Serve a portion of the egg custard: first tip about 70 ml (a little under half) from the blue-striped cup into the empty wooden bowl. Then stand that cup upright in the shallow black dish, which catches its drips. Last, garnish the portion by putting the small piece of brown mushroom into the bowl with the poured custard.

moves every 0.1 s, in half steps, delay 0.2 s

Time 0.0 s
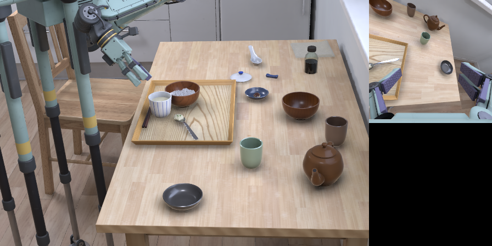C529 R462677646565568466491463408120e489632728

hold
R502502502502502500500
R506506504504506500497
R515512507508514499500
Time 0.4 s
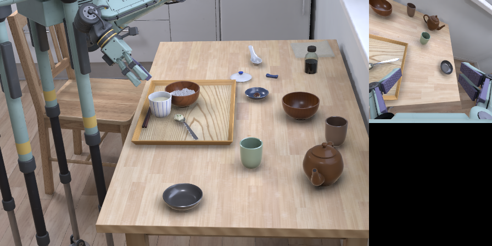C529 R462678646565568466491463407120e489632728

R523518510514522499497
R531526516520530499500
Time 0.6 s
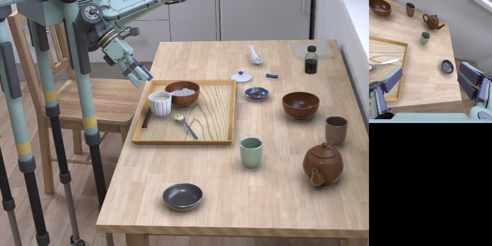C529 R464679647563569465484467407116e490633730

R537532519524538498500
R542538525526544496500
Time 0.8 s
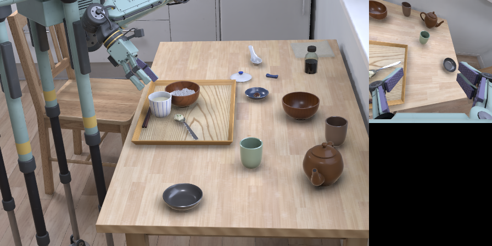C529 R467681648560571464477472407114e492636736

R540540529526546496496
R538540533524550496500
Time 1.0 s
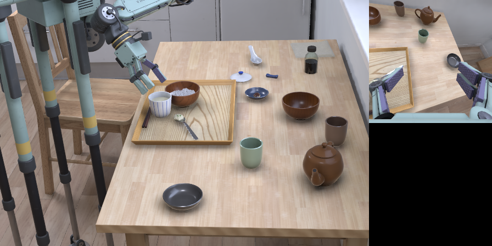C529 R471685650555574462462482409114e493641745

R537538538522552498497
R533538542520552497500
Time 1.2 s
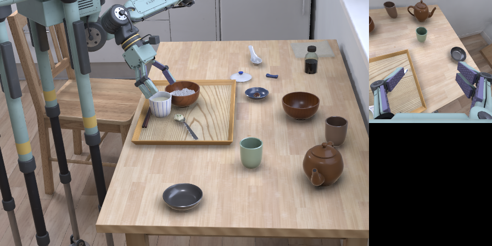C529 R475690654549577459446490417110e494646755

R529538546518554497500
R522538551516554497500e473566598
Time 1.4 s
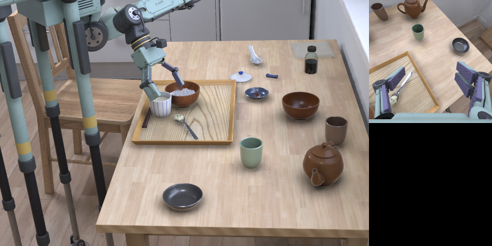C529 R479694658542580456431497428109e493652766

R518536557514554497500e465570597
R512534561510554499500
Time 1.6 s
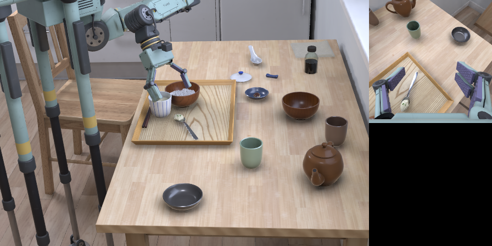C529 R481698664533582454418501443109e490659777

R507534570508556499497
R497532578504556500500
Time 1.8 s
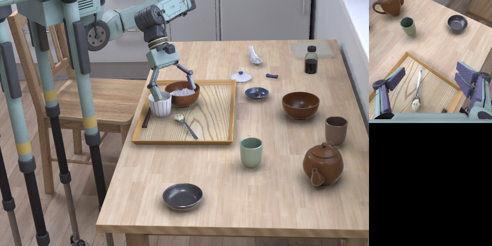C529 R483701670524584451408504461109e486666787

R490530587502556502500
R480526592498554502500
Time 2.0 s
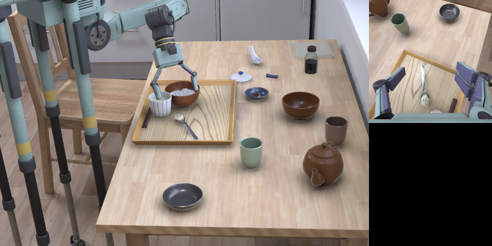C529 R483705678514585448402504480105e478674798

R473526598496552504500e403584571
R463522605494548504500e396582557
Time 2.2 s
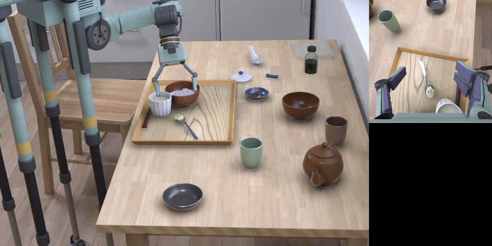C529 R481707688503584446400504500106e469682807

R459518603494544504500
R460514589494536506500
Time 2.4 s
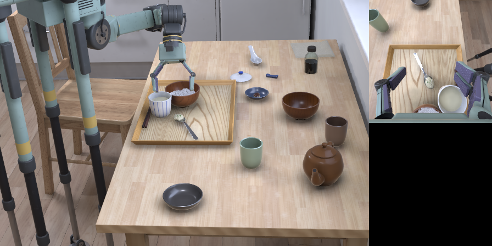C529 R476710701490582444402503521106e457692814

R463512577494528506500
R472508558496520506500
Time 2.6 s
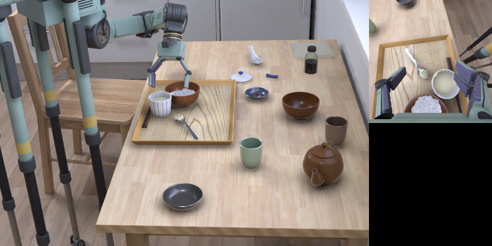C529 R473711708484580443405502530106e447698818

R481504537500514504500
R489502521502508502500
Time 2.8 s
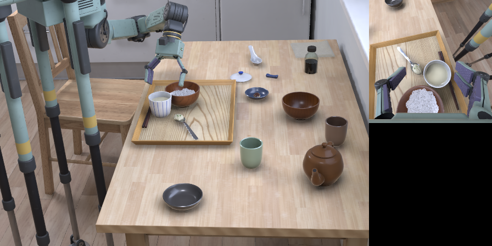C529 R470712715478579442407501537106e439702819

hold
hold
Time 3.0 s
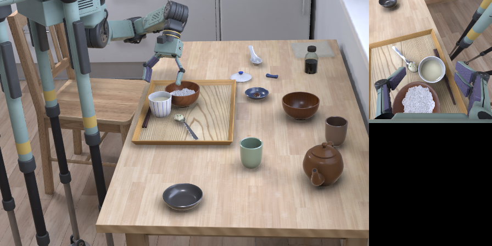C529 R469712717476578443408501540106e438702820

hold
R500510498
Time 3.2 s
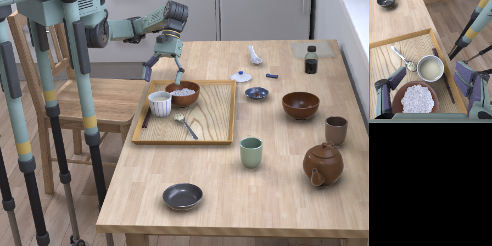C529 R469712717475579443409501540106e438702820

R498522496
R495538490
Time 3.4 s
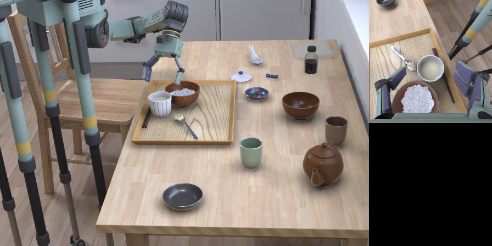C529 R469713717475579444409500540106e438702820

R493548486500500500497
R493552482
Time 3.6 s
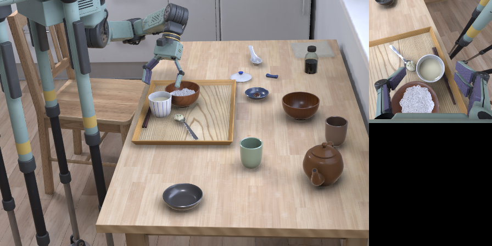C529 R468717716475579444409500540106e437705819

R493548482
R493540482
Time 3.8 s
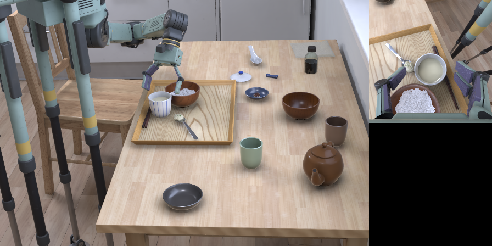C529 R467724714475579444409500541103e435708818

R493530484
R495520488
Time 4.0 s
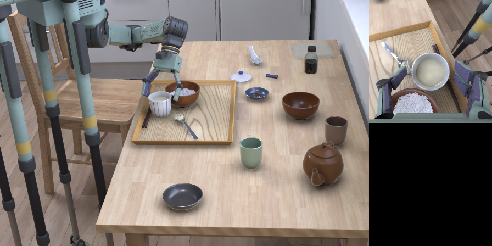C529 R467727713475579444409500541103e435710817

R496512494
hold
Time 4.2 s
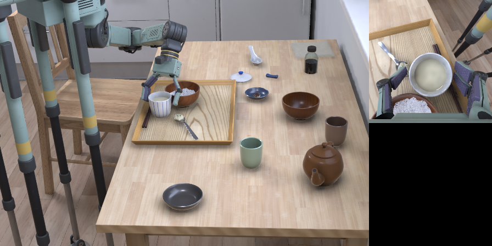C529 R466729711475579444409500541103e435711817

hold
hold
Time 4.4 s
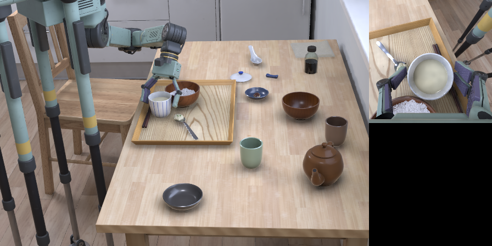C529 R466730711475579444409500540103e434712817

R500500500500500500463
hold
hold
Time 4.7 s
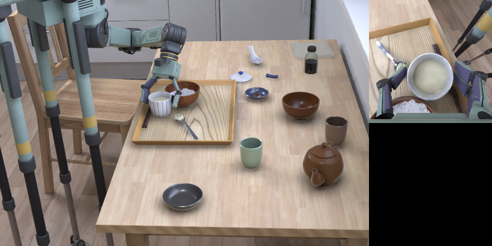C529 R466730711475579444409500540102e434712817

hold
hold
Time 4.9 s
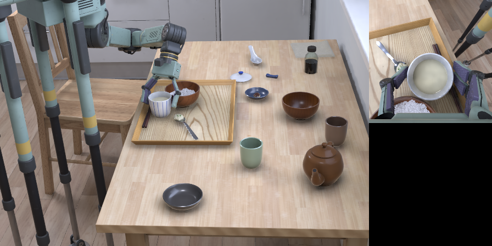C529 R466730711475579444409500540090e434712817

hold
hold
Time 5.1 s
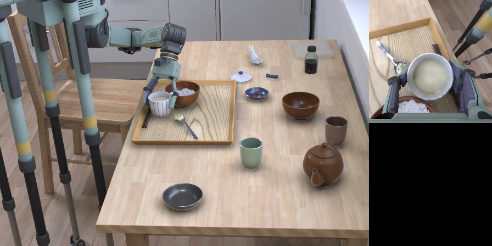C529 R466730711475579444409500540078e434712817

hold
hold
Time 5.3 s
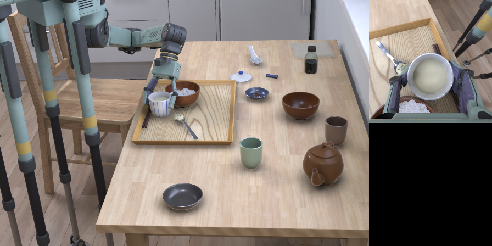C529 R466730711475579444409500540078e434712817

hold
hold
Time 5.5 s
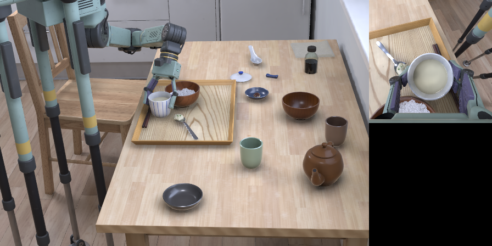C529 R466730711475579444409500540077e434712817

hold
R500496500
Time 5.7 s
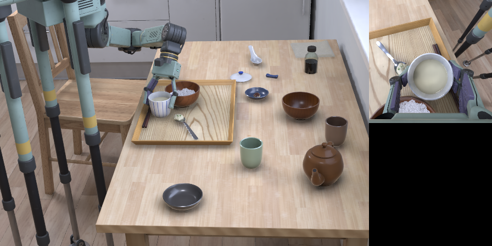C529 R466730711475579444409500540077e434712817

R500490500
R500474500
R500460500500498500500
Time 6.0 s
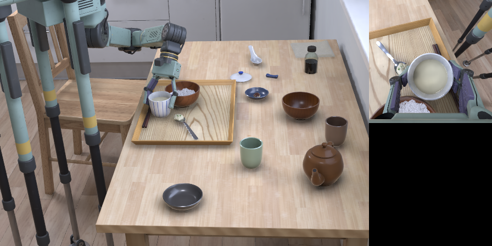C529 R466729711475579444409500540077e435711817

R502440500500494500500e522478502
R506428500500490500500e526470504
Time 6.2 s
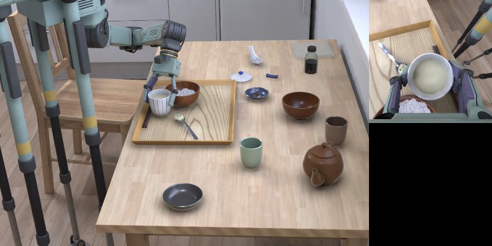C529 R466724711476579444408500539077e436709817

R518424499500488500500e534460504
R534434498498488500500e534458502
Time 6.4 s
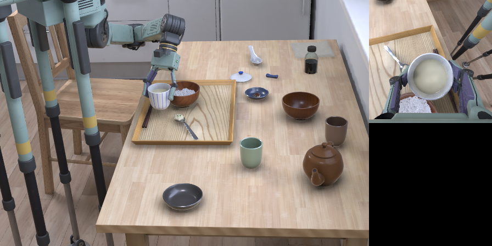C529 R466717711478579443407500536077e439706818

R556446498498486500500
R576460499498484500500
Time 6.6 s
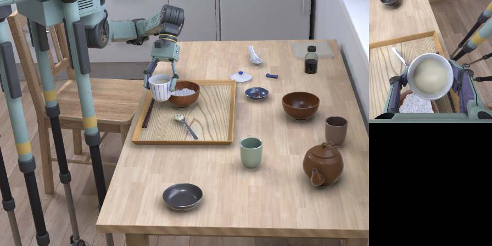C529 R470710711480579442405500532077e443701818

R594478497500484500500
R606492497500484500500
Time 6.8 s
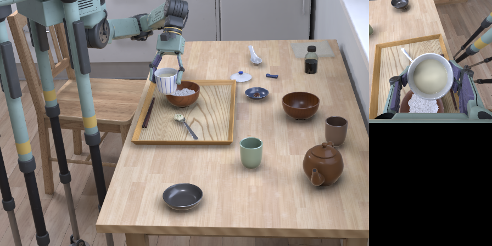C529 R477706711483579441404500527077e447697817

R612498496500482500500
R614500498500482498500
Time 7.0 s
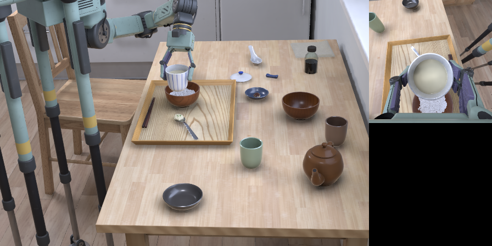C529 R488705710486579440402499522077e452695816

R616500498500482498500
R612500498500484498500
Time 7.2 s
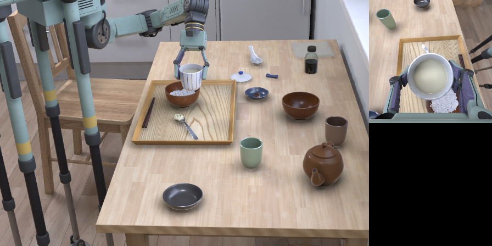C529 R500705710490579439401499516077e457693813

R612500498500484498500
R612500498500482498500
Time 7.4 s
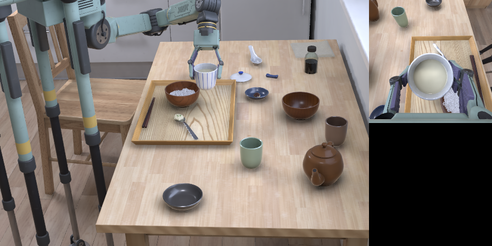C529 R512705710493579439401499510077e462691810

R614500498500482498500
R614500498500484498500
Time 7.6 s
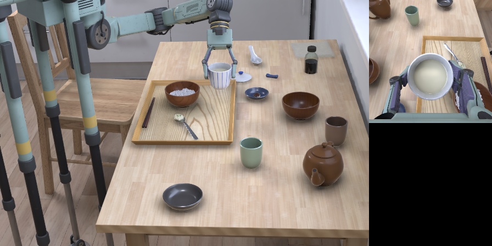C529 R524705709497579438400499504077e467689807

R614500498502484498500
R616502498502482498500
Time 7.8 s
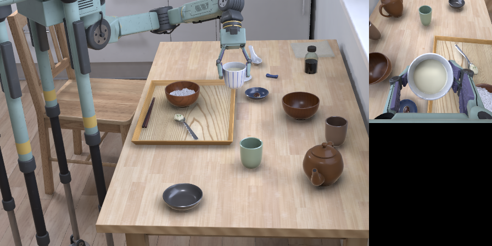C529 R536705709500579438400499499077e472687803

R612508498500482498500
R606512499502482498500
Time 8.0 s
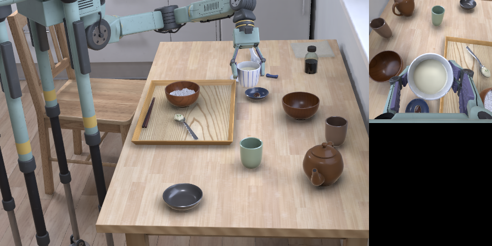C529 R549705709504579439400499493077e477684798

R600518499504484498500
R594522499510486495500
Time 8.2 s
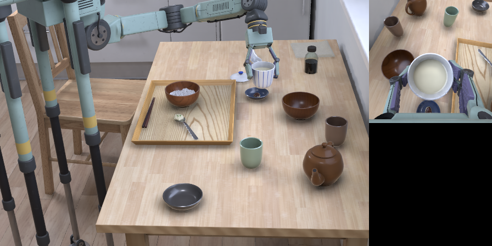C529 R560706708507579439401499487077e482683792

R582524502516490495500
R566522503522492494500
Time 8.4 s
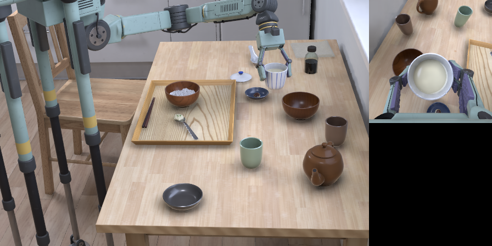C529 R570708708511580442402500482077e486681786

R554518504528494494500
R544512503532498494500
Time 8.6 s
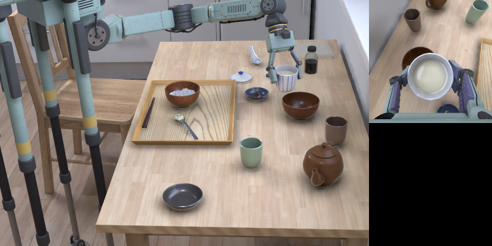C529 R579711708514585450402504479077e490678780

R534506504530500496500
R528504504524500496500
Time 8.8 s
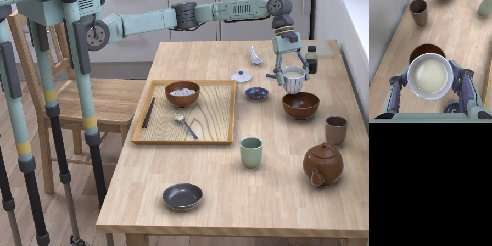C529 R582712709515589457402507479077e493674774

R518502505518500497500
R510502501512500497500
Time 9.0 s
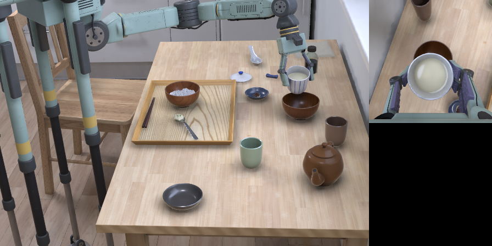C529 R585713709516592465403510480077e495671769

R506498500
hold
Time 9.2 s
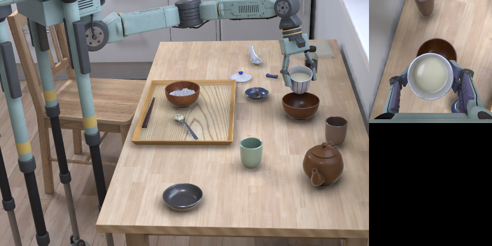C529 R586713709517594469403511480077e495669767

R500498502
hold
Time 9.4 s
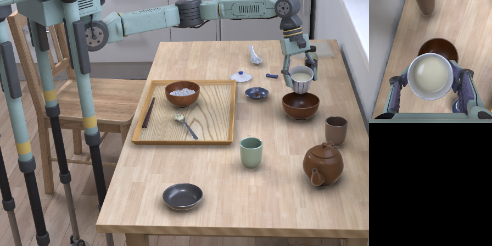C529 R587713709517594470403512480077e495669766

R498498500502500500500
R500498500504500500500
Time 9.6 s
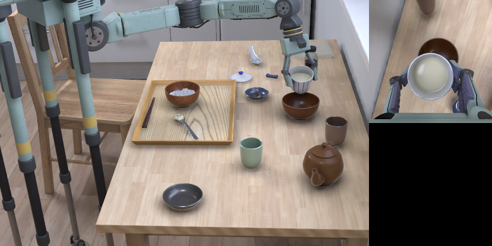C529 R587713709517594470403512480077e495669766

R500498500510500499500
R500496500518500499500
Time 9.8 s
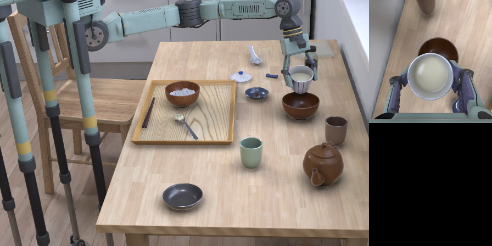C529 R587713709517594471403512481077e495669766

R500496500524500496500
R500496500530500496500
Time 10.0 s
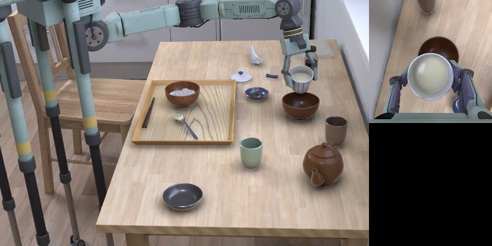C529 R587713709518596477403514481077e496667764

R500496500532500496500
R500496498530500496500
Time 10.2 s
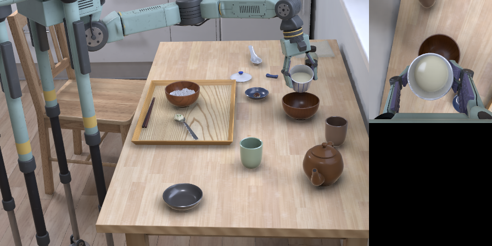C529 R587713709519597487403517483077e497665761

R500496500528500496500
R500498500526500496500
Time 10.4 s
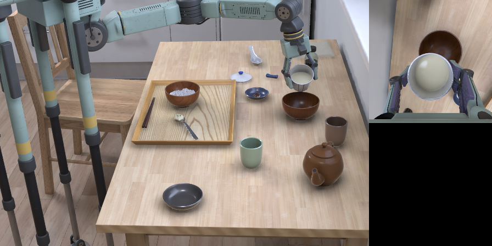C529 R587713709521598498403520485077e497663757

R500500498524500496500
R500502498522500496500
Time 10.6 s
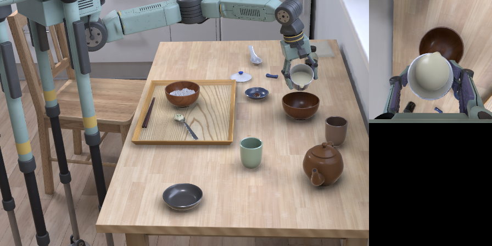C529 R587713709522597507403523487077e498661754

R500502498522500496500
R500502498522500496500
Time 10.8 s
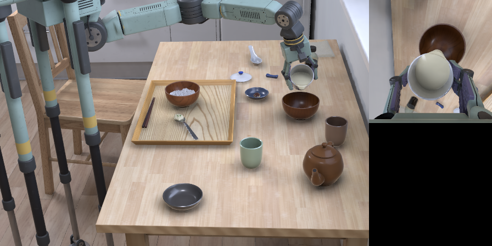C529 R587713709523596514404525489077e498660751

R498502496522500498500
R498504498522500498500
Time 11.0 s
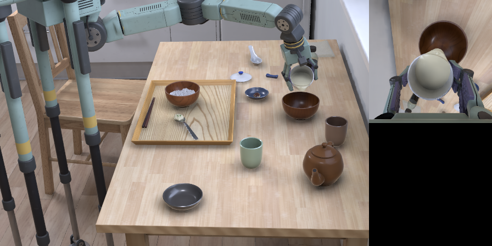C529 R587714709525594522404527491077e498660748

R500504496522500496500
R500504496518500497500
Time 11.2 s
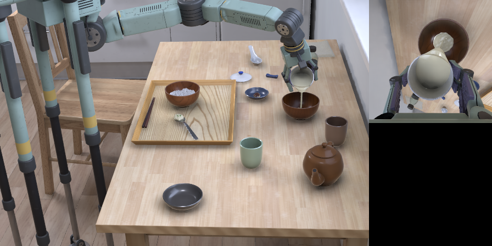C529 R587714708525592530404528493077e499660744

R498504498516500499500
R498502500512500499500
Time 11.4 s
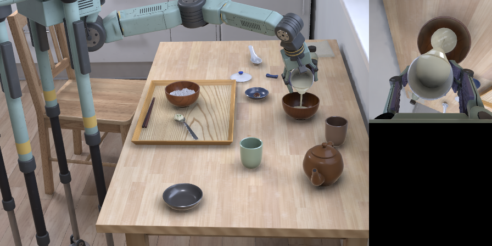C529 R587715708526590536405530495077e499660741

R500500498
hold
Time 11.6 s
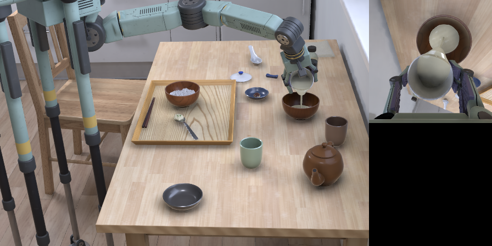C529 R587715708526588540405530497077e499660739

hold
R500500500502500500500
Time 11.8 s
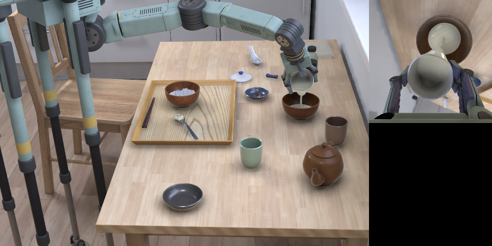C529 R587715708527587541405530497077e499660738

hold
R500498500
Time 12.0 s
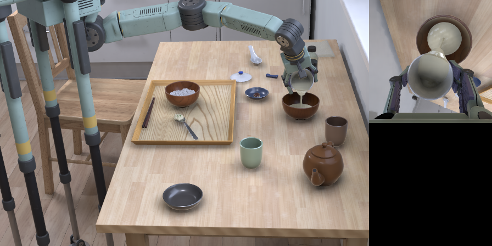C529 R587715708527587541405530497077e499660738

hold
hold
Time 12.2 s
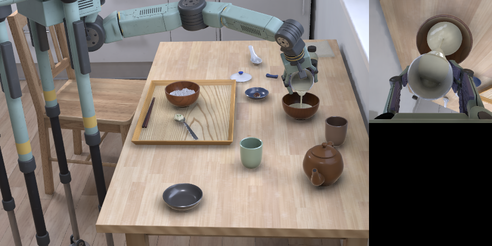C529 R587716708527587541405530497077e499660738

hold
hold
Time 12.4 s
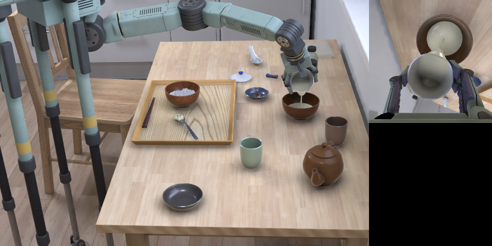C529 R587715708527587541405530497077e499660738

hold
hold
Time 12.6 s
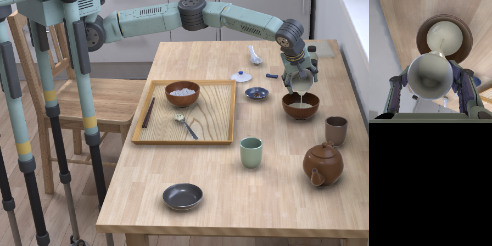C529 R587715708527587541405530497077e499660738

hold
hold
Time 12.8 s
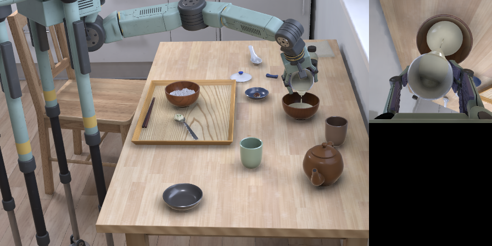C529 R587715708527587541405530497077e499660738

R500498500496500500500
R500496500492500501500
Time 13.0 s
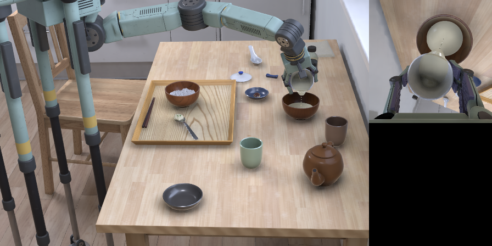C529 R587715708527587541405530497077e499660738

R500494502486500501500
R500492502480500501500
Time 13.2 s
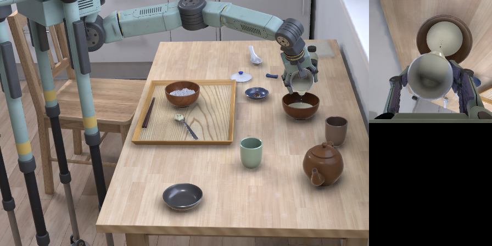C529 R587715708526588539405530496077e499660739

R498492504472500504500
R498492504466500504500
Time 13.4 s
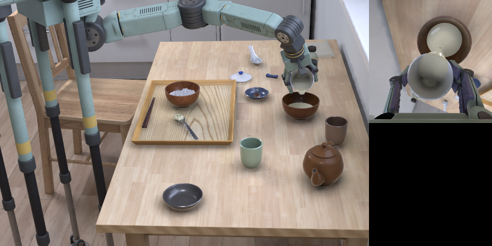C529 R587715708526591532405529494077e499660742

R500492504462500505500
R500492504462500505500
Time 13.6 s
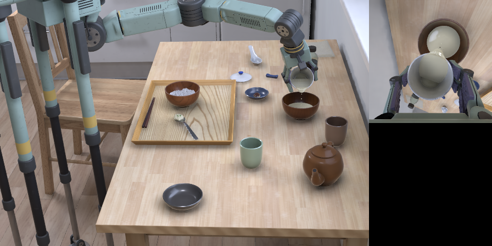C529 R587714709524595521404527491077e498660748

R500494504462500507500
R500496502460500507500
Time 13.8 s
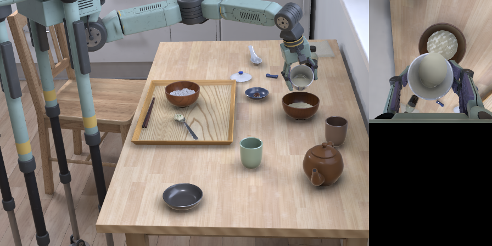C529 R587713709523597508404523487077e498661754

R500500500460500505500
R500500498462500505500
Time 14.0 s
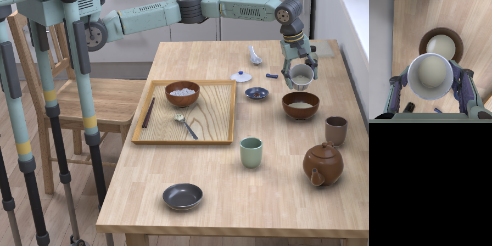C529 R587713709520598494403519484077e497663759

R498498494462500505500
R493496490462500505500
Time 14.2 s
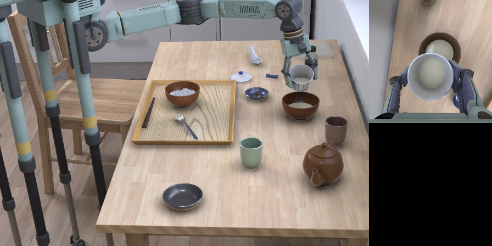C529 R587713709518596480403515482077e496666763

R489494485462500505500
R482492477462500505500
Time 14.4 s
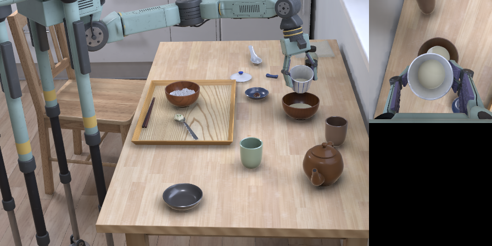C529 R586713708517593467403510480077e495669767

R473488464466500504500
R462484451472498504500e484540531
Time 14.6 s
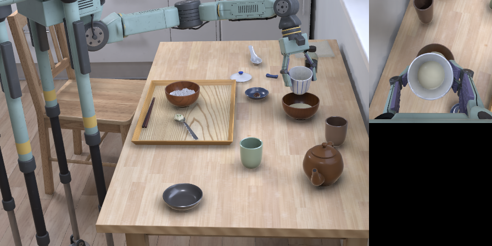C529 R584712705515586451402505478077e494673771

R452484439480498501500
R443486430488498501500
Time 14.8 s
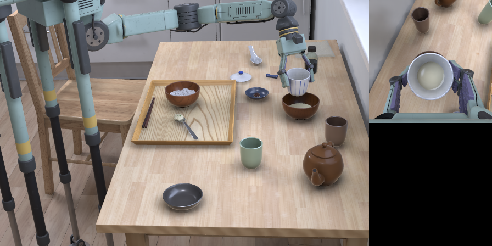C529 R579710699515581444403502477077e493678774

R436486422494496502500
R432484417496496502500
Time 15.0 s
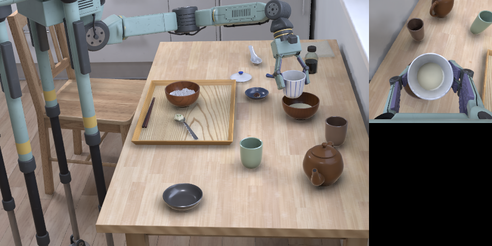C529 R575709693515580441403501476077e491680777

R430484413498496500500
R428486413500496500500
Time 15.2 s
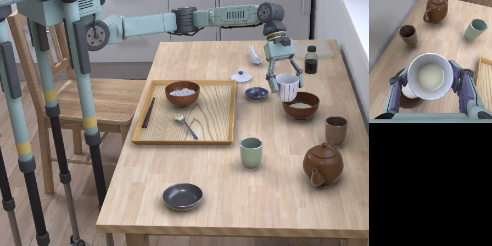C529 R568708684516579441403500474077e491680777

R428486413500496500500
R428486411498496500500
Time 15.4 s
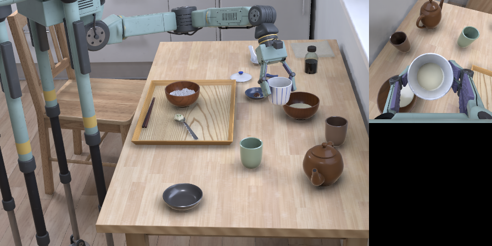C529 R560706675517579441404500473077e491679777

R430490415500496500500
R428492413500496502500e515488463
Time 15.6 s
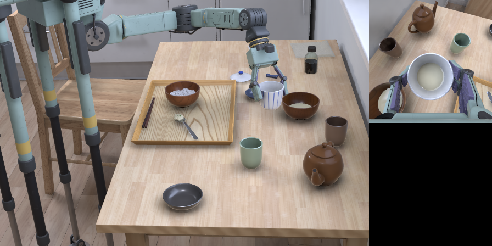C529 R553705666518579441404500471077e492677775

R428494413500494500500
R428496413
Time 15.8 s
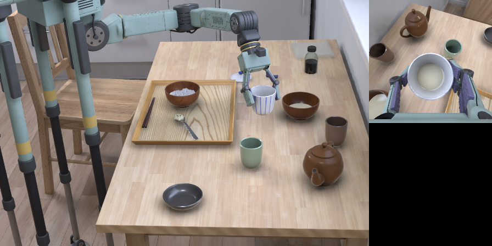C529 R545704657519579442405500469077e494675771

R428498411500496500500
R428500413498496500500
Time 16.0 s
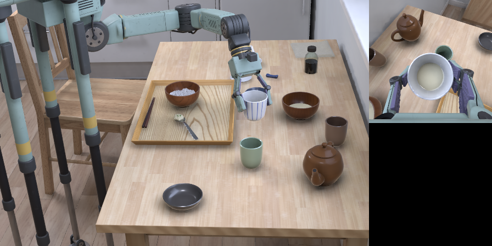C529 R537704647520579442405501467077e495674766

R430498415498494500500
R430500415
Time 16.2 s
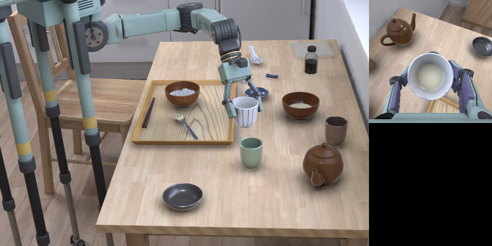C529 R528704636522579442406500465077e497672760

R428506413500496500500
R428512415500496500500
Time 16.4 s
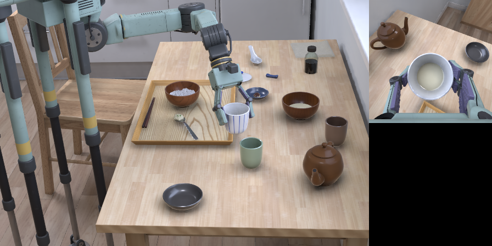C529 R520704626522579443407500464077e499670753

R430518417500494500500
R432522417500494500500
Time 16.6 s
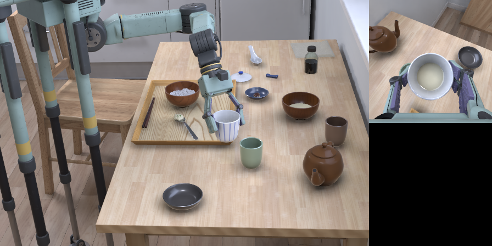C529 R513706617523579443408500462077e499668744

R430530415500496500500e496512408
R432532417498496500500
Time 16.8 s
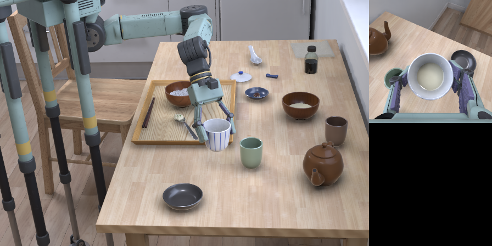C529 R507708611524579444408500460077e499668735

R432534421500496500500
R435532424500496500500
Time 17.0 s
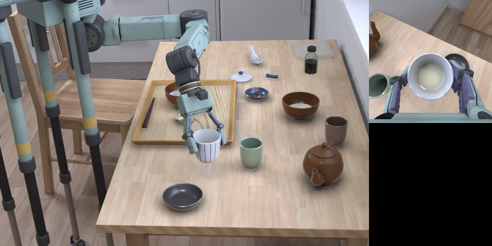C529 R500712602525579444409500459077e498670725

R445526434500496500500
R458522447498496500500
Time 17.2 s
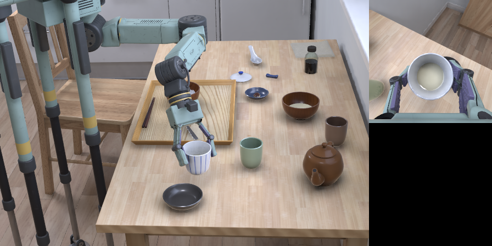C529 R493715594526579445410500457077e496671716

R472514466
R481508479
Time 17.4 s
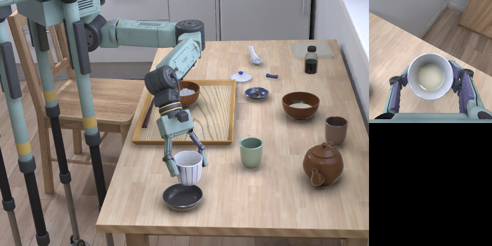C529 R488718587527579445410500456077e494672709

R491504491
hold
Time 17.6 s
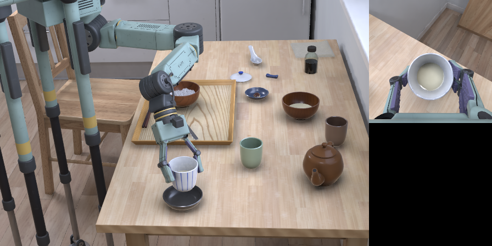C529 R486719585527579445410500456077e493672706

hold
hold
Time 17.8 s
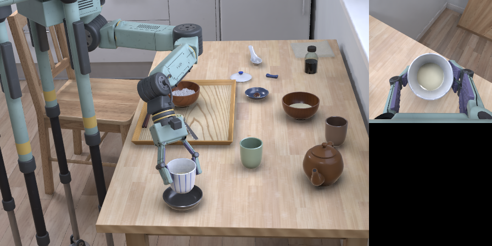C529 R486719585527579445410500456077e493673706

R498498500
hold
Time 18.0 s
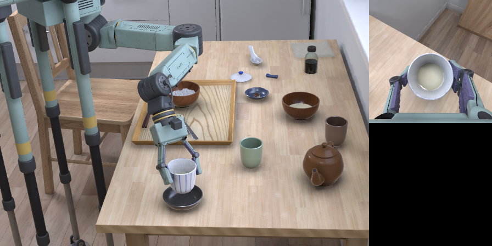C529 R486719585527579445410500456077e493673706

R500498500
hold
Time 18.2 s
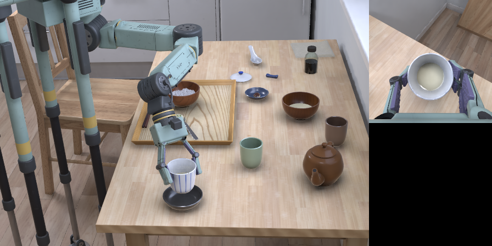C529 R486719585527579445410500456077e493673706

hold
hold
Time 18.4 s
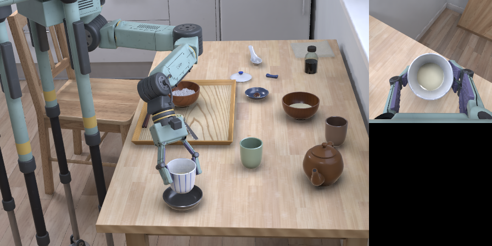C529 R486719585527579445410500456077e493673706

hold
hold
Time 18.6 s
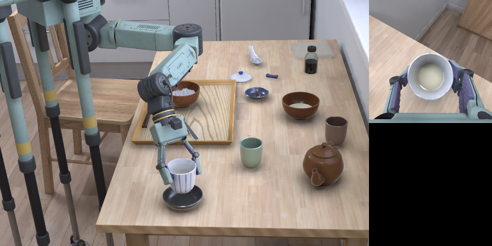C529 R486719585527579445410500456077e493673706

hold
hold
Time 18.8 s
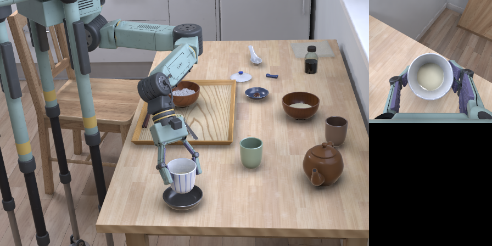C529 R486719585527579445410500456077e493673706

R500504500
R498512500
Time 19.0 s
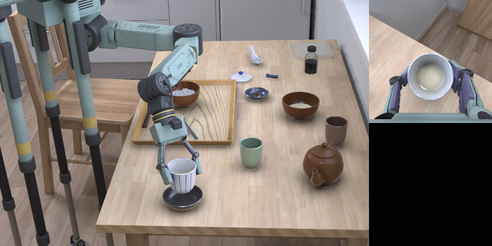C529 R486719585527579445410500456077e493673706

R498524502
R498530502
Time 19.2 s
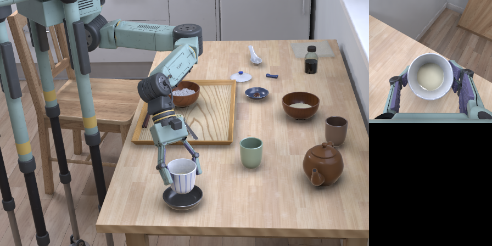C529 R486720585527579445410500456077e493673706

R500532500
R500530500
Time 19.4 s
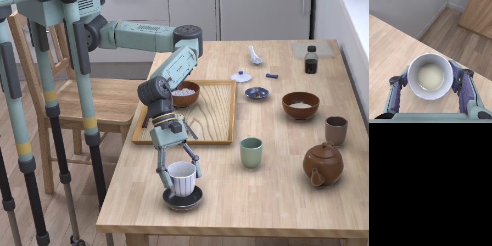C529 R486724585527579445410500456077e493675706

R498524502
R500516502
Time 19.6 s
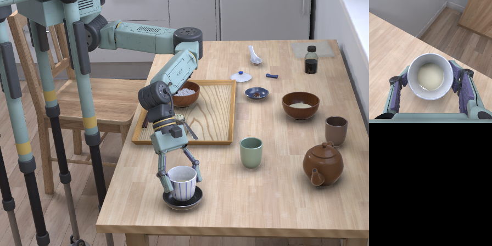C529 R486727585527579445410500456077e493677706

R500508500
R500504500
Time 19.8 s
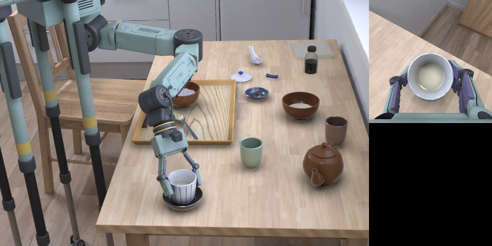C529 R486729585527579445410500456077e493678706

hold
R500500500500500500522
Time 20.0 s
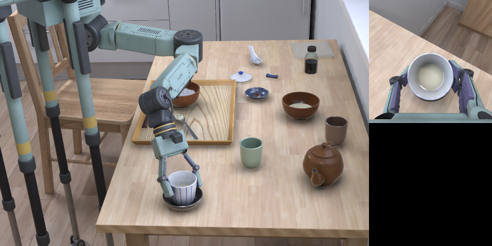C529 R486730585527579445410500456077e493678706

hold
hold
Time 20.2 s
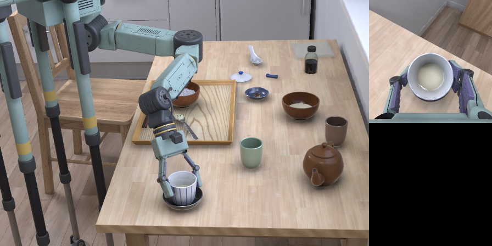C529 R486730585527579445410500456077e493678706

hold
hold
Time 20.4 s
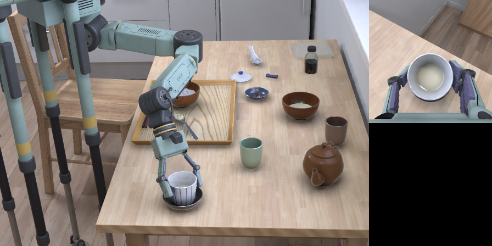C529 R486730585527579445410500456088e493678706

hold
hold
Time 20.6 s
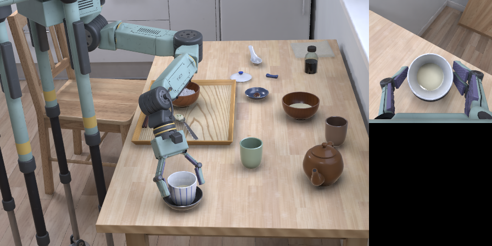C529 R486730585527579445410500456099e493678706

hold
R498492504
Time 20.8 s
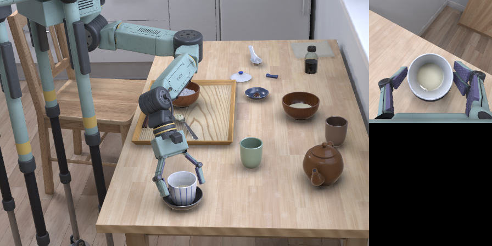C529 R486730585527579445410500456099e493678706

R497480508
R495462514500498500500
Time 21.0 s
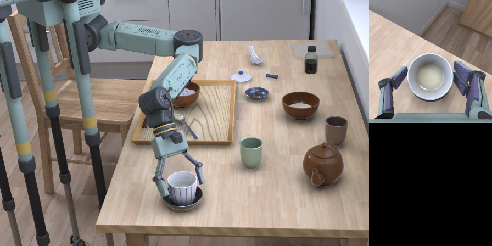C529 R486729585527579445410500456099e493678706

R496450524500494500500
R505446544500486500500
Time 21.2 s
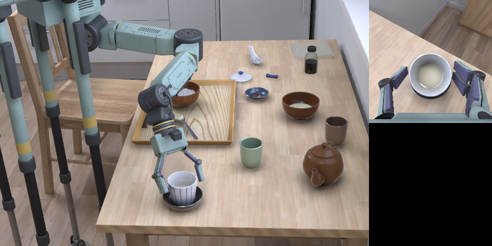C529 R485724587528579445411500455099e494676707

R514450563500476502500
R530462584500464504500
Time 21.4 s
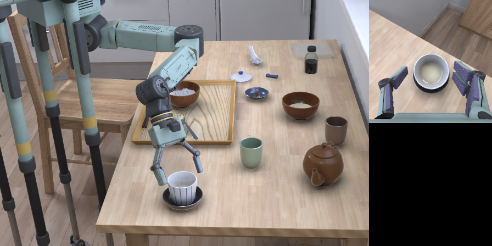C529 R485720591530579446413500452099e495673710

R543476599500452504491
R552486607500446504500
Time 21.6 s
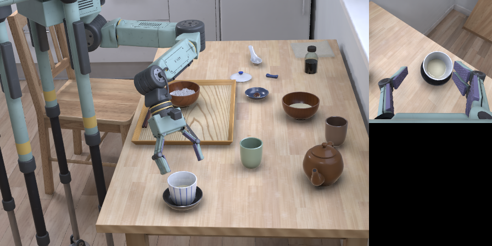C529 R488715599535579450419498441099e496671716

R554490612500442504483
R556494616500440502500
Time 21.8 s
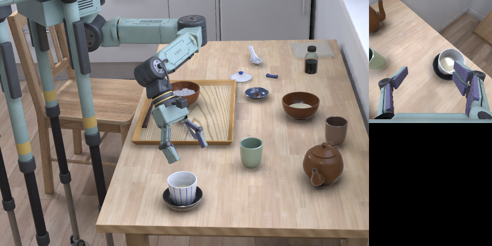C529 R493714610543579456432497427095e498669722

R556498616498440502486
R556500614498440504500
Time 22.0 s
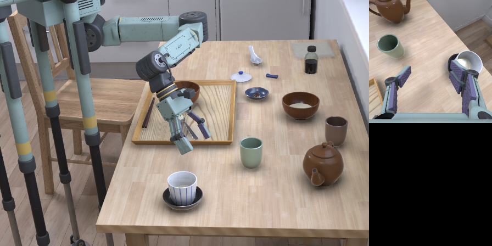C529 R499713623550579466449496414082e499668728

R556500618498440504485
R554500614500442502500e500490554
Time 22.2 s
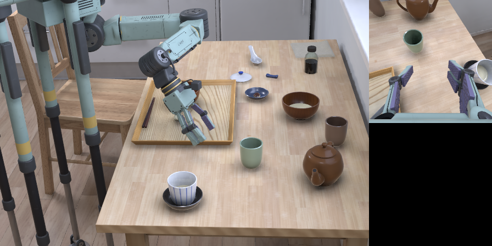C529 R505713635556580476469494405073e499669735

R554502616500440502485e496462558
R554502616498440502500e490438559
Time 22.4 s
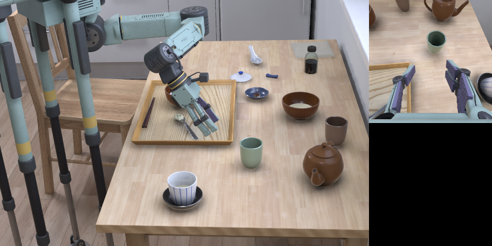C529 R511713647558580487489493401064e499668741

R555500620498438502485e486436559
R554500616498440500500e482438555
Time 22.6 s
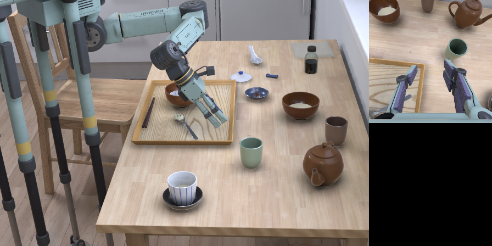C529 R516713659559581499510492401055e499662748

R554500618498440500485e484462553
R552500617496440500500e480458554
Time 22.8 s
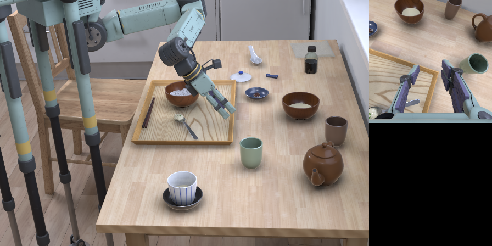C529 R522713671558581511531491405045e497656754

R550502613496442502488e479464550
R552502615498442500500
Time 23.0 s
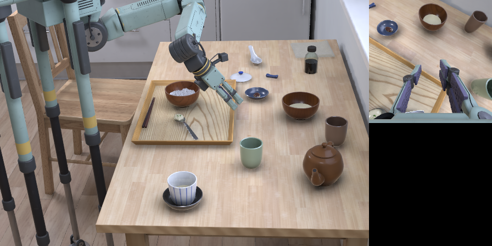C529 R528713684554581522551489415036e495652760

R550506613498442500500
R550516613498442498500
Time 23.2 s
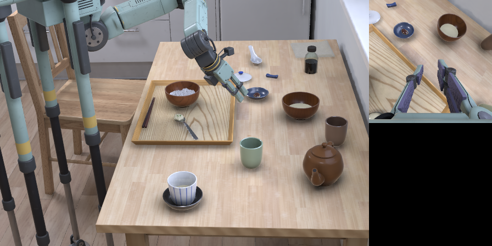C529 R533713696548582532568488427030e493650765

R548526611498442498500
R547534605498444498500e490498525
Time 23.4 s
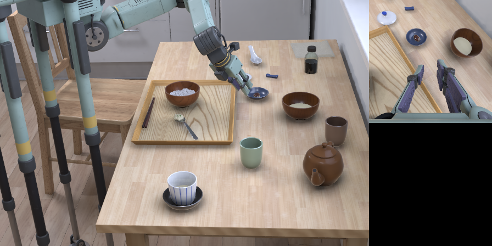C529 R538714708540582541582487444030e492651770

R545540601498444498500e493498517
R540540589498450496500
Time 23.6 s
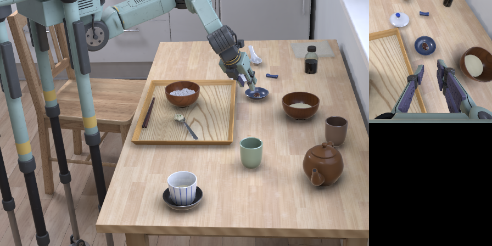C529 R545719722529582549593486467030e491652773

R531542572498460498500
R521534547500476498500
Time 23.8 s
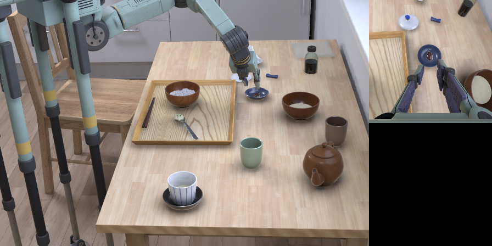C529 R548722729522583552597486481030e490653774

R512526527500486498500
R505516512500494498500
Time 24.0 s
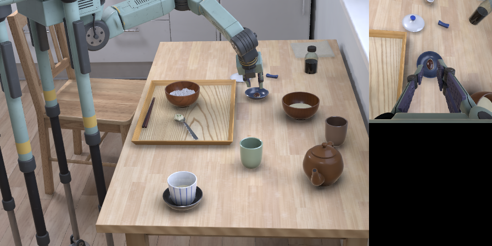C529 R551726735517583554599485491030e491656775

R502508504
hold
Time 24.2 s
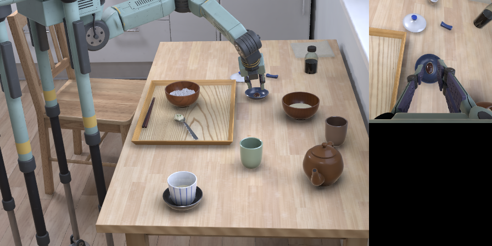C529 R551728736516583554599485494030e491657775

hold
hold
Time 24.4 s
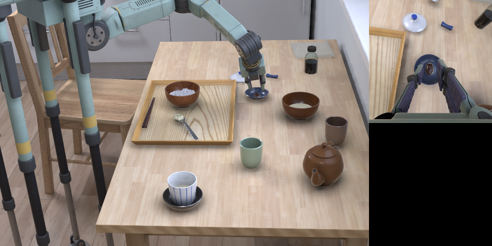C529 R551728736516583554599484494030e491657775

R502508506
R505516514
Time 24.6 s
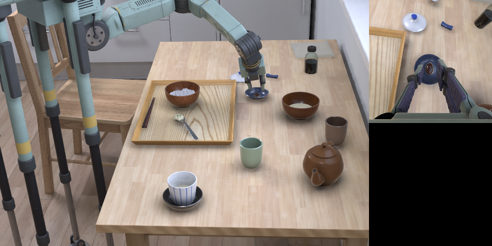C529 R551728736516583554599484494030e491657775

R505524518
R505528518500500500495
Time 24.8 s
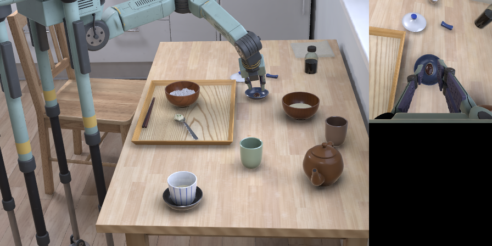C529 R552730738516583554599484494030e491658776

R503524512
R500520504
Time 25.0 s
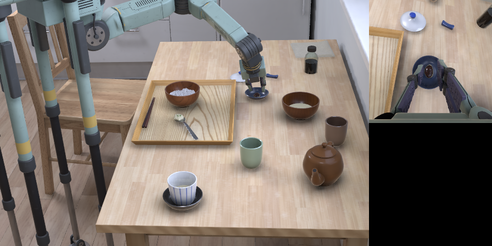C529 R552733739516583554599484494028e490660777

R500514500
R500510500
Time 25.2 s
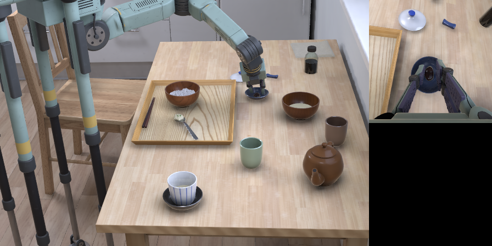C529 R552735740516583554599485494025e490661777

R500508500
R500506500
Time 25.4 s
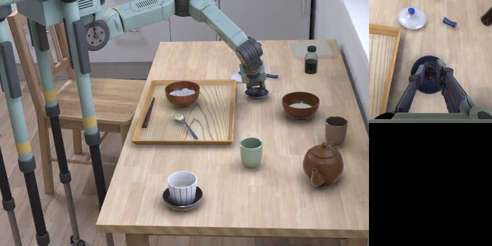C529 R552736740516583554599484494025e491661777

hold
R500504500500500500494
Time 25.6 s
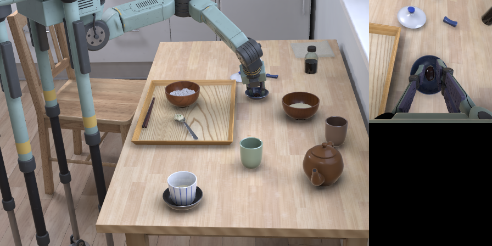C529 R552737740516582554599484494025e491662777

hold
hold
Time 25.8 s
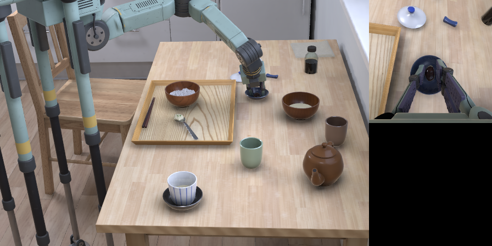C529 R552737740517582554599484494024e491662777

hold
hold
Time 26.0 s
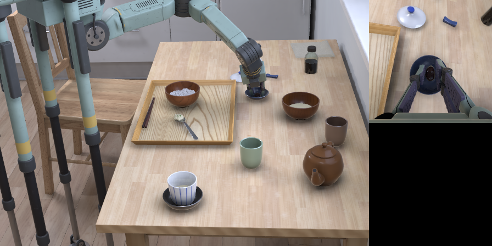C529 R553737740517582554598484494022e491662777

hold
R498498500
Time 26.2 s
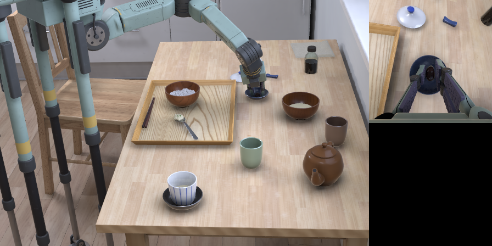C529 R553737740517582554598484494021e491662777

R498490498
R500474496
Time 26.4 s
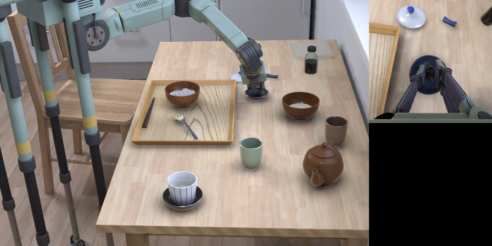C529 R553736740517582554599484494021e491661777

R505462492500502500500
R517450481500506500500
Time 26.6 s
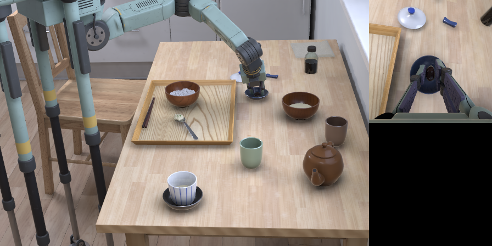C529 R552734740516582554599484494021e490660777

R530444466500510502500
R543446449500514502500
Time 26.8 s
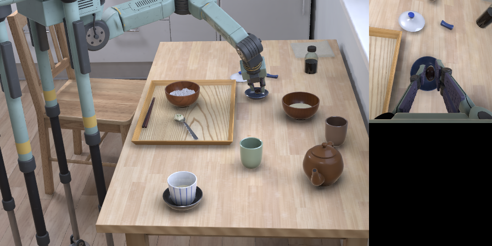C529 R554729738518583554598484492021e491658776

R554450434500518500500
R561462426500520498500
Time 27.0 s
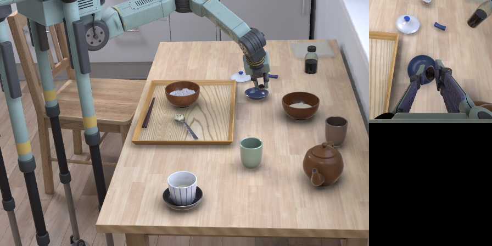C529 R558723733519583553598485488021e492656771

R566474417500522498500
R570486415500522500500
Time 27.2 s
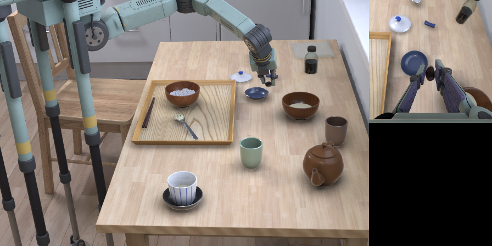C529 R564719725523583551597485481021e494655764

R568496415500522500500
R561500426500518498500
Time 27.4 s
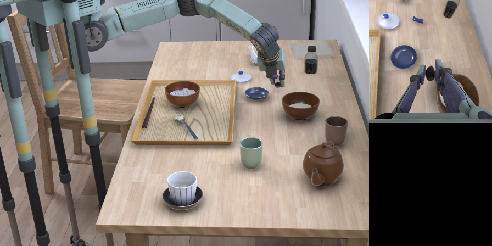C529 R572717716527583549595485473021e497656754

R554500436500516496500
R539502453502512498500
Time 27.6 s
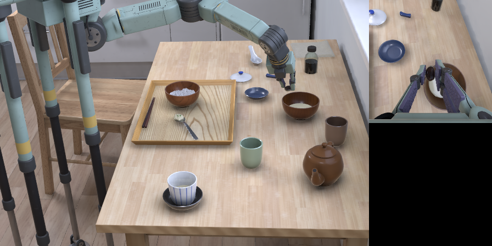C529 R578717708530583547593486467021e498658744

R526502468500510498500
R511500487
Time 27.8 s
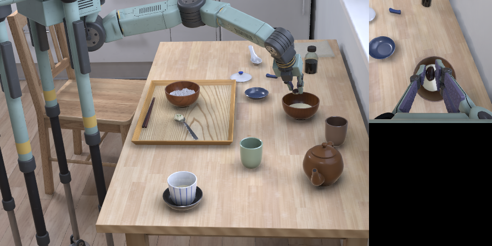C529 R583717702532583546592485463021e499660737

R504500498500502498500
hold
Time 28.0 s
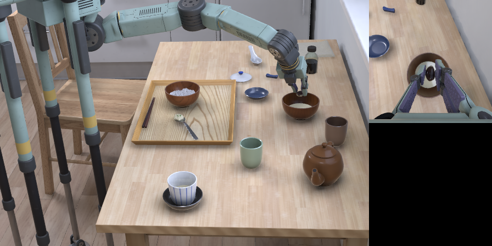C529 R584717701533583545591485461021e499660735

hold
R500500500
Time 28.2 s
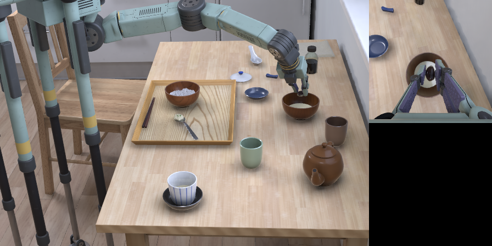C529 R584717701534583545591485461021e499660735

hold
R500504500
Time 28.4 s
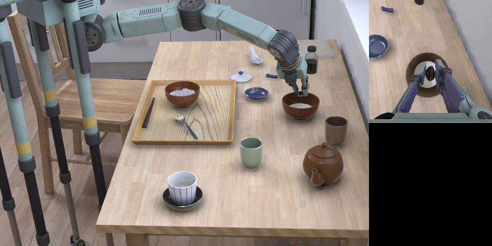C529 R584717701534582545591485461021e499660735

R500510500
R500520500
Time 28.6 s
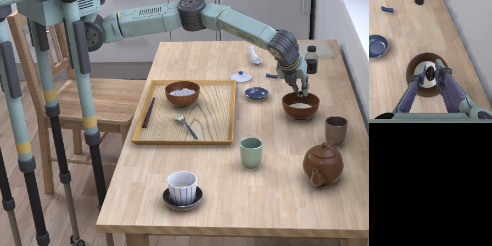C529 R584717701534582545591485461021e499660735

R500532500
R500540500
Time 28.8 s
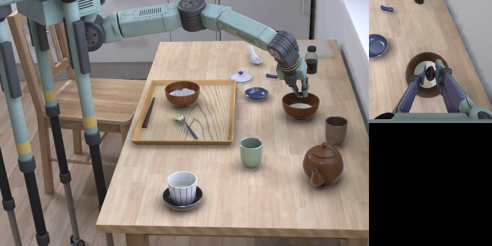C529 R584719701534583545591485461021e499661735

R500540500
R500534500
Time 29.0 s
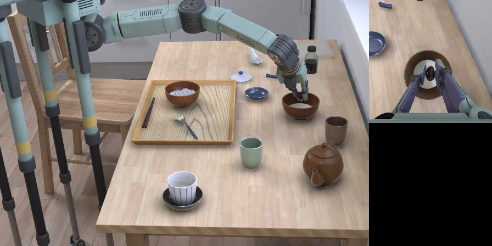C529 R584724701534582546591485461021e499663735

R500528500
R500520500
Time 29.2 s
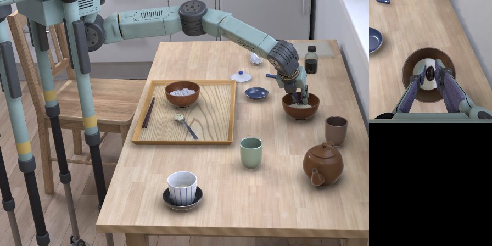C529 R584727701534582546591485461021e499665735

R500510500
R500504500
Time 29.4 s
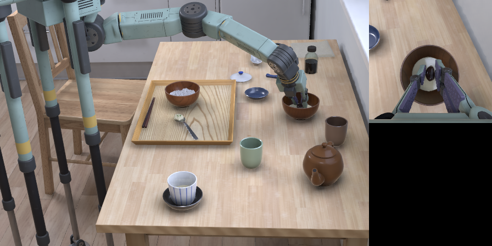C529 R584729701534582546591485461021e499666735

R500502500
R500502500500500500510
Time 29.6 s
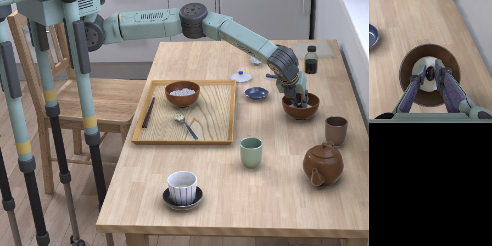C529 R584730701534582545591485461021e499666735

hold
hold
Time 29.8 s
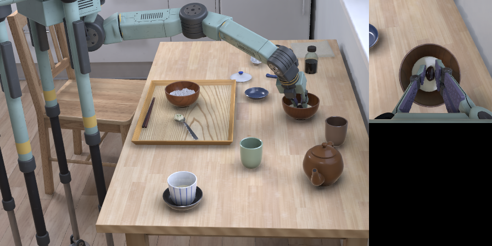C529 R584730701534582545591485461024e499667735

hold
hold
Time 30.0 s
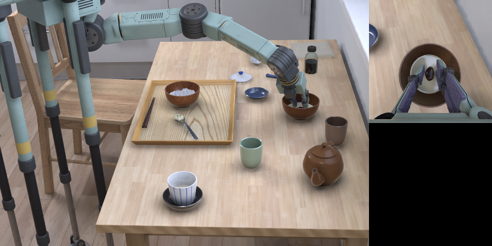C529 R584730701534582545591485461031e499667735

hold
R500488500
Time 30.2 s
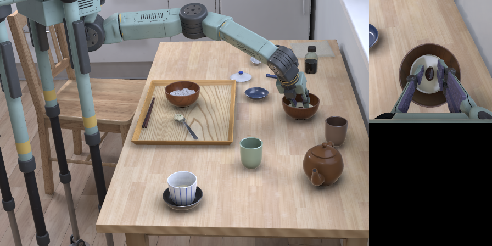C529 R584730701534582545591485461031e499667735

R498474500500500500510
R494454498
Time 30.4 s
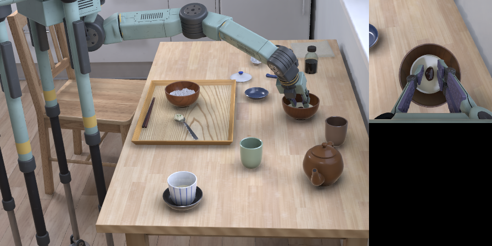C529 R584729701534582545591485461031e499666735

R490438499500500500524
R481420493
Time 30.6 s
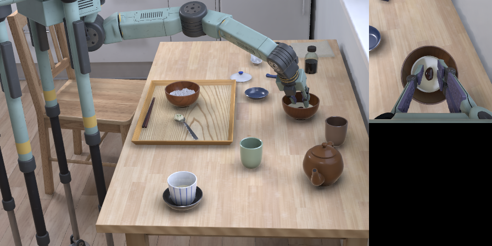C529 R584725700534582545591485461036e499664736

R473410490
R467412486
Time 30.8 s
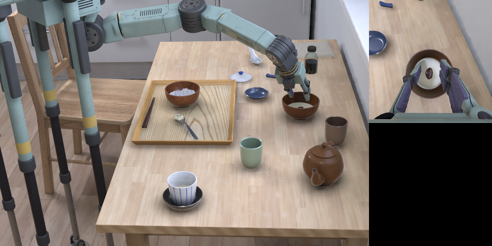C529 R582717700534582545591484461051e499659737

R467426488
R475450490
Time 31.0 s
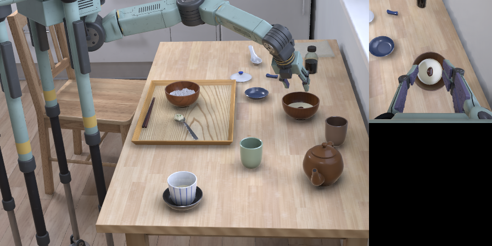C529 R579707699534582545590484460055e498654738

R483470491
R492486495
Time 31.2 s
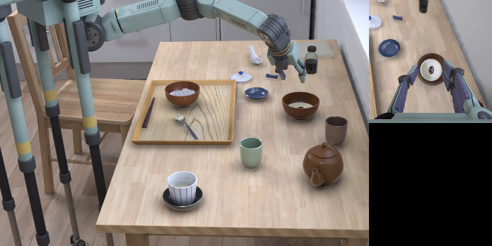C529 R576701697534582545590484461055e497650739

R496496498
hold
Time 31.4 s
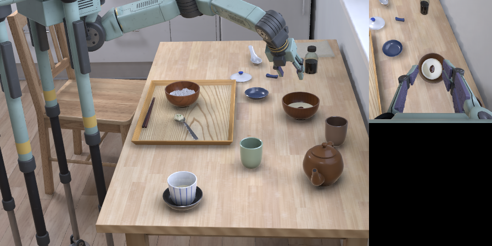C529 R575700697534582545591484461055e497649739

R500500500
hold
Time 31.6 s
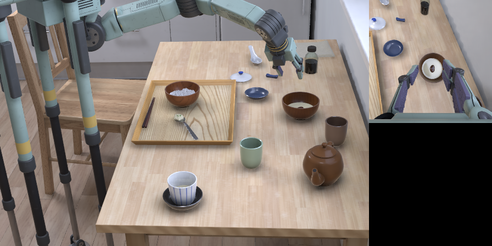C529 R574700697534582545591484461055e497649739

hold
hold
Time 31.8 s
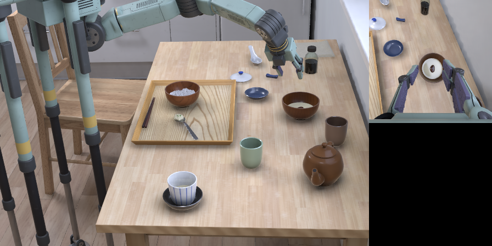C529 R574699697534582545591485461055e497649739

hold
hold
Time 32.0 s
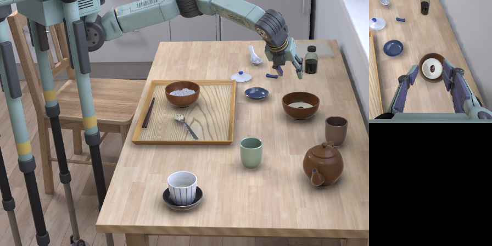C529 R574699697534582545591485461055e497649739

hold
hold
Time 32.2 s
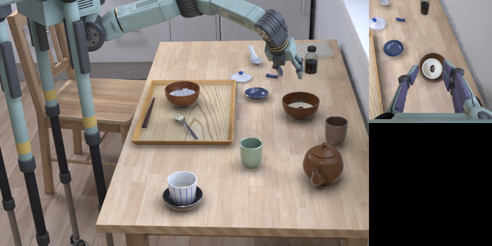C529 R574699697534582545591485461055e497649739

hold
hold
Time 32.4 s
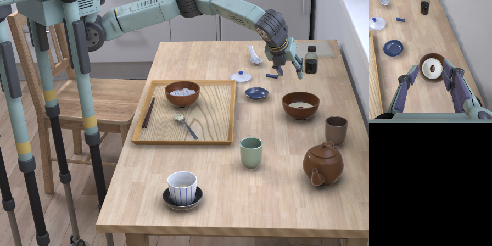C529 R574699697534582545591485461055e497649739

hold
hold
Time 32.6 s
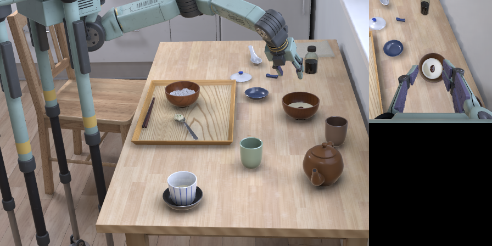C529 R574700697534582545591485461055e497649739

hold
hold
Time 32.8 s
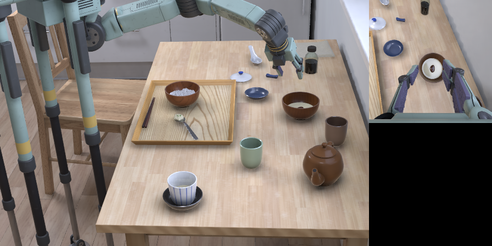C529 R574700697534582545591485461055e497649739

done
